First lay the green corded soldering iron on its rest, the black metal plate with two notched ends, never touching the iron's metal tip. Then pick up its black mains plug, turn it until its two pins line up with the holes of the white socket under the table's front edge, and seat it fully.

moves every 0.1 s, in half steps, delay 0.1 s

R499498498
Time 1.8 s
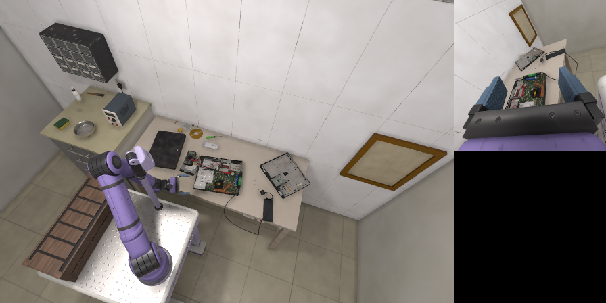C555 R451816409599507510507535407094e375716380

R494492505
R485482517501498502500
R471466534505494503500
R459452548507492505497
R451440557508490507500
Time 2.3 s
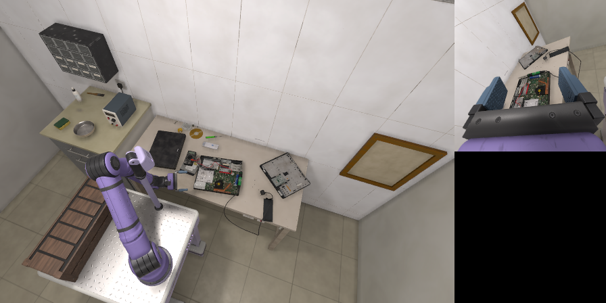C555 R445809415599509513509538408091e376710374

R445434562508488507500
R441430565508488507500e504462451
R443428563508488507500e504466453
R447422558509490508500e513464452
R450414550507490509496e520462448
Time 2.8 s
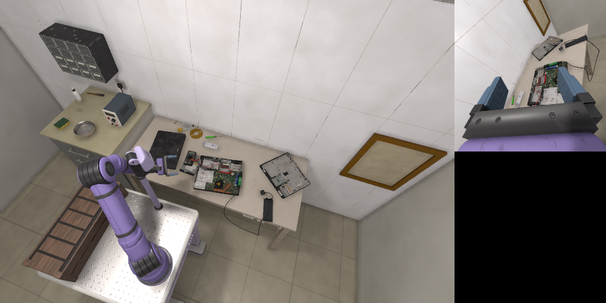C555 R430790432596515524515546412091e378699360

R452410543507490509500
R453410540507490509500
R457406536506490511500
R467402529504490512496
R476398524506490513500
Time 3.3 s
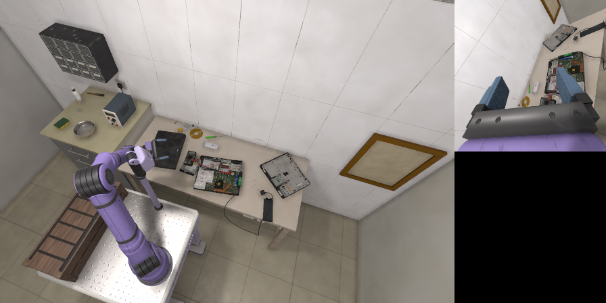C555 R419765443591523534517552416083e386690346

R480394523504490515497e530472448
R491396520501492514500
R500396516501490514497
R520396512500490516500
R536402510498490517496
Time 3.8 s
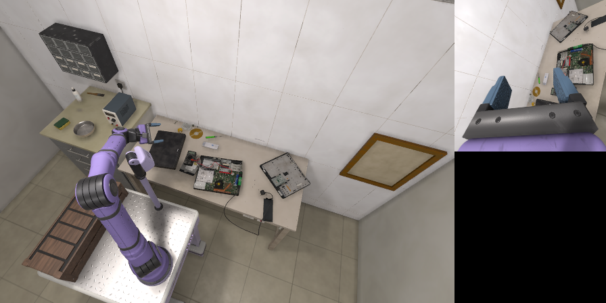C555 R418737448584536542517556419077e396683333

R557414511497492515500
R577432510496494514496
R591458512494494512500
R599480515493496511497
R603504517489498509500
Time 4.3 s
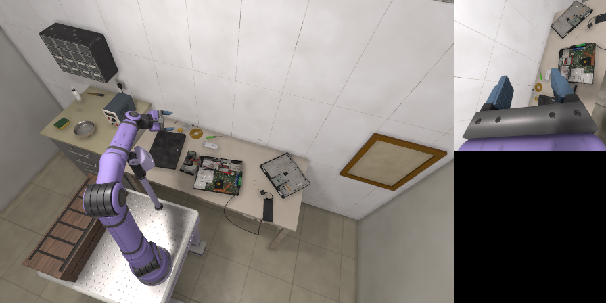C555 R440722451575549544514553417066e405681328

R602520516489498506497e507506528
R600532513491500505500e505508532
R598540511491500505500e508510539
R597548510488500504500
R592554506488502504496
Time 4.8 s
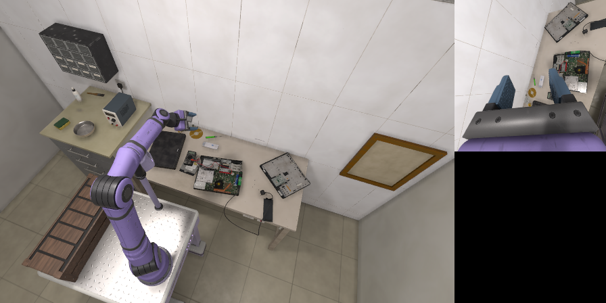C555 R468732455572557539512545411063e408683337

R591558505491502505500
R589558503491502505500
R588560499491502505500
R584564497491502505496
R585568494491500505500e529522549
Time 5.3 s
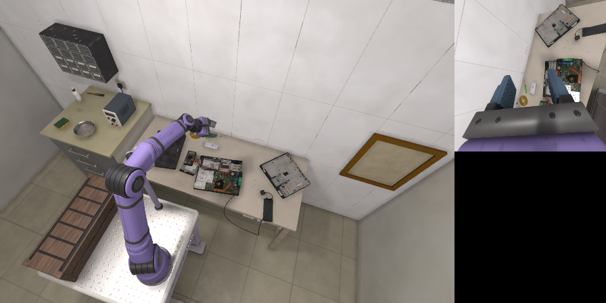C555 R492748456570564532508537408055e415688350

R582568494491500505500
R579568490491500505500
R580572485489502506497
R576574483491500505500
R576574483491500505500
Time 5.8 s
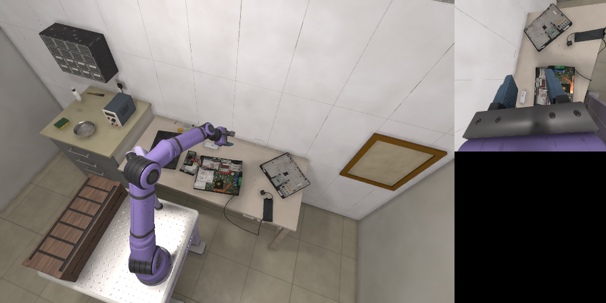C555 R515768453567570525506529404052e426695362

R573574483492500506500
R571578479492500506500
R568580476492498506500e552534530
R567580475492498506500
R566580473491498505500
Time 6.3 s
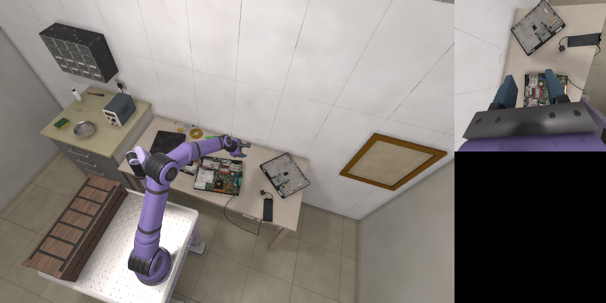C555 R535790448562576520505522403052e442705371

R563582473491496505500
R557586472492496506500
R554584472492496506500
R554586472492496506500
R553590470492496506500
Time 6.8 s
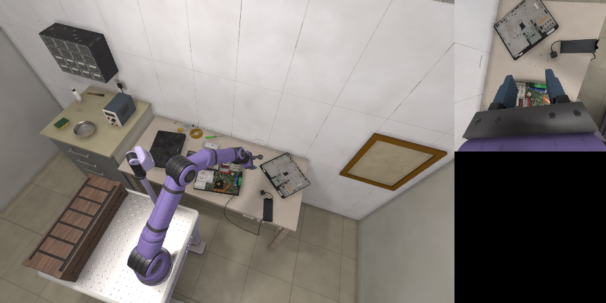C555 R552814441557581516508514401052e460717375

R547592473492494506500
R542592472492492506500e560554508
R543594471492492506500e559558507
R540594473492490506500
R536596474491490505500
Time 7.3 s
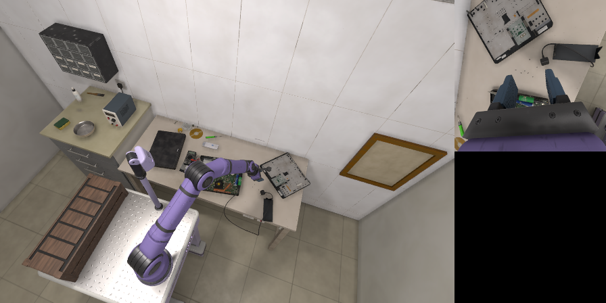C555 R564840434551585513514507401052e477732376

R528598475492488503500
R524596478494488505500
R521586481494488505500
R518568483494490502500
R511546488496494501500
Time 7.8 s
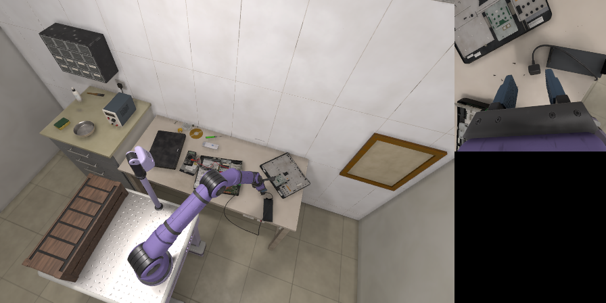C555 R572865429546588512525501403052e491749376

R503522495498496501500
R500506497
hold
R497496500
hold
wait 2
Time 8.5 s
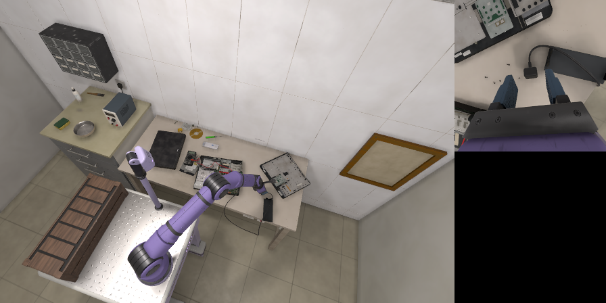C555 R573868428545588512526500404052e493752375

R497494500
hold
hold
R496496498
hold
R497498500
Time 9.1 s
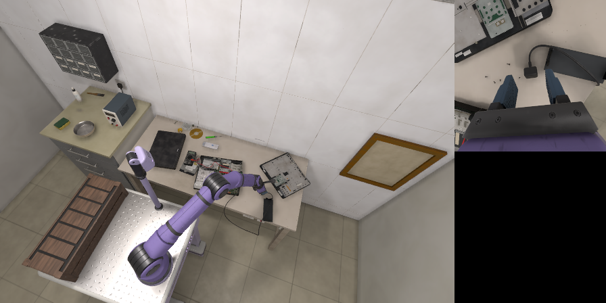C555 R572868428545588512526500404052e492751375

R497510500
R494524499500500500495
R493538501
R493548501
R496544501
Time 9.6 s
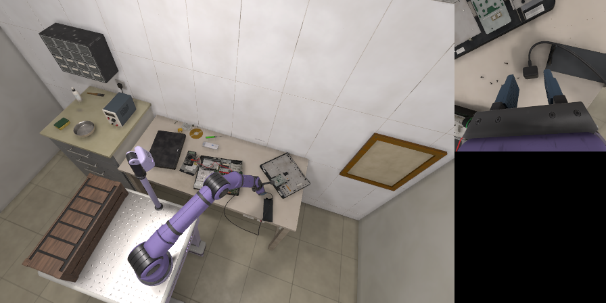C555 R572876429545588512526500403047e493757378

R497538500
R501530502
R504528502
R504522502
R503518500
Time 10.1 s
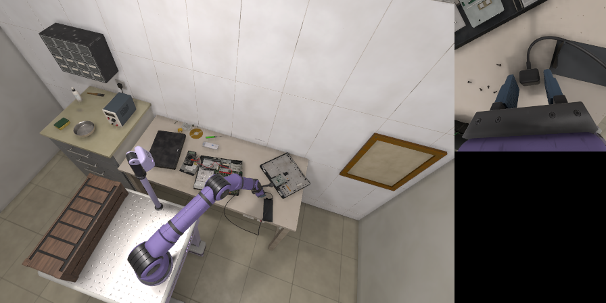C555 R572885429545589512526500403047e494765380

R503508500
hold
hold
R497496500500500500460
R497496500500500500460
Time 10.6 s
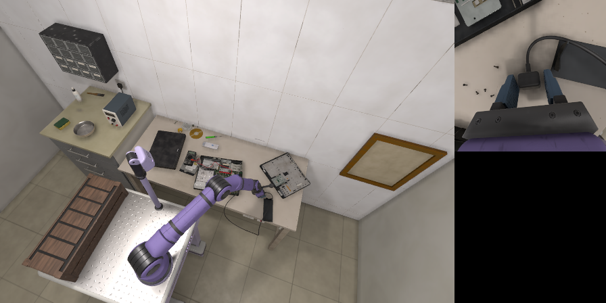C555 R573887429545588512526500404035e495767380

R499496498500500500465
hold
hold
hold
R499484498
R499470498
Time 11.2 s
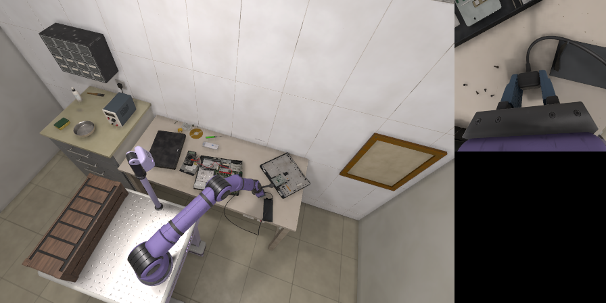C555 R573886429545589512526500404033e495766379

R499452498
R502442499e489458493
R502438499e490458490
R499440498e494458487
R500454497e497468487
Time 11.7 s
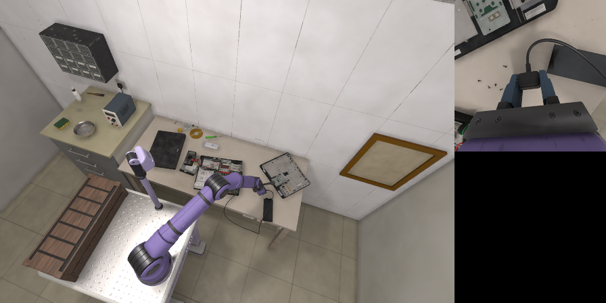C555 R573873429545589512526500404033e493755377

R502468499e498480491
R499482498e501490494
Re500496497
hold
hold
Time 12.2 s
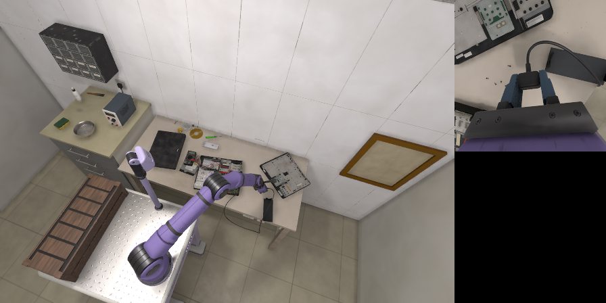C555 R574868429545589512526500404033e493753375

hold
hold
R488498497500506497500
R477498493500512497500
R464496490500518500500
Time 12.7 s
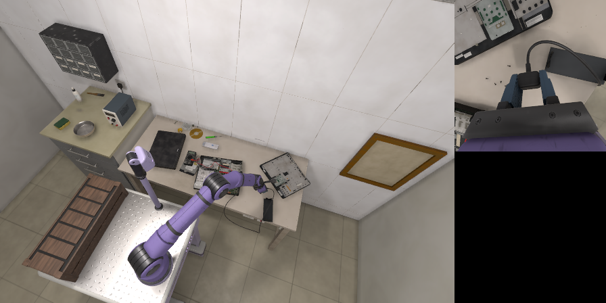C555 R572868429546588511523500403033e489752378

R458498485500524500500
R448498486500528500500
R446500484500530500500
R450504486500530500500
R454510491500528500500
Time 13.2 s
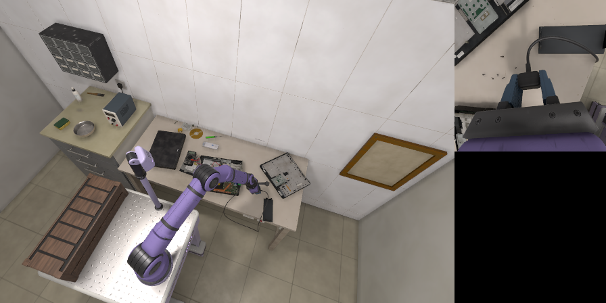C555 R560869425547588500499500400033e476749388

R466522502500524500500
R476534512498520501500
R487546523498516501500
R493552526500514500500
R496546521500512497500
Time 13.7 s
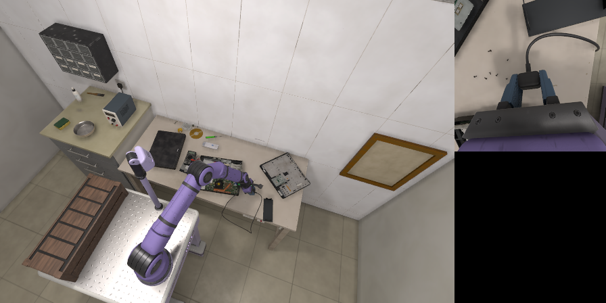C555 R554878428545589490479500402033e472759396

R498532514500508497500
R498522507
R497516502
R497508500
hold
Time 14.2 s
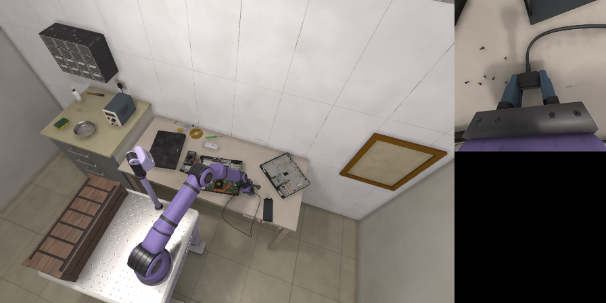C555 R553886430546588488475500403033e472766398

hold
hold
hold
hold
hold
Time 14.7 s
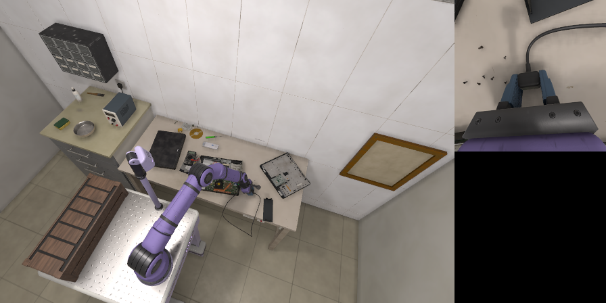C555 R553887430546588488475500403033e472766398

hold
hold
R497498500500500500519
hold
hold
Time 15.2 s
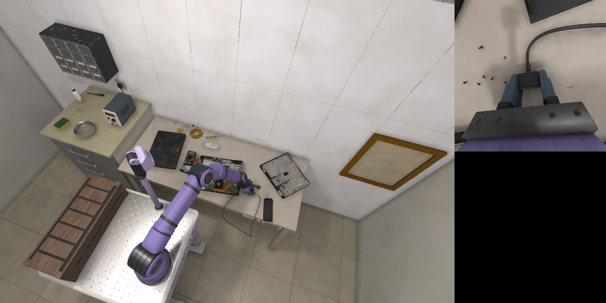C555 R553887430546588488475500403049e472766398

hold
R499494498
R497480500
R496464501
R493442501
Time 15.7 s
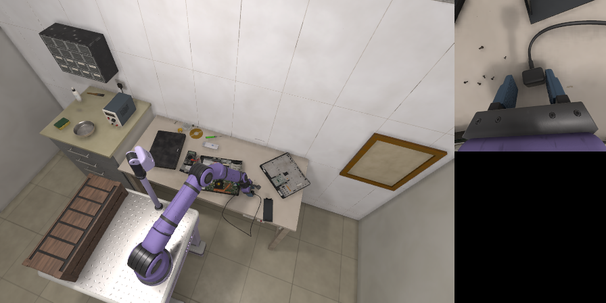C555 R553884430546588488475500403052e471764398

R493428501
R492430503500496500500
R492444506502490499500
R490462510502480496500
R488478517503472495497
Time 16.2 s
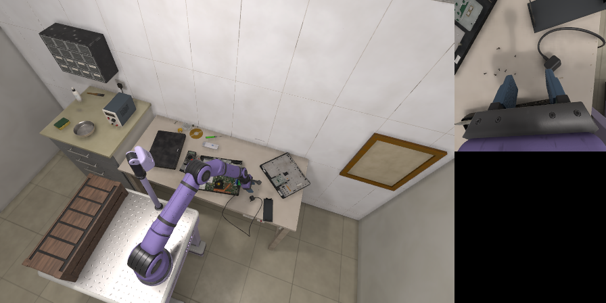C555 R552869432547588491480501402052e469750394

R488488520503468495500
R488492520503464495500
R488494520505464493500
R487494518505464493500
R485492520503464495500
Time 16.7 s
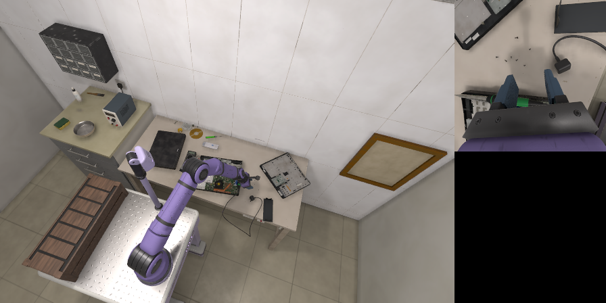C555 R549867437551585510512505401049e466747394

R488492520503466495500
R487494518505466493497
R485494520505464493500
R485492520503464495500
R485492520503464495500
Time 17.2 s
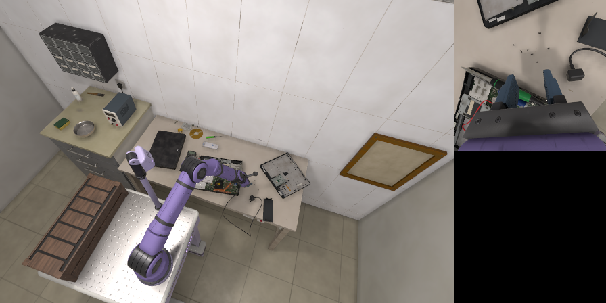C555 R546865443549582530544506411046e465745393

R485492520505464493500e503498498
R485492520505466493497e506498495
R484494518505466493500e509498493
R485494517505464493500
R485492517503464495500
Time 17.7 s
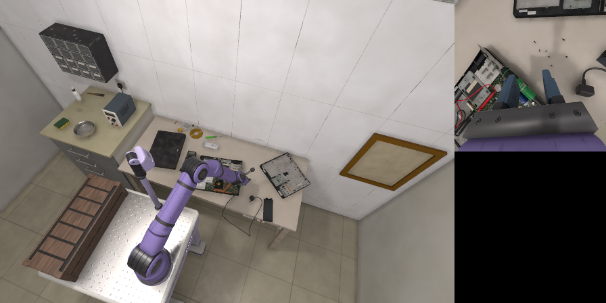C555 R542864448541577549572506430043e467744392

R485492520503466495500
R483492521505464493500
R484494518505464493497
R482496517503464495500
R481498518503466495500
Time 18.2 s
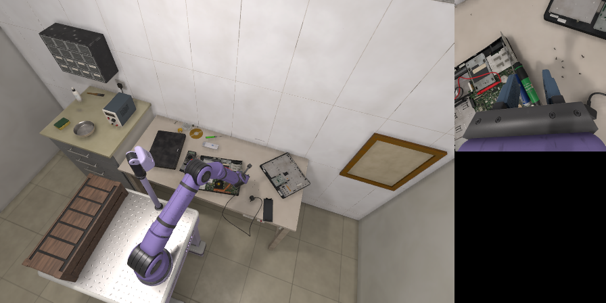C555 R539863454526574563591503458040e472745389

R482500519503468495500
R481502518503472495500
R484504512502478496500
R490502510503486498500
R494500505502492499500
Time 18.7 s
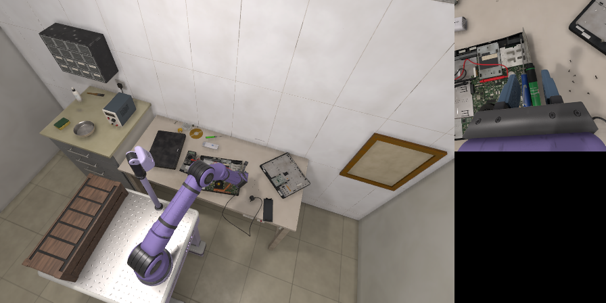C555 R535864459512571569599500483040e474748389

hold
hold
hold
R499508508
R502522519500500500495
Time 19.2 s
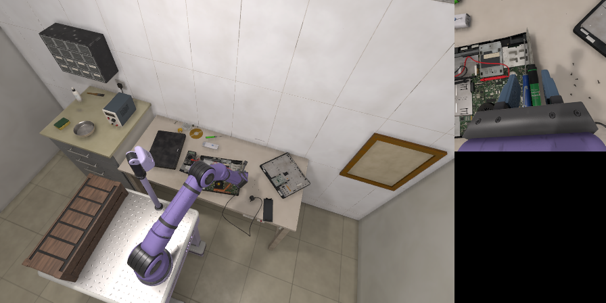C555 R534865460511571570599500485040e475749390

R501534527
R502536532
R501534530500498500500
R502530524
R501526517
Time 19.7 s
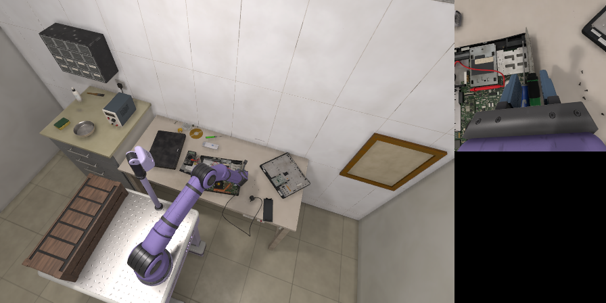C555 R536875468510571570599500486035e477761393

R498524514
R499520511
R499516508
R498506504
R498500501
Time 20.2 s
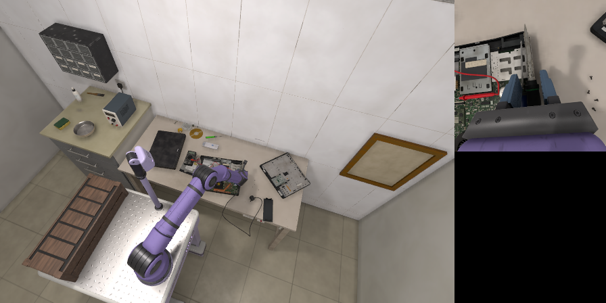C555 R536881471510571570599500486035e477767395

hold
R499498498500500500465
hold
hold
hold
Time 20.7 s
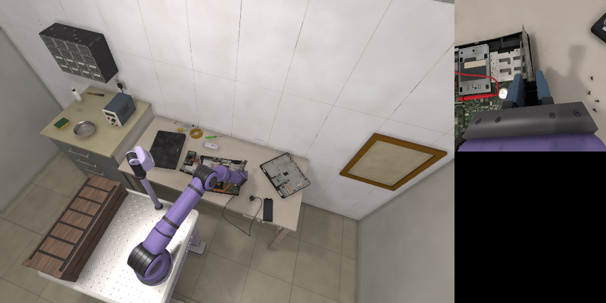C555 R536881471510571570599500486022e478767395

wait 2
R499482496
R501464492
R502452483
R500450474
R494456454
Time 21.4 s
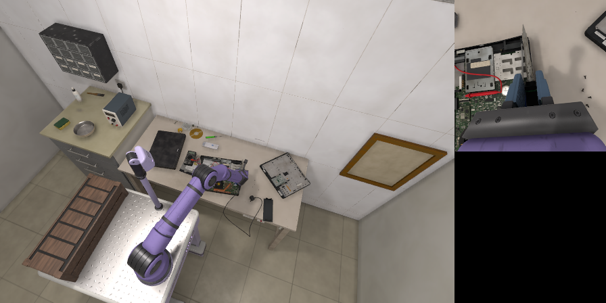C555 R536874468510571570599500486022e477759393

R487462436
R481472418e493444478
R475478405e493446478
R473482399e496450475
R476482396
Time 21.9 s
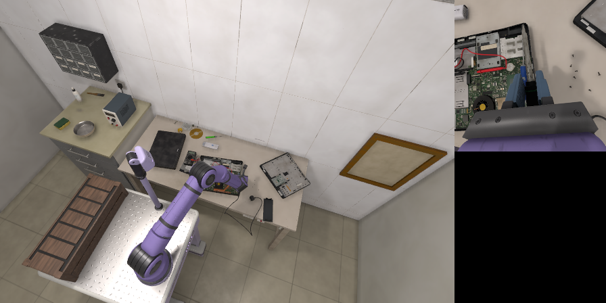C555 R533866448510571570599500486022e476744386

R480482401
R491484405
R507488413
R522490421
R544492429497500500500
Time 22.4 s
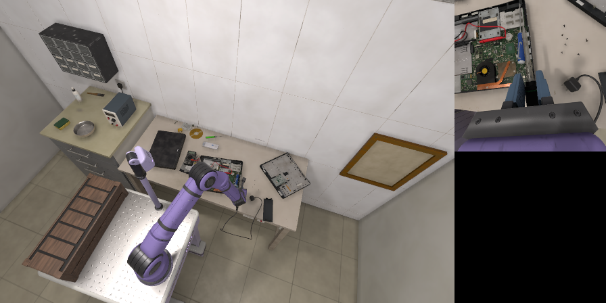C555 R531863422510571570599500486022e479736377

R561494439e536508474
R576496445498498501500e541518475
R585498450
R592500455497500500500
R591502463
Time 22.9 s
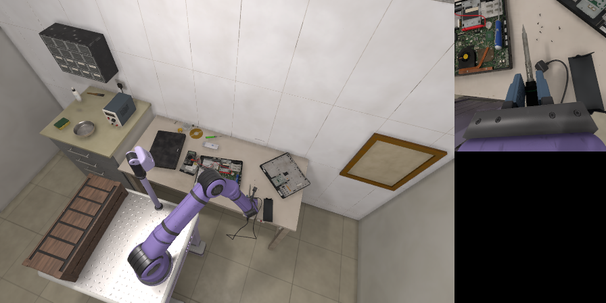C555 R551862407509572569599500487022e491741370

R592510480
R589520496497500500500
R579530509
R565536514497500500500
R548544515e525572506
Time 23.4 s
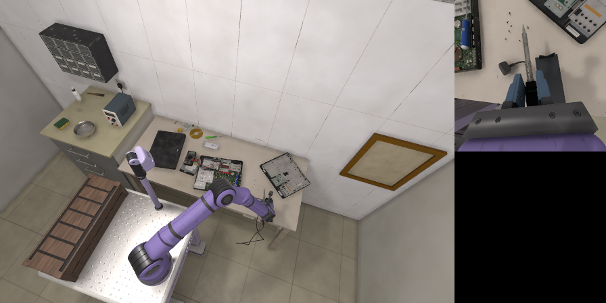C555 R575868405509573568599500487022e502757366

R533544512e519564505
R521538507
R512528503
R504514502
hold
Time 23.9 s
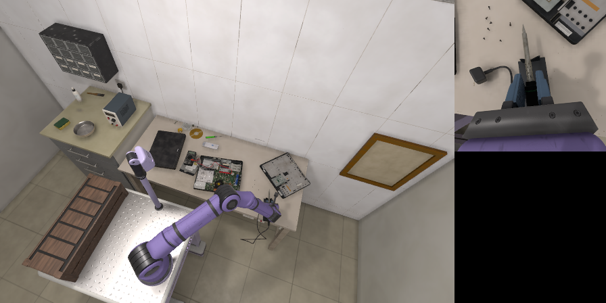C555 R583879407509574567599500487022e506769367

hold
hold
hold
hold
hold
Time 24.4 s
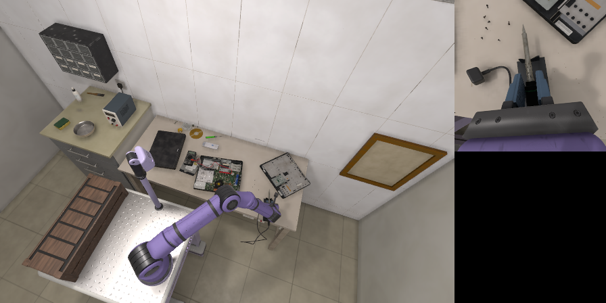C555 R583879407509573567599500487022e506769367

hold
hold
R497498500
hold
hold
hold
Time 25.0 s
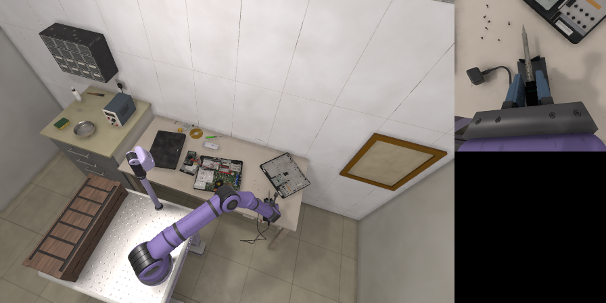C555 R583879407509573567599500487022e506769367

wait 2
R498500501
R499502506497500500500
R501504507
R501504507497500500500
R501506504
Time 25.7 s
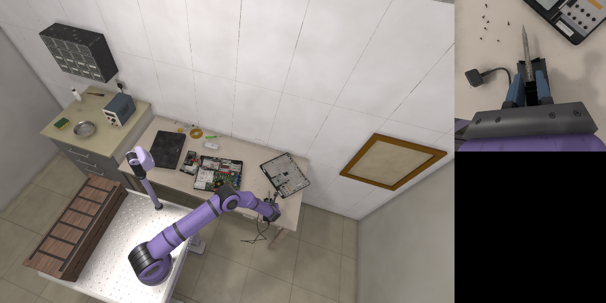C555 R583880409509574566599500487022e506771368

R499506506497500500500
R500506503
R500506503498500501500
R500506500
R497508500
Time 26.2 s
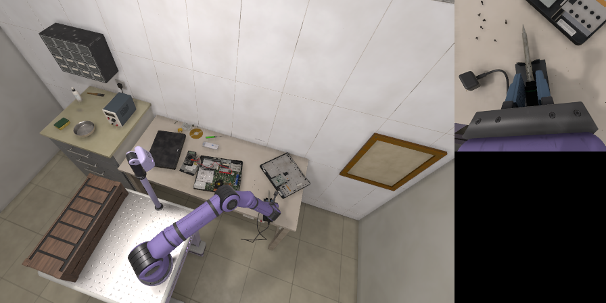C555 R584883410508575565599500487022e506773369

R496508498
R499508498
R499496498
hold
hold
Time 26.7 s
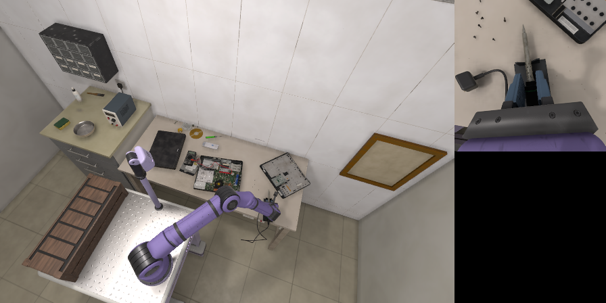C555 R584884410508575565599500487022e506774368

hold
hold
hold
R497498500500500500510
hold
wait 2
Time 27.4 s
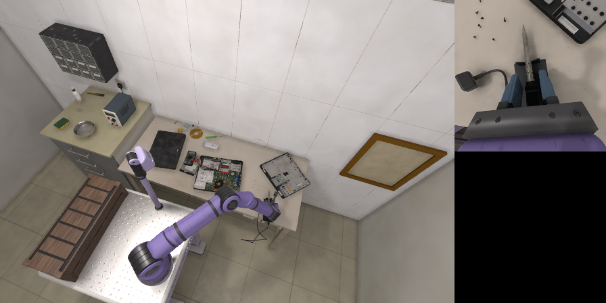C555 R584884410508575565599500487032e506774368

R499496498
hold
hold
hold
R497498500500500500468
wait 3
R500494503501500494500
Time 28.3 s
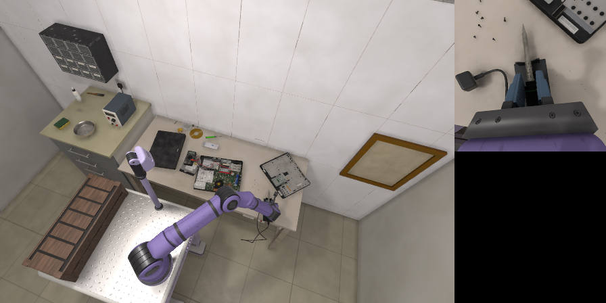C555 R584884410508575565599500487022e506774368

R499490508500498487500
R499490511499498483500
R498494514500500477500
R500494516500500477500
R498494514499498483500
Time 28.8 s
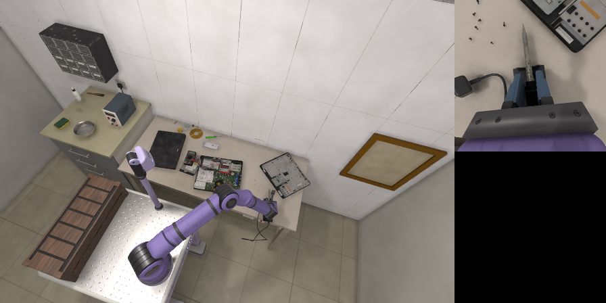C555 R584883413520573565598484488022e504771370

R499496508498498488500
hold
hold
hold
hold
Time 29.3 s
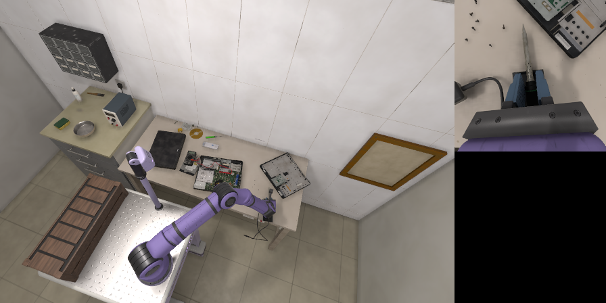C555 R584883415523572565597479489022e503771371

hold
R499498498
R499502498
R499506498502500499500
R497506500
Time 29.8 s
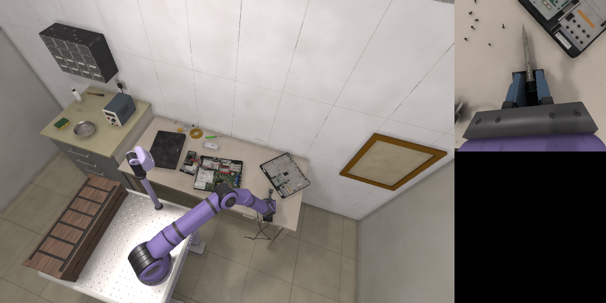C555 R584884414523572565597479489022e504772371

R497504500500502500500
R498496501500500500500
hold
hold
R499496498
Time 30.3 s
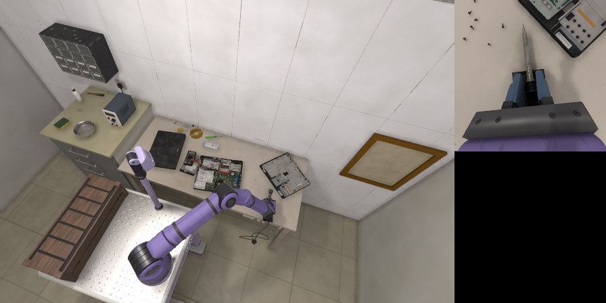C555 R584884415523572566597479488022e504772371

hold
hold
R497496500
hold
hold
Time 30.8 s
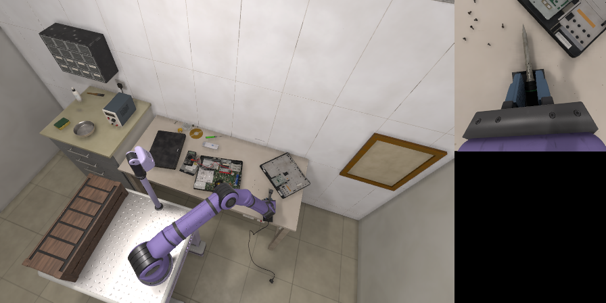C555 R584884415523572566597479488022e504772371

hold
hold
hold
hold
hold
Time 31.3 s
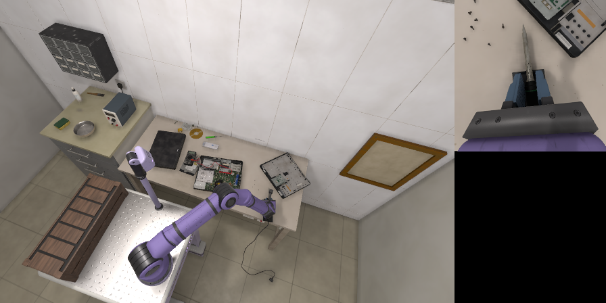C555 R584884415523572566597479488022e504772371

hold
hold
hold
hold
hold
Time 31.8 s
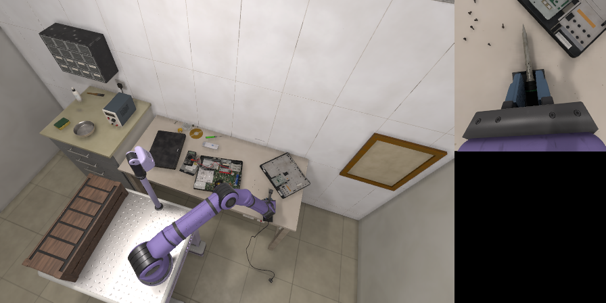C555 R584884415523572566597479488022e504772371

hold
hold
hold
hold
hold
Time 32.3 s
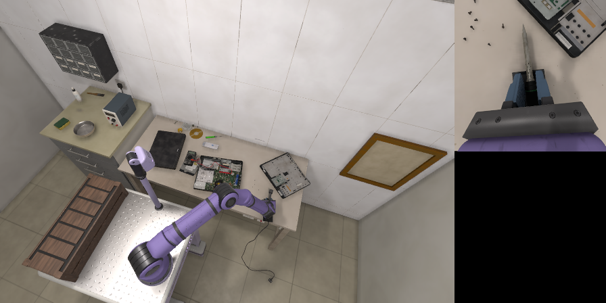C555 R584884415523572566597479488022e504772371

hold
hold
hold
hold
hold
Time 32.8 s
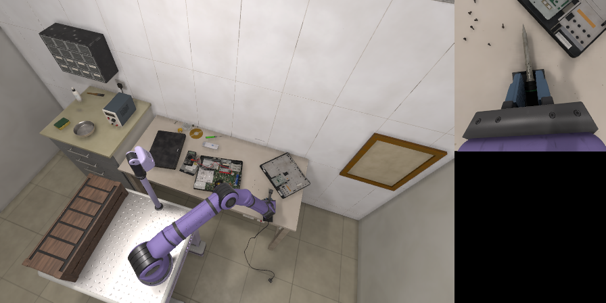C555 R584884415523572566597479488022e504772371

hold
hold
hold
hold
hold
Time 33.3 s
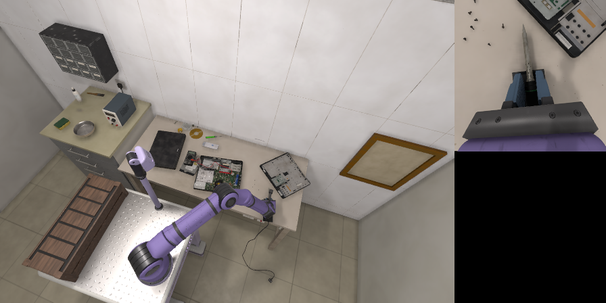C555 R584884415523572566597479488022e504772371

hold
hold
hold
hold
hold
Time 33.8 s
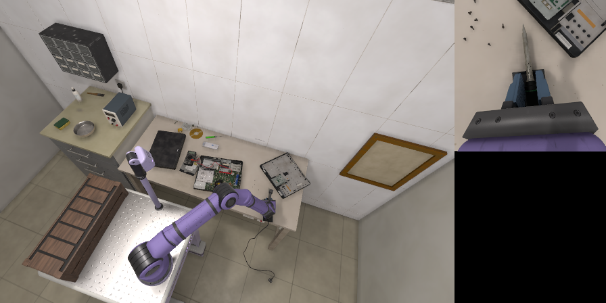C555 R584884415523572566597479488022e504772371

hold
hold
hold
hold
hold
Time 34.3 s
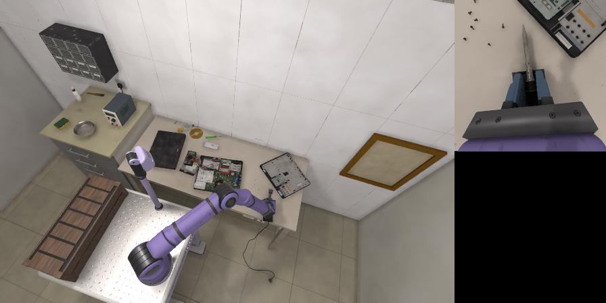C555 R584884415523572566597479488022e504772371

hold
R498480497
R498462497
R496448495500502500500
R494442489501502502500
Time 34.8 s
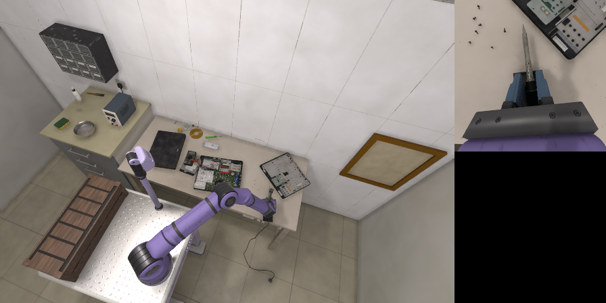C555 R584878414524572566597479488022e502766371

R489438480502506503500
R485434471507510505500
R478426459512514506500
R470416447516520508500
R464412442517522509500
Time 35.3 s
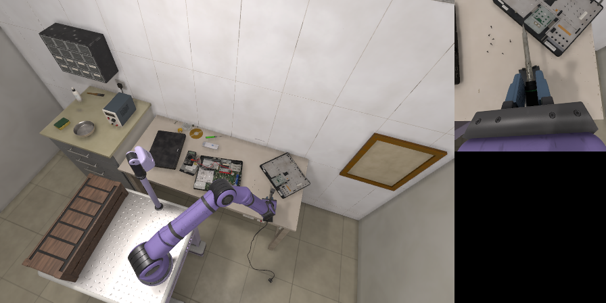C555 R579859405529567569596485475022e498747364

R465412441517522509500e473416463
R468408441519522508500
R469408445519522505500
R473406450519520505500
R475402453520518502500
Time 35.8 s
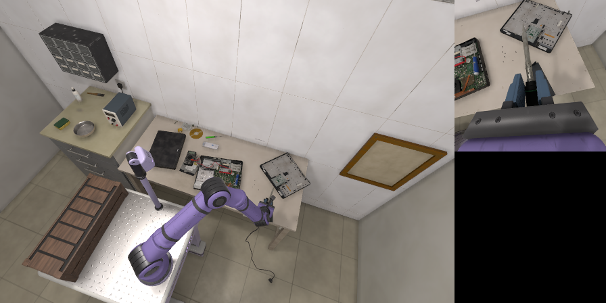C555 R571835390539556573589498454022e490724353

R479398455520518499500
R482396458522518498500
R483396460523518497500
R483396462522516495500e449442462
R484402467519514495500
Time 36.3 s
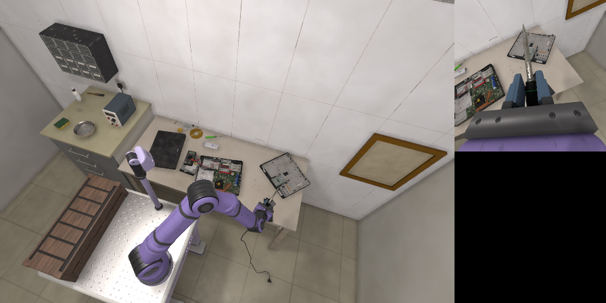C555 R566808378553539575580507440022e477706340

R486414470517512496500
R491436476513510497500
R493460485509506498500
R495478494504504499500
hold
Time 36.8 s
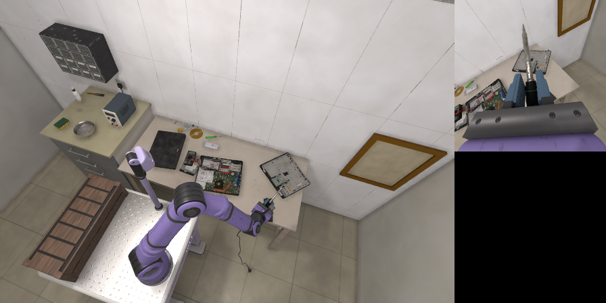C555 R564793373560530575575512435022e469698334

hold
hold
hold
hold
R498500501
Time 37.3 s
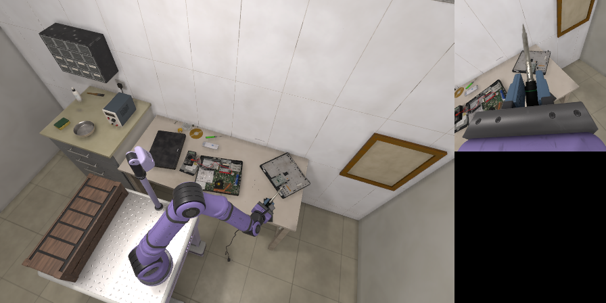C555 R564793373560530574575512435022e469698334

hold
hold
hold
hold
hold
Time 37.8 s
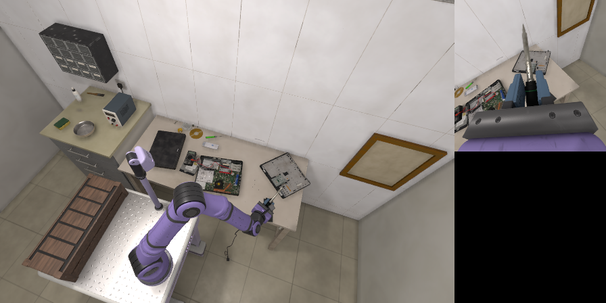C555 R564794373560530574575512435022e469698334

hold
hold
hold
hold
hold
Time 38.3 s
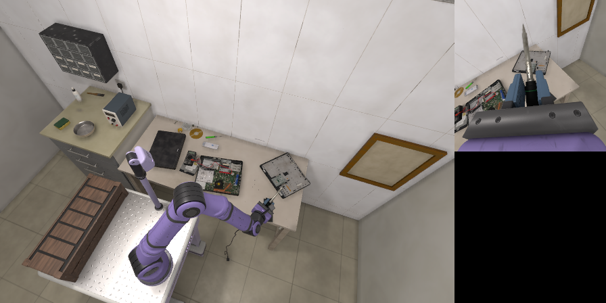C555 R564794373560530574575512435022e469698334

hold
hold
hold
hold
hold
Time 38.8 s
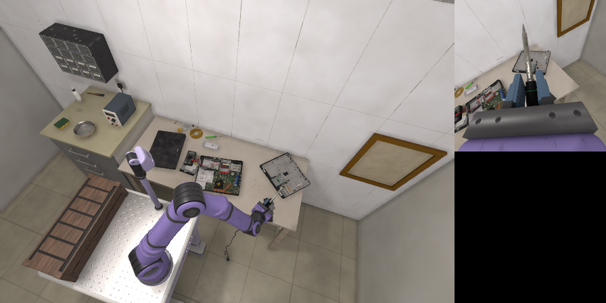C555 R564794373560530574575512435022e469698334

hold
hold
R496480495503502498500
R495464494506504498500
R494452489508504497500
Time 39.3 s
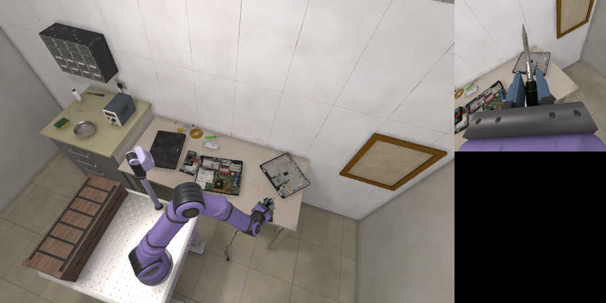C555 R564790372561527574574512434022e467697333

R494446489508504494500
R494442489508506494500
R494444489508506494500
R496442488509506493500
R496444488509506493500
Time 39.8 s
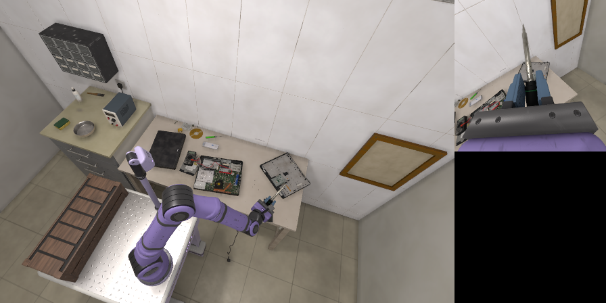C555 R563776369566517573572513432022e460691328

R493444488509504495500
R491442489509504495500
R490436487509506493500
R487428487511506491500
R483412482514506489500
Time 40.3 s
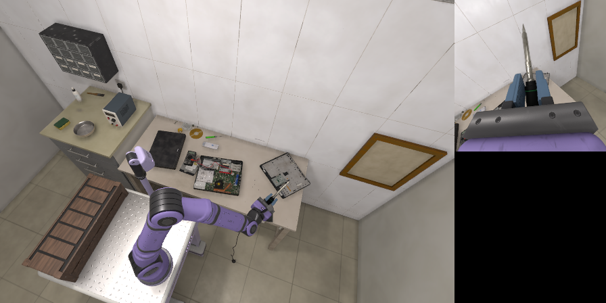C555 R561759366571506571569515429022e450686322

R481398482516506488500
R477390480516506485500
R477390480517506486500
R477390480519506485500
R475392482519506485500
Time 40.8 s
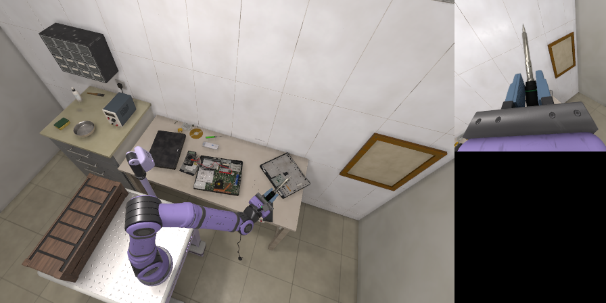C555 R556731360574486566567518428022e435680312

R473392483517506486500
R473390483517504486500
R473390483518502483500
R472390484518502483500
R470392485517502486500
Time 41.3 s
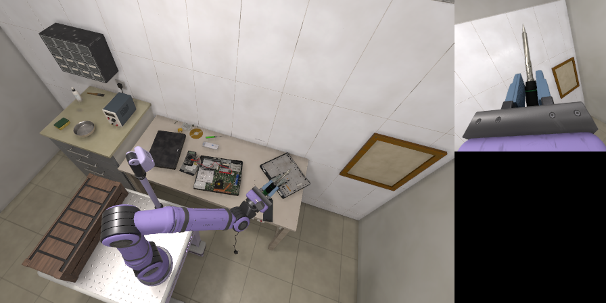C555 R549702355573465559567520429022e421678303

R470392485519502485500
R469392484519502485500
R469390484519502485500
R469390487518502483500e473500476
R470394488518502483500
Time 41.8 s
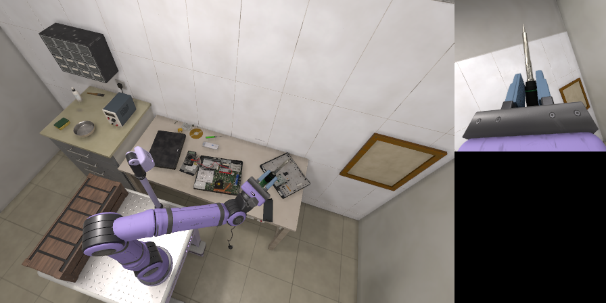C555 R542673351568446550569522431022e411678297

R469394487518500483500
R469392487518500483500
R470392488518500483500
R470392491518500483500
R468392489518500483500
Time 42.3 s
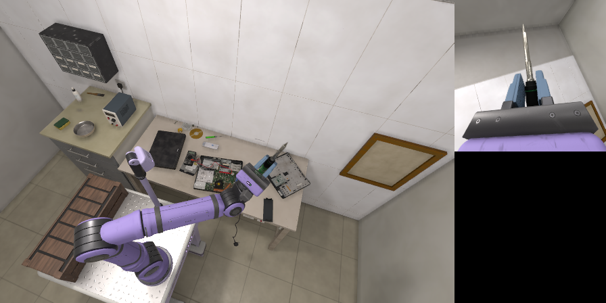C555 R535644347558429540572523435022e408678295

R468392489518500481500
R470392491518500481500
R470394491516498482500
R468394492516498482500
R469394494518498481500
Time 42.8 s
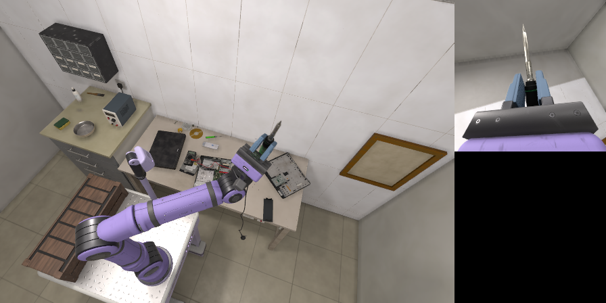C555 R527615344545415529577520439022e409678297

R469392497517498479500
R468394495517498479500
R469396494517496479500
R469398494515496480500
R472406497513498482500
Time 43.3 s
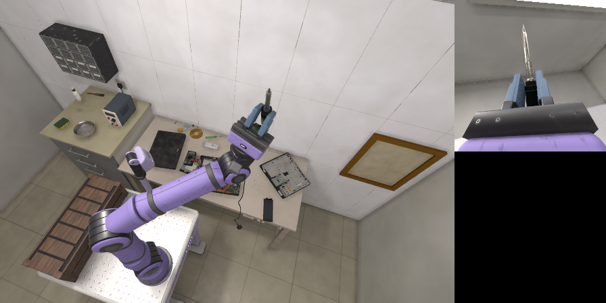C555 R520587342528405516581514444022e418678303

R475416497513498484500
R480438498510498487500
R484460500508498491500
R490480500
hold
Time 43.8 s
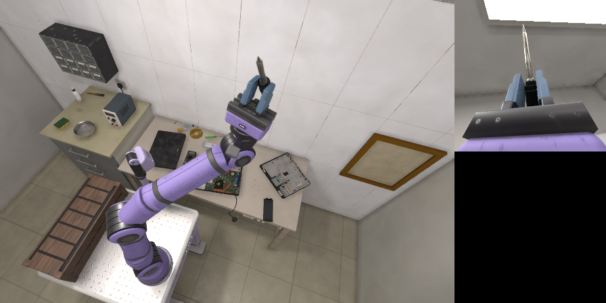C555 R516572342518402509583511446022e426679308

hold
hold
hold
hold
R496498501502500499500
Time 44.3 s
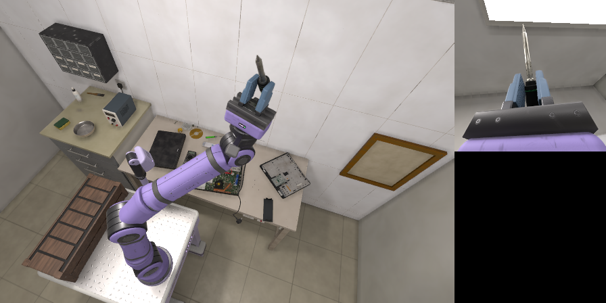C555 R516572342518402509583511446022e426679308

hold
hold
hold
hold
hold
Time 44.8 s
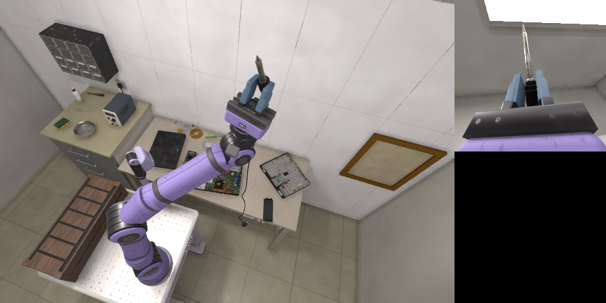C555 R516572342518402509583511446022e426679308

hold
hold
hold
hold
hold
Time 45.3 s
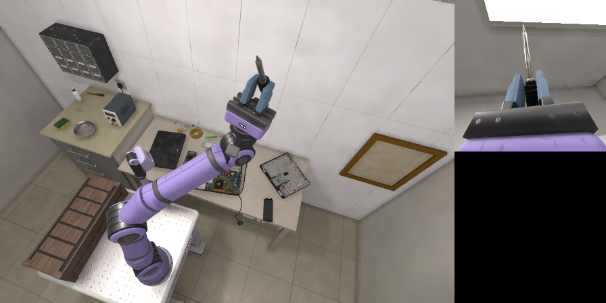C555 R516572342518402509583511446022e426679308

hold
hold
hold
hold
hold
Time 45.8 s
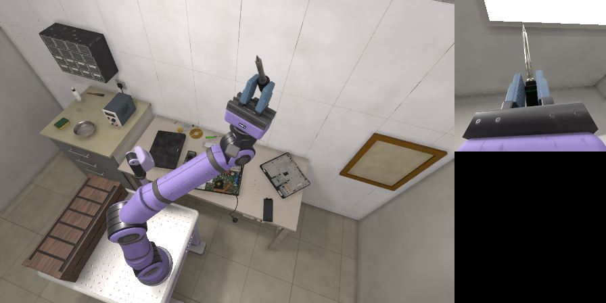C555 R516572342518402509583511446022e426679308

hold
hold
hold
hold
hold
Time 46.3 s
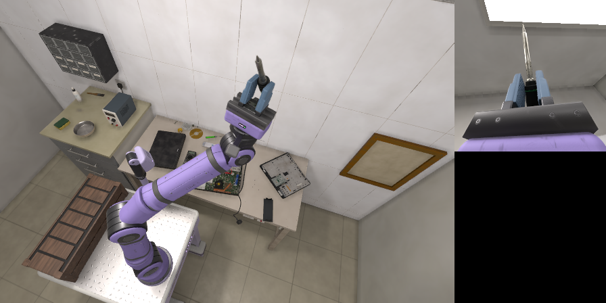C555 R516572342518402509583511446022e426679308

hold
hold
hold
hold
hold
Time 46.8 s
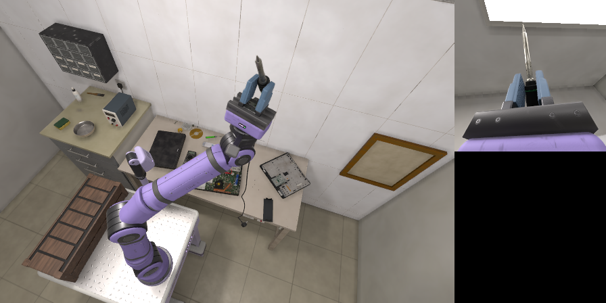C555 R516572342518402509583511446022e426679308

hold
hold
hold
hold
hold
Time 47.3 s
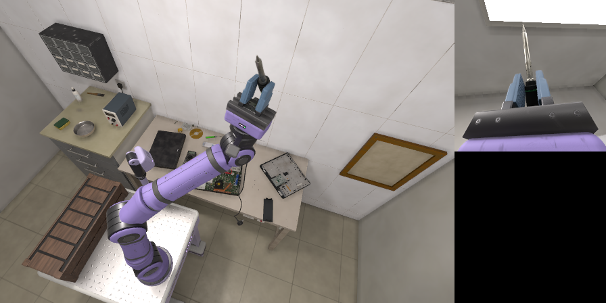C555 R516572342518402509583511446022e426679308

hold
hold
hold
hold
hold
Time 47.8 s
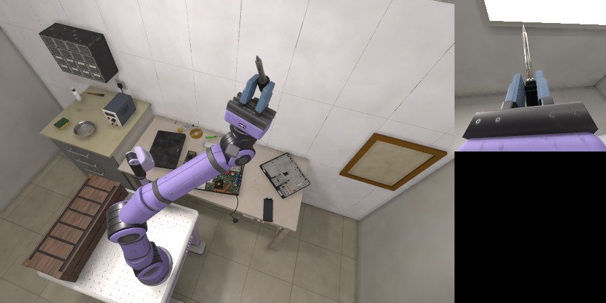C555 R516572342518402509583511446022e426679308

hold
hold
hold
hold
hold
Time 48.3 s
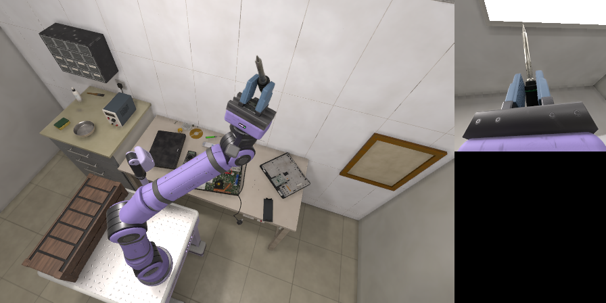C555 R516572342518402509583511446022e426679308

hold
hold
hold
hold
hold
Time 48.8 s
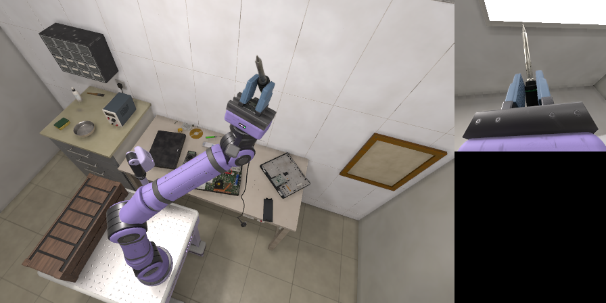C555 R516572342518402509583511446022e426679308

hold
hold
hold
hold
hold
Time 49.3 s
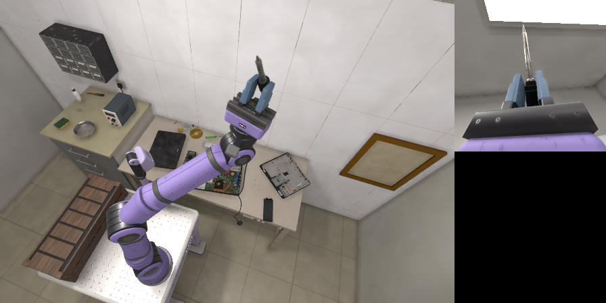C555 R516572342518402509583511446022e426679308

hold
hold
hold
hold
hold
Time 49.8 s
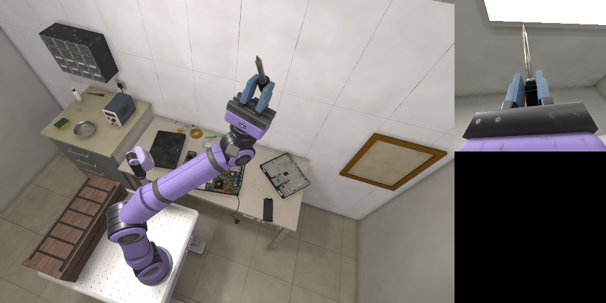C555 R516572342518402509583511446022e426679308

hold
hold
hold
hold
hold
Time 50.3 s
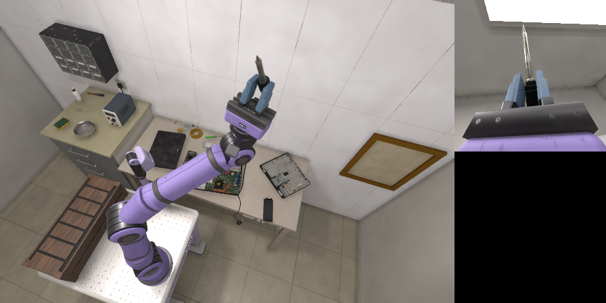C555 R516572342518402509583511446022e426679308

hold
hold
hold
R495488509501500494500
R493480521501500492500
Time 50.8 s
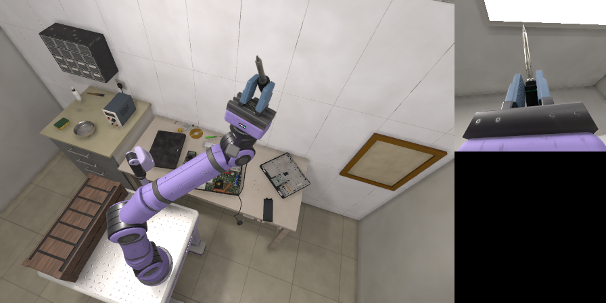C555 R516571342517402509584509446022e428679309

R495480535501500492500
R492484542501500492500
R495488548502500493500e529508536
R497492548502500493500
R497494551501500494500
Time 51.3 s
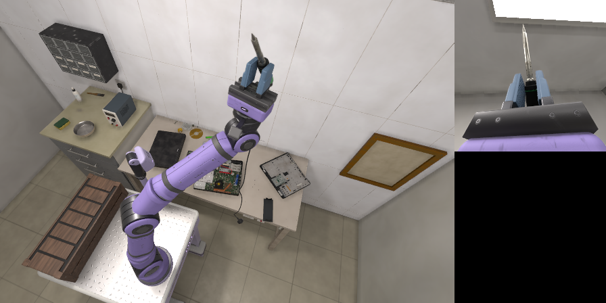C555 R516568353510401508584504446022e436681317

R501498546501500494500
R496500547499500496500
R497502548499500496500
R497502548499500496500
R500506548499502496500
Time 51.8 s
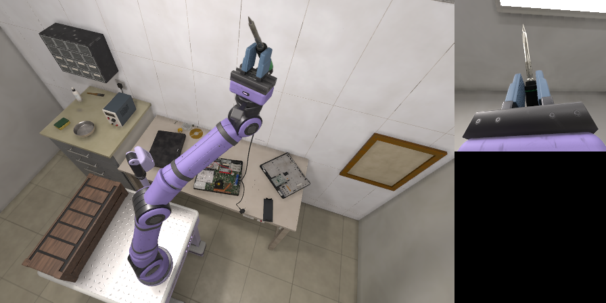C555 R517568366507401509584501446022e443684325

R500506548499502496500
R499506547501500494500
R499508547501500494500
R497508548
R496508547499502496500
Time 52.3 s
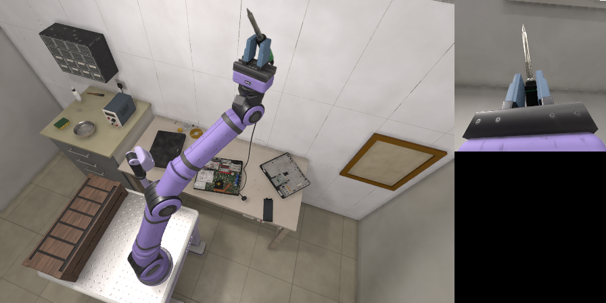C555 R518571379503401510583498445022e450688333

R497510548501502494500
R496510547502502493500
R495512548502502493500
R493510536501502494500
R494506525
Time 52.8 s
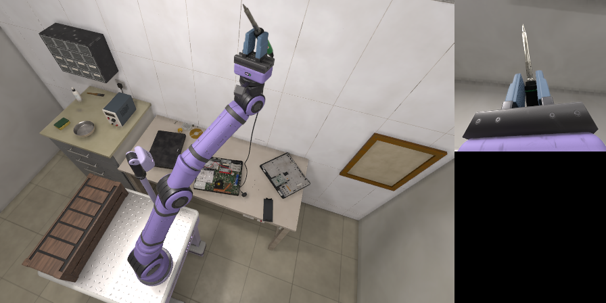C555 R518574392499400510582494443022e457694342

R499506511500500500500
R507512502497500505500
R509514498495500509500
R510516497493502511500
R514520499492502512500
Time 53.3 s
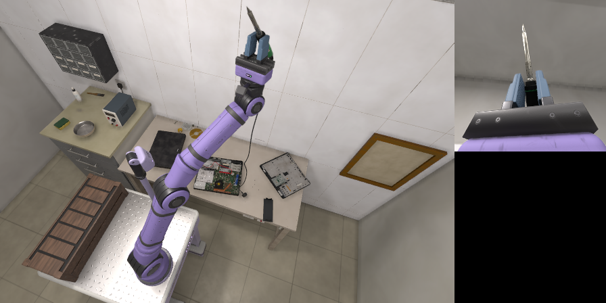C555 R521579394505401514582496443022e452691339

R512518493494502512500
R516522485494502512500
R521528478493504513500
R528536462490508513500
R536546449490512513500
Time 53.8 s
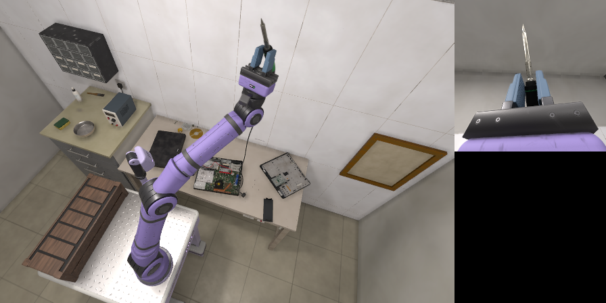C555 R527587389518404521580502440022e442685329

R539550446491514515500
R538554449490512516500
R538556454488510514500
R539558459488510514500
R539564469488510514500
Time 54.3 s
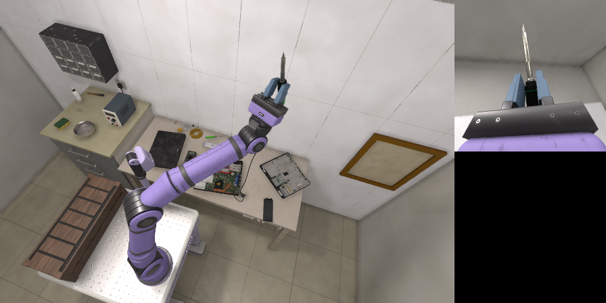C555 R539603375533410528572506431022e434681319

R535568477487508513500
R536572484487506513500
R537574488487506513500
R537576491486506511500
R535576490486506511500
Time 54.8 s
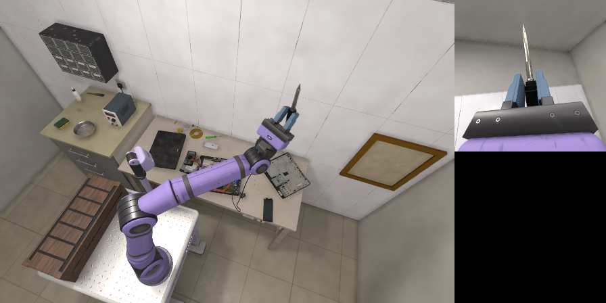C555 R550624371546419536567505426022e432680315

R535574490486504511500
R531566491489504512500
R523550494492504509500
R513532497494502505500
R504514499
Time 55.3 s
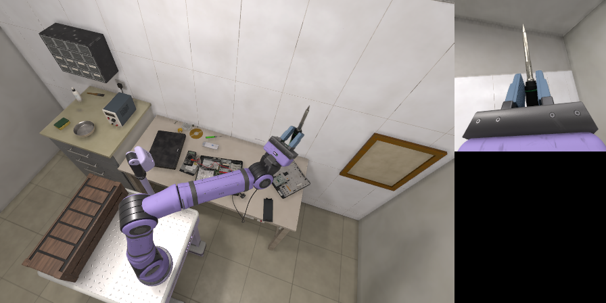C555 R558641369554427542564503423022e433680314

hold
R496496501500502500500
hold
R496498501500500500500
hold
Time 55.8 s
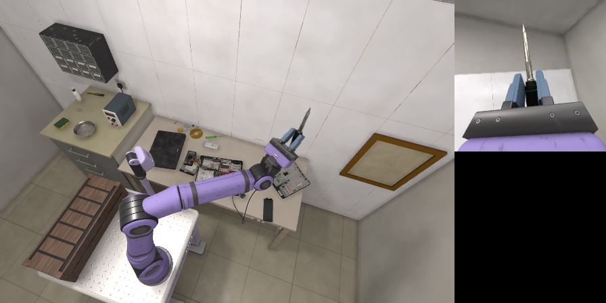C555 R558641369555428542564503423022e433680314

hold
hold
hold
R496496501
hold
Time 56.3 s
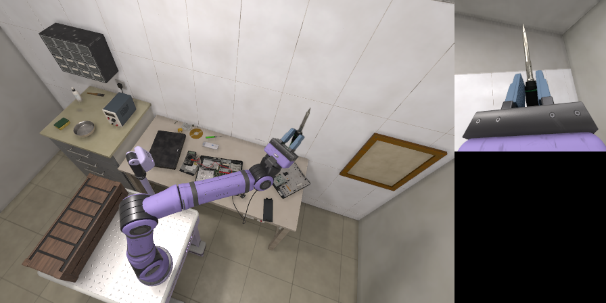C555 R558641369554428542564503423022e433680314

hold
hold
hold
hold
R505510506497500500500
R514528512493500501500
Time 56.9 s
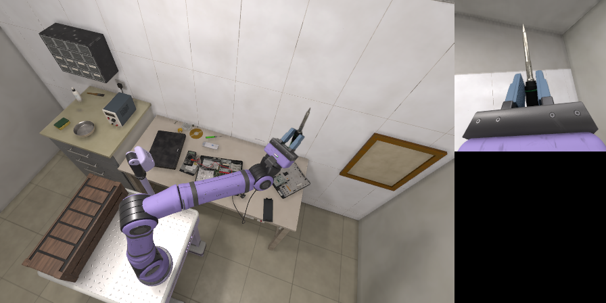C555 R558641369554428542564503423022e434681315

R527548522490500503500
R537564527485502504500
R543574532485502504500
R545578533484502505500
R545578533484500505500e540518537
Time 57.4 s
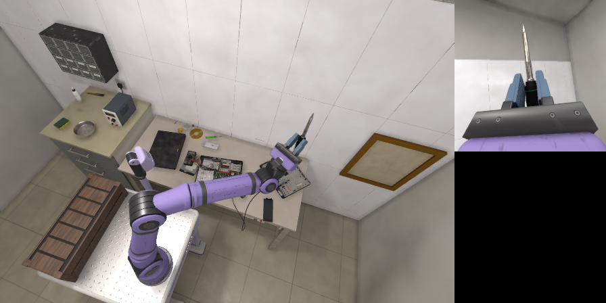C555 R568658375557435550563496422022e442683321

R546578532484500505500
R545580533483502504500
R545580531483502504500
R543580532483500504500
R542580533483500504500
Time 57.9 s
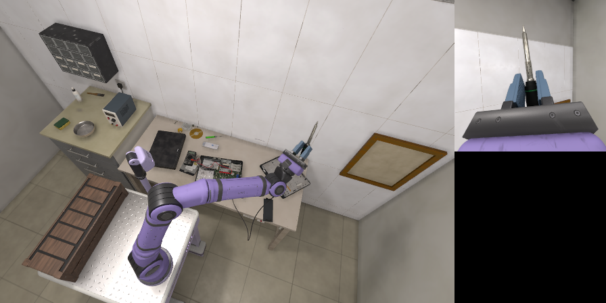C555 R582680384560446559563486423022e454689330

R541582532483500504500
R539582530484500502500
R539584530483500501500
R538584531483500501500
R537584530483498501500
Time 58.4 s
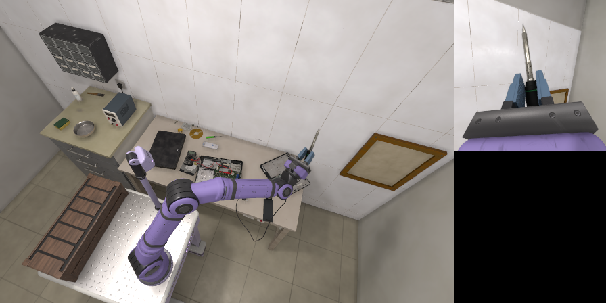C555 R594704393561458567563475427022e467698339

R535584528483498501500
R535584528483498501500
R534586529481498502500
R531584529483498501500
R527586527483498501500
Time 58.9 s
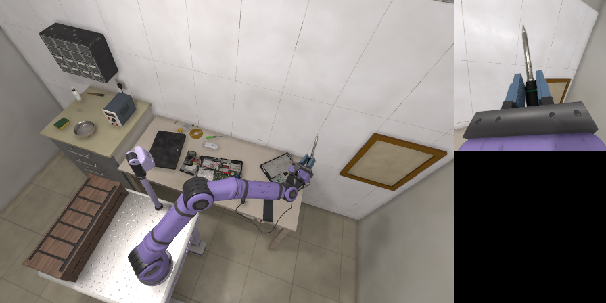C555 R604727401560471574565464433022e479710346

R524588524481496502500
R520590522483496504500
R516584520485496504500
R509578518485496504500
R504558512490496503500
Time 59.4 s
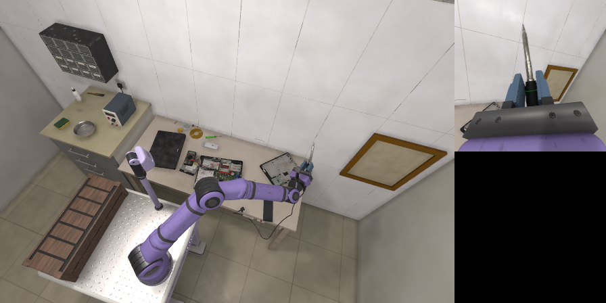C555 R611752408558484580568456441022e488721352

R502538509494498502500
R500514503496500501500
R497502500
hold
hold
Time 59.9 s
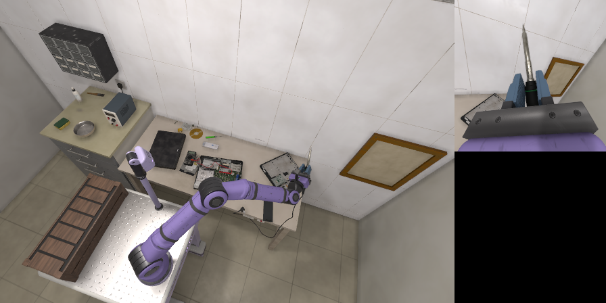C555 R612759410558489581570455444022e489724353

hold
hold
hold
R496496498
hold
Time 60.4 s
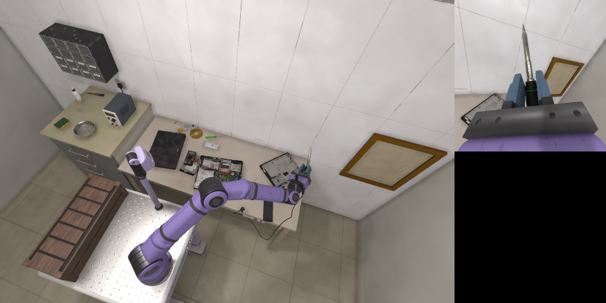C555 R612759410558489581570455444022e489723353

hold
hold
hold
R496512501497498500500
R495532504494496502500
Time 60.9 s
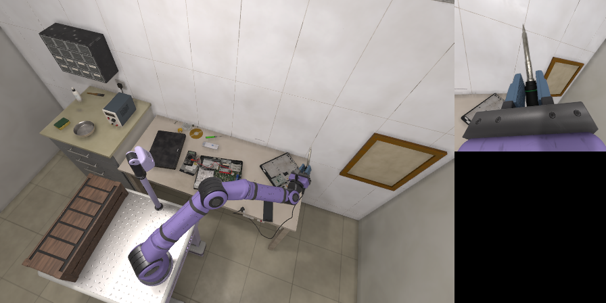C555 R612760410557489581570455445022e490724353

R493550508492496503500
R492560509490496503500
R490566510487496506500
R490568510487494506500
R489566509487494506500
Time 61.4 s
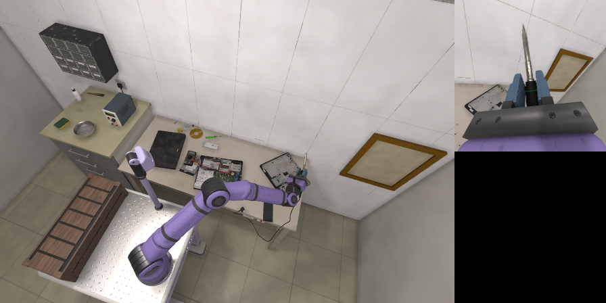C555 R610776412554499584574453452022e493730356

R488570507487494506500
R486568508487496506500
R483568508485496507500
R482568507485496507500
R484566505486496508500
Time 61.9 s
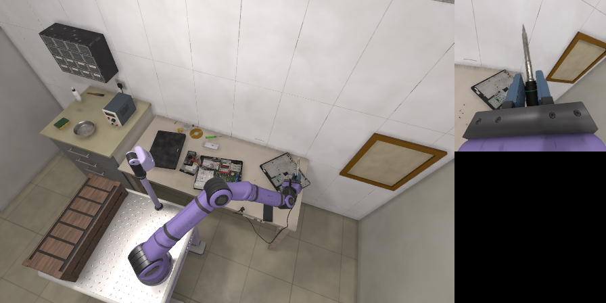C555 R607795415550513586579452462022e495736360

R483568504486496508500
R481566505486496508500
R479568506486496508500
R479568506485496510500
R480566503483496508500
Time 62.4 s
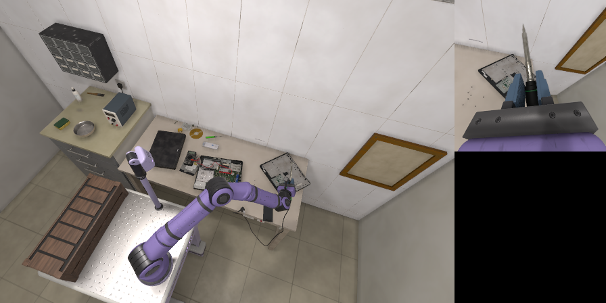C555 R603815416545528585584454471022e496742364

R481566502486496508500
R481566502486498511500
R478568502484498512500
R476566499486496514500
R476566496487496518500
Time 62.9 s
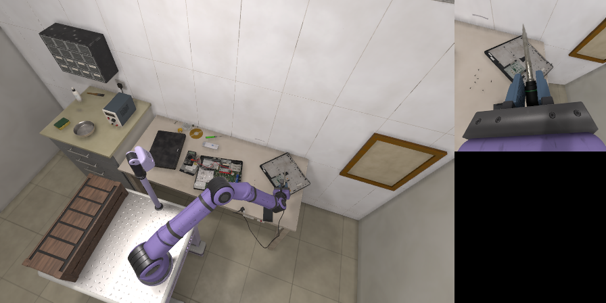C555 R598834417539543581589459479022e497750368

R475566494486498521500
R473564496486498521500
R472564494485498522500
R471564490486498524500
R470566488486500527500e506538513
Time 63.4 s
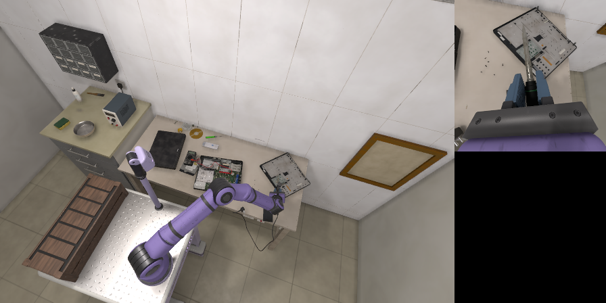C555 R592853416526560575596476486022e499757370

R472564487487500528500e506542513
R473564491487498526500
R478562489489498522500
R484556492491500515500
R488550494495500509500
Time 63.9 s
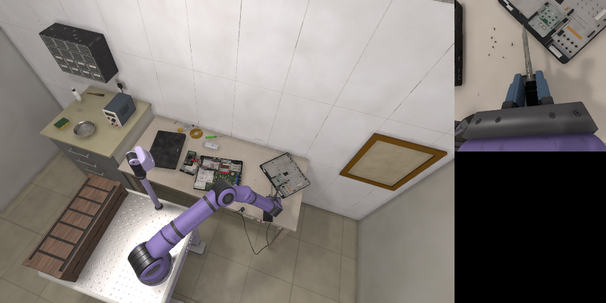C555 R585871413510572568599497488022e502769373

R493538498
R496530498
R497514500
hold
hold
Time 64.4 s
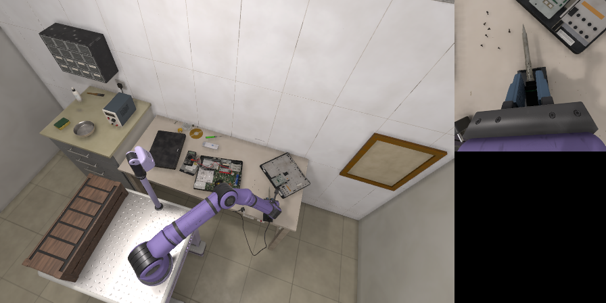C555 R584880413508573567599500488022e503774373

hold
hold
hold
hold
hold
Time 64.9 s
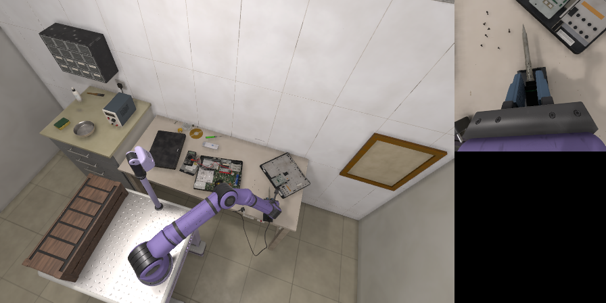C555 R584880413508573567599500488022e503774373

hold
hold
hold
hold
hold
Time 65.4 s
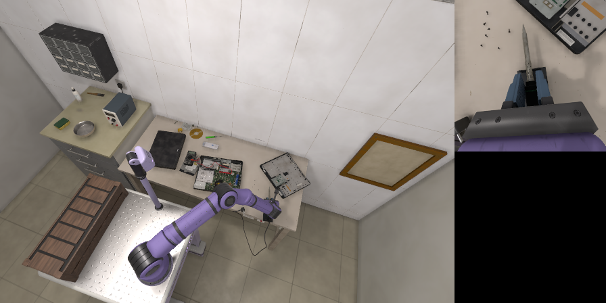C555 R584880413508573567599500488022e503774373

hold
hold
R498500497
R498506497498502501500
R498508497
R497508500
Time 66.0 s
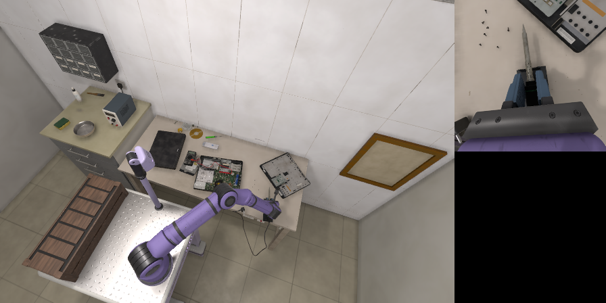C555 R584881413508574567599500487022e503775373

R498508497
R498508497
R498508497
R497508500
R497508500
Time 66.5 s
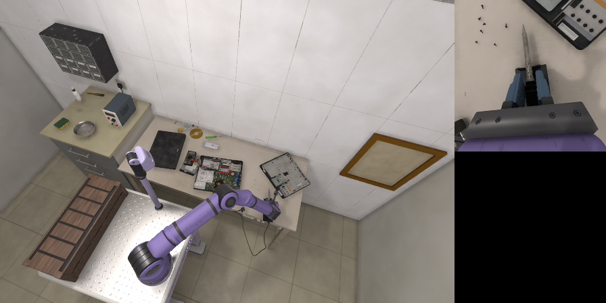C555 R584884413508574567599500487022e504777372

R497506500
R499496498
hold
hold
R497498500
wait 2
R497498500500500500522
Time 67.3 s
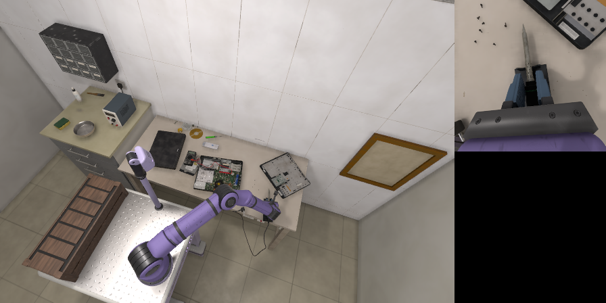C555 R584884413508574567599500487022e504778372

hold
hold
R499496498
R499492498
R498478494
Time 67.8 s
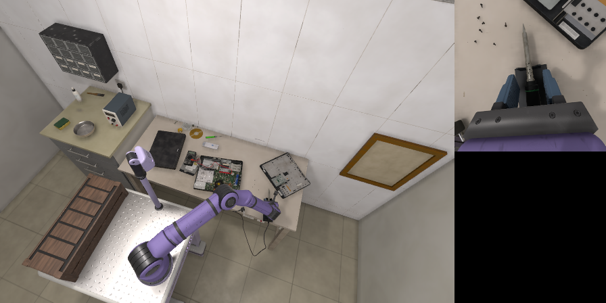C555 R584884413508574567599500487044e504777372

R497462490
R496448488500502500500
R494444489498506501500
R491454492497514502500
R488466494496522501500
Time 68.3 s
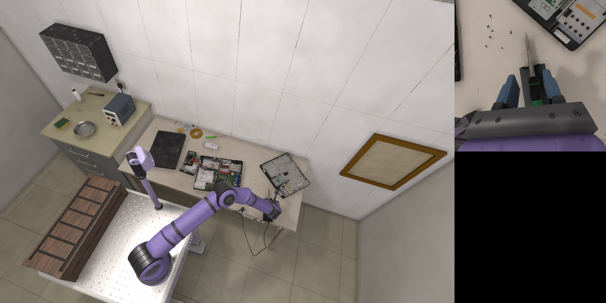C555 R583873410511575566598501482044e501766373

R485476497494530502500
R483484498492534503500
R482486499492536503500
R480484498492536503503
R480486498492536503500e460474527
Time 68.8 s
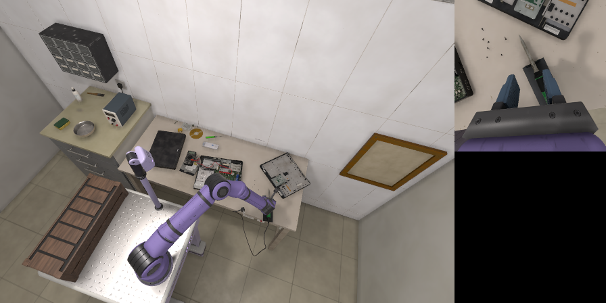C555 R579868409528579555588502452048e492756378

R480486498494536502500e458476528
R480488498493536501500
R480486498493536501500
R479486499493534501500
R478488497494536499500
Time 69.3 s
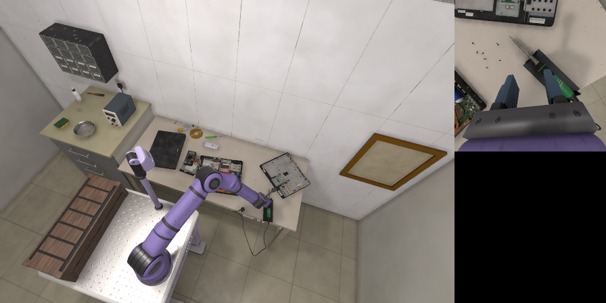C555 R574865409542582538567500426047e481749384

R479486496493536498500
R478488497493536498503
R478488497495536497500
R478490497495536497500
R478492497495536497500
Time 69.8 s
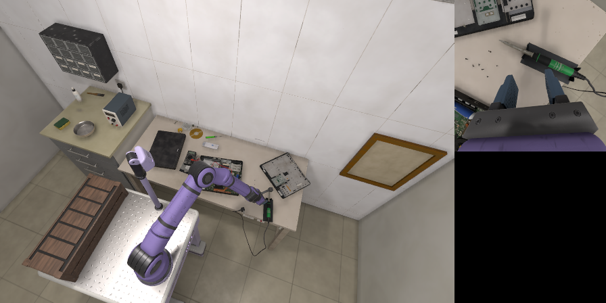C555 R568863408553583517538494408050e475744387

R476490496495536494500
R476492496494534492500
R475494497494534492500
R477494493495536494500
R475494497495536491503
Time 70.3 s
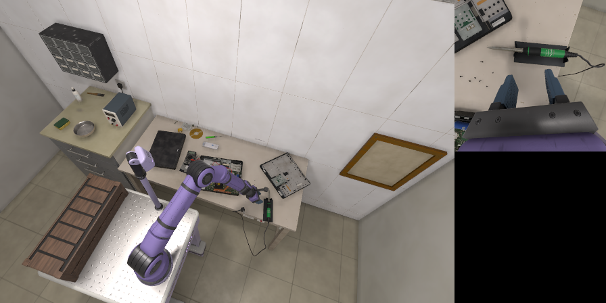C555 R562862407560580493505488401050e473740386

R476494496494534489500
R473496498495534491500
R473496496494534489500
R473498496493534488500
R473500498494534487500
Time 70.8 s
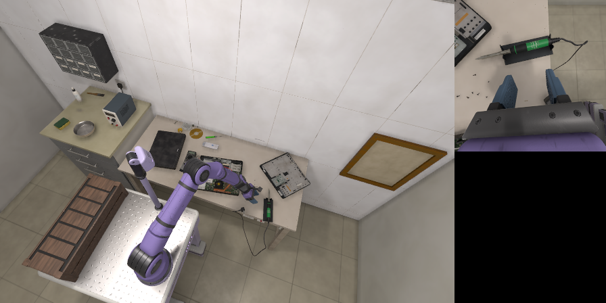C555 R555861406562572469471484406053e468744391

R475500497494532487500
R473500496494532487500
R475500494493534485503
R473502496493534485500
R473502496493532485500
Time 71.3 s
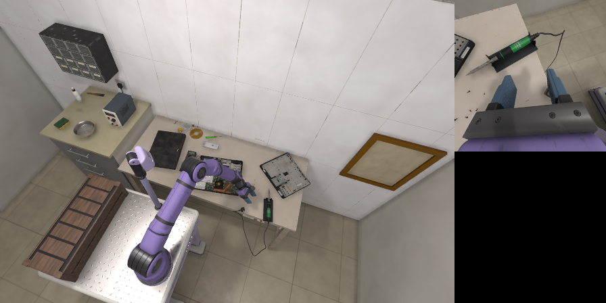C555 R549862405557562446441485420056e464752398

R473502496492530483500
R472504497492532483500
R473502498492532483500
R472504497492532483500
R472506497491530482500
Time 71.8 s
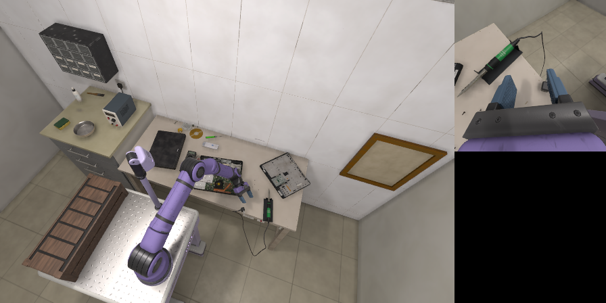C555 R542863405546549426419491442056e461762403

R473504496489530483500
R473504496490528485500
R478504497493524485500
R483502498494518489500
R488500497496512495500
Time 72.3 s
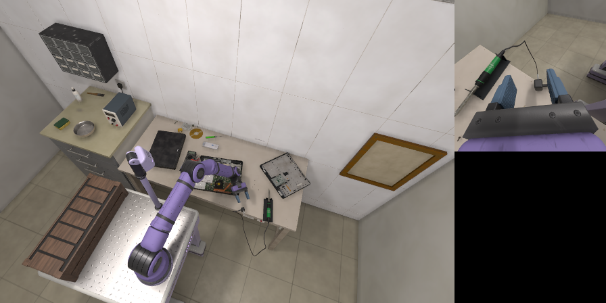C555 R536865404533537413407499464056e461772406

hold
hold
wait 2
R498510497502500499495
R496524495502502499486
R495538491
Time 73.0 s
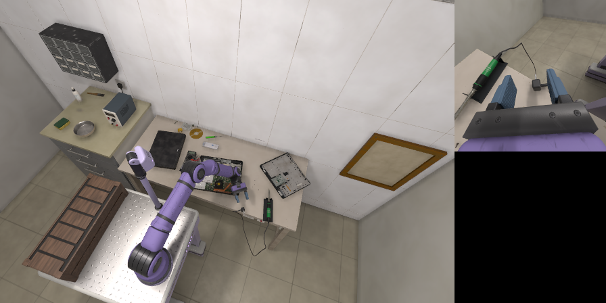C555 R535867404531537413406500466043e461775406

R494546489502500499496
R497542487502500499500e499534506
R500534484
R502524480
R503516478
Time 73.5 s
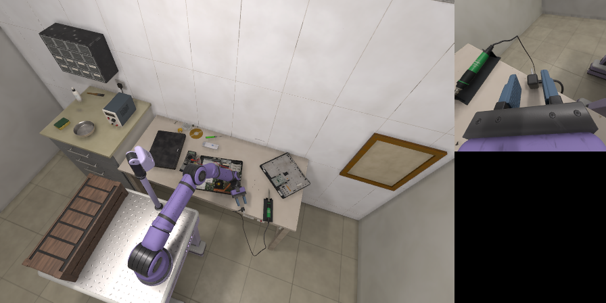C555 R535878401531537413406500467038e463782407

R504510479
R503508482
R501504489
R499500496
hold
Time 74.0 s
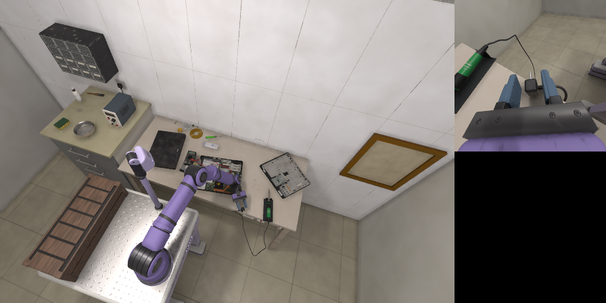C555 R536881397531537413406500467038e464783406

R499496498500500500462
hold
hold
R497498500
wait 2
R495486494504498502500
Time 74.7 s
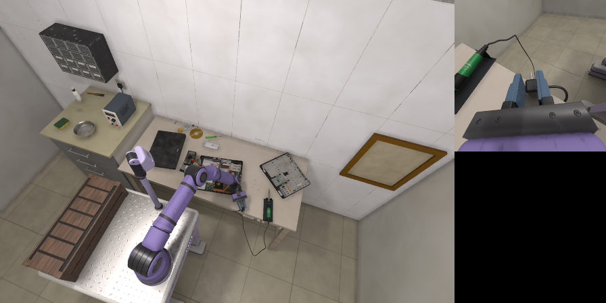C555 R536881397531537413406500467023e464783406

R494474489505496503500
R493472488506494508500
R492478486509490511500
R490484485514486512500
R490488485520482515500
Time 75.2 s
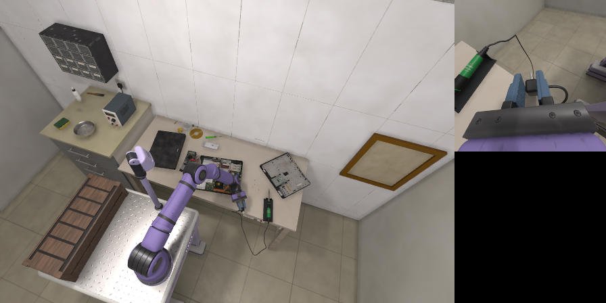C555 R535876394534545417408496461023e463770404

R491490482522480518500
R491490482522480518500
R489490483522480518500
R488490484521480519500
R489488483522478518500
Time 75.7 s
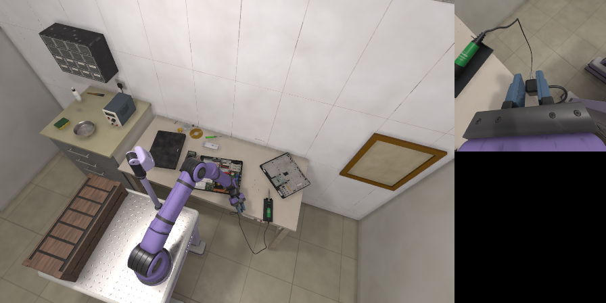C555 R533874389538566436418492443023e464752397

R488490484522478518500
R489494483524480517500
R490498485525482516500
R491500489527482514500
R491502489527482514500
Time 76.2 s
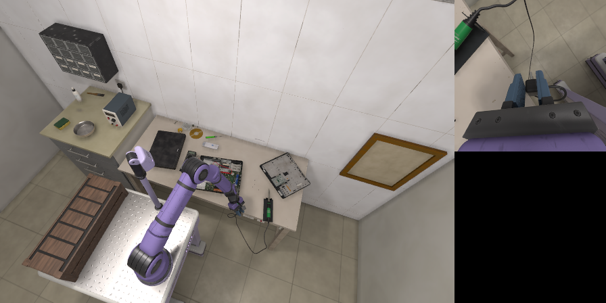C555 R530873385537584460432494426023e469738387

R491504489527482514500
R493504491528482513500
R493504491528482513500
R493504491528484513500
R493504491530484512500
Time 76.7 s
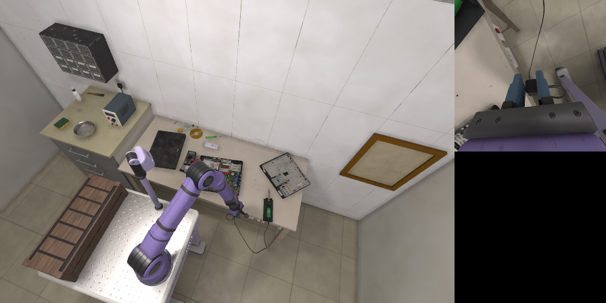C555 R529875383530595489446507416023e478732375

R493506491530484512500
R494508492530484512500
R495510494532484511500
R496514495532486508500
R496518495533488507500
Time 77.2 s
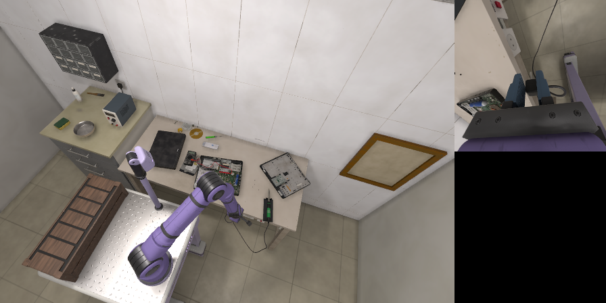C555 R528878381519596520457527414023e491732360

R498518497533488507500
R498518497535488505500
R498518497535488505500
R498520497533490507500
R499520498534490504500
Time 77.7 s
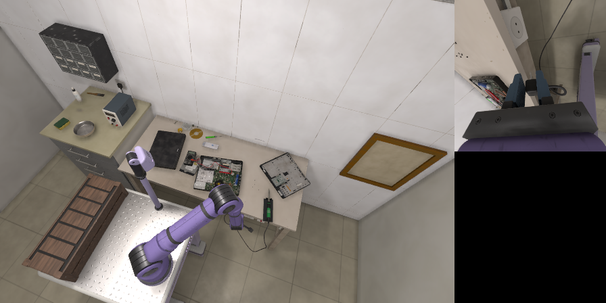C555 R528884381510586551464551422023e505741348

R499520498534490504500
R500524497535488503500
R502526499534490501500
R504530502534492498500
R507532505535492495500
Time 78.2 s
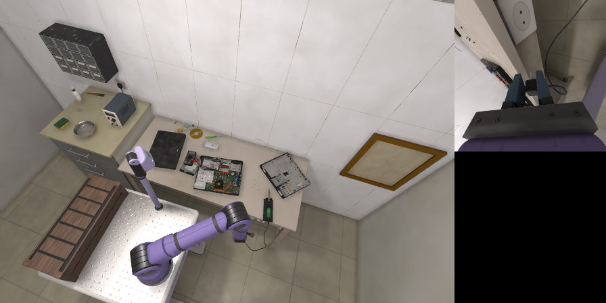C555 R528890381502566575470572438023e518757335

R508536504535492495500
R507536505535494495500
R507536505536494494500
R507536505536494494500
R508536504535494493500
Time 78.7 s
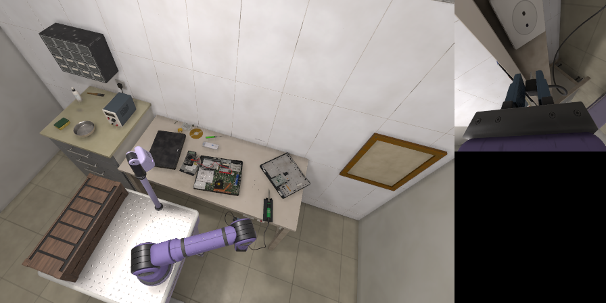C555 R531901383498537593477590463023e526782324

R510534503533494494500
R515528503529494492500
R524522501524496491500
R533516499518498488500
R538514500514500486500
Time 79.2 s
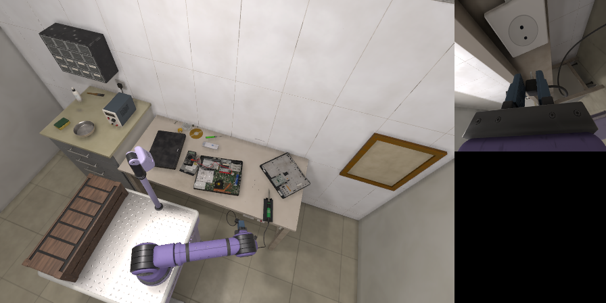C555 R536909384495512599485598488023e528803318

R544510501513500484500
R548508500513500484500
R541506500510502487500
R528504500507502489500
R514502502
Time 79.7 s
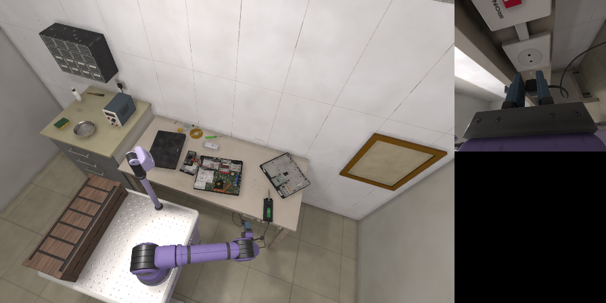C555 R548912384496501600499600499023e527813316

hold
hold
R499498498
hold
hold
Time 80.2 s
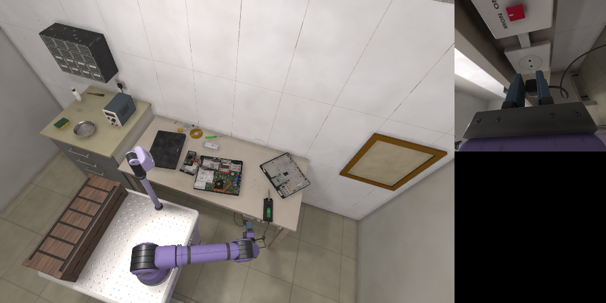C555 R550912384496500600500600500023e527813316

hold
R500498500
hold
R498498501
hold
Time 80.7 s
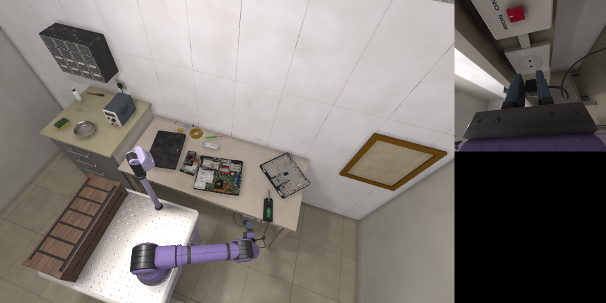C555 R550912384496500600500600500023e527814316

hold
hold
hold
hold
hold
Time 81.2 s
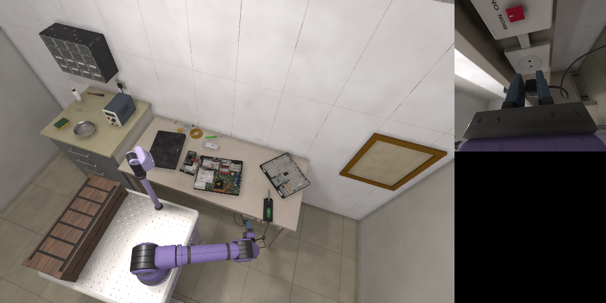C555 R550912384496500600500600500023e527814316

R507498505503498500500
R513498510
R514500512
R513498510
R509498505
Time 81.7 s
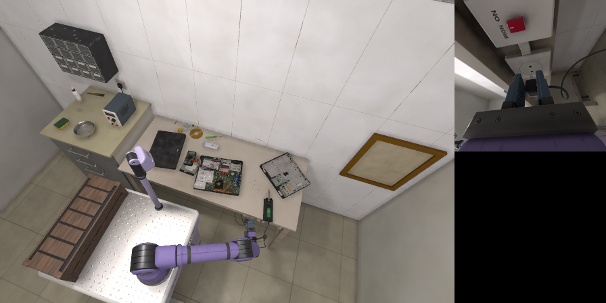C555 R553913386495499600500600501023e526816317

R503498500502500499500
hold
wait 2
R498496501
R500496503498500501500
R501498504
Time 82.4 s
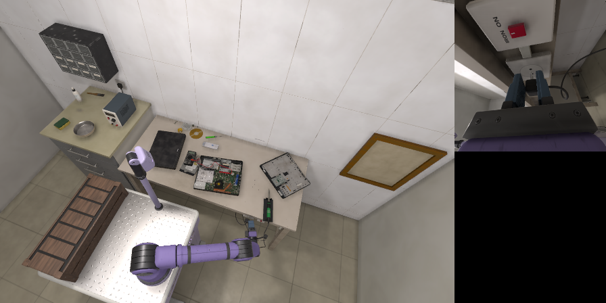C555 R553913386495499600500600501023e526816317

R501498504
R501498504
R501496504
R499498506
R501498507
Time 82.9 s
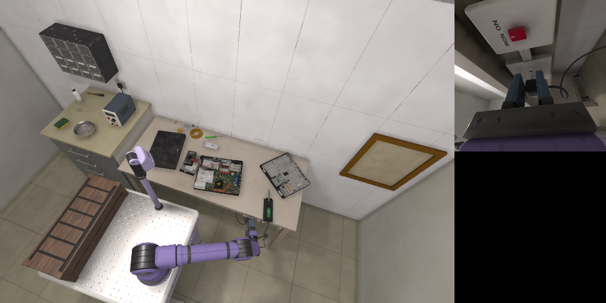C555 R554912388495499600500600501023e526816318

R501498507
R502498509
R502498509
R503498510
R504496515
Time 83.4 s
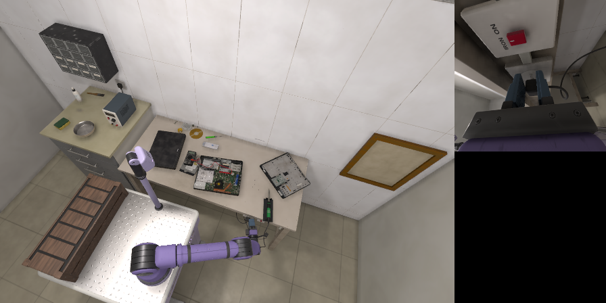C555 R555913389495499600500600501023e526817319

R505498516
R504498517
R504498517500506500500
R504498517
R503498520500506500500
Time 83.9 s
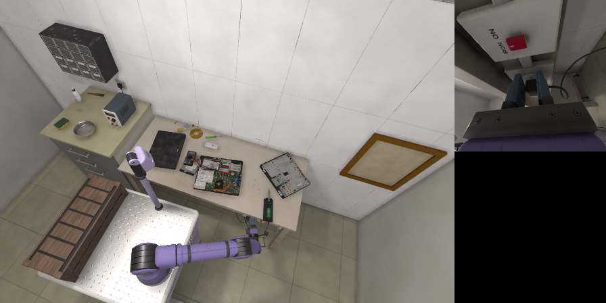C555 R555913391495499600500600501023e525817320

R504496525500508500500
R506496526
R505496529499508498500
R505496532500510500500
R505496535
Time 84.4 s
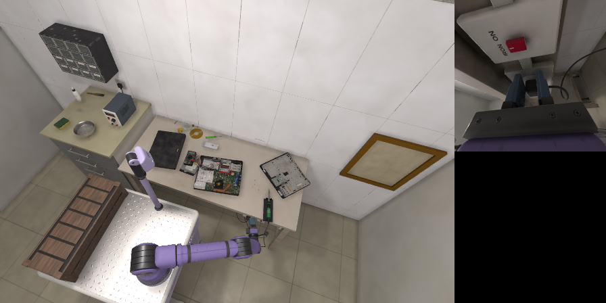C555 R556913392496499600500600501023e525817320

hold
hold
R503496526
R502496522500504500500
R501496517500502500500
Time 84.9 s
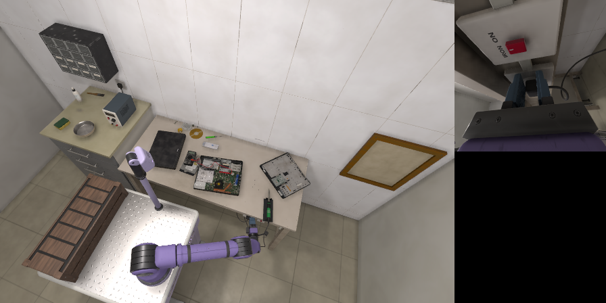C555 R556913392497500600499600500023e525817320

R500496513500500500500
R499496508
R498496504502498499500
R496496501502496499500
R495496497
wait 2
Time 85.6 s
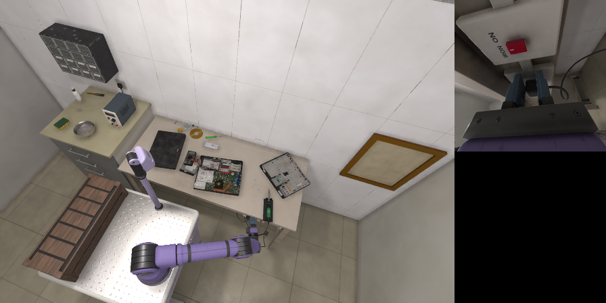C555 R556913392497500600500600500023e526817320

R496496498500498500500
R497496500500498500521
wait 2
R500498500500500500500
R499498498
R494498487
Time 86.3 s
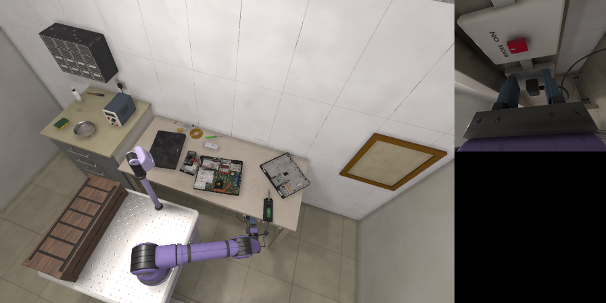C555 R556913392497500600500600500044e526817320

R489498473
R483496465
R473492466500500500509
R456484474
R439480487500500500517
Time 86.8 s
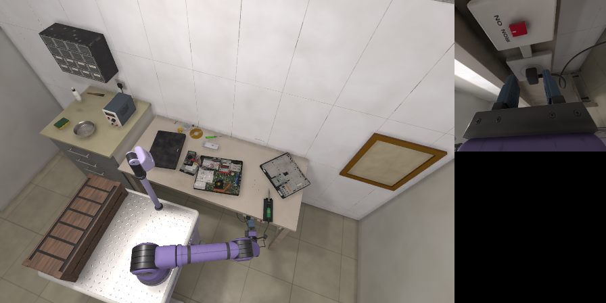C555 R551912385497500600500600500052e527812316

R429476498
R426474500500500500507
R429474501
R434476501
R452482500
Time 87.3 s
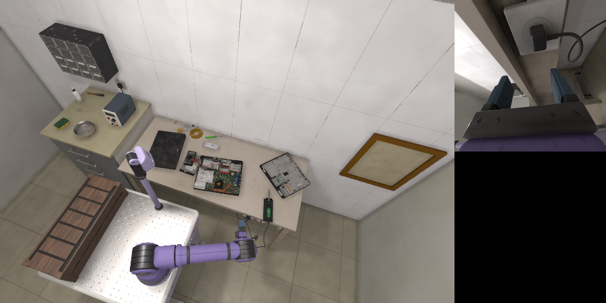C555 R532906384497500600500600499068e528803315

R467488501e501492507
R484494500
R496496501502498499503
hold
R498498501500500500500
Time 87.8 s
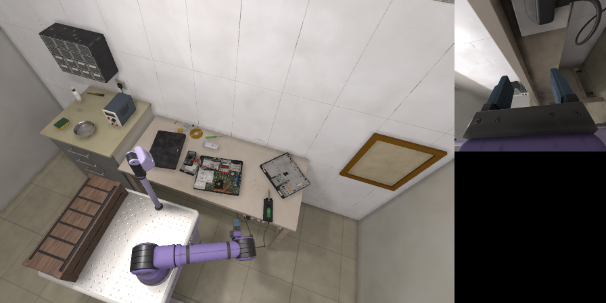C555 R526904384496500600500600500071e528802315

hold
hold
hold
hold
hold
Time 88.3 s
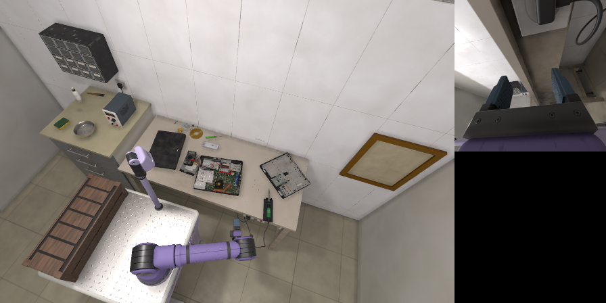C555 R526904384497500600500600500071e528802315

hold
hold
hold
hold
hold
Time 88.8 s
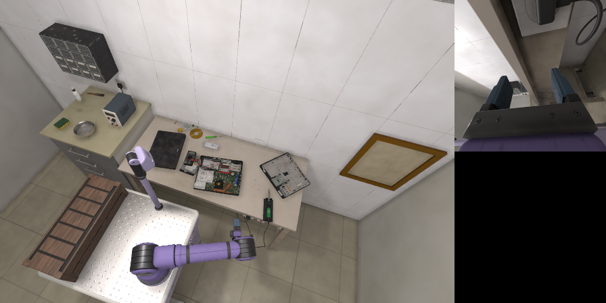C555 R526904384497500600500600500071e528802315

done
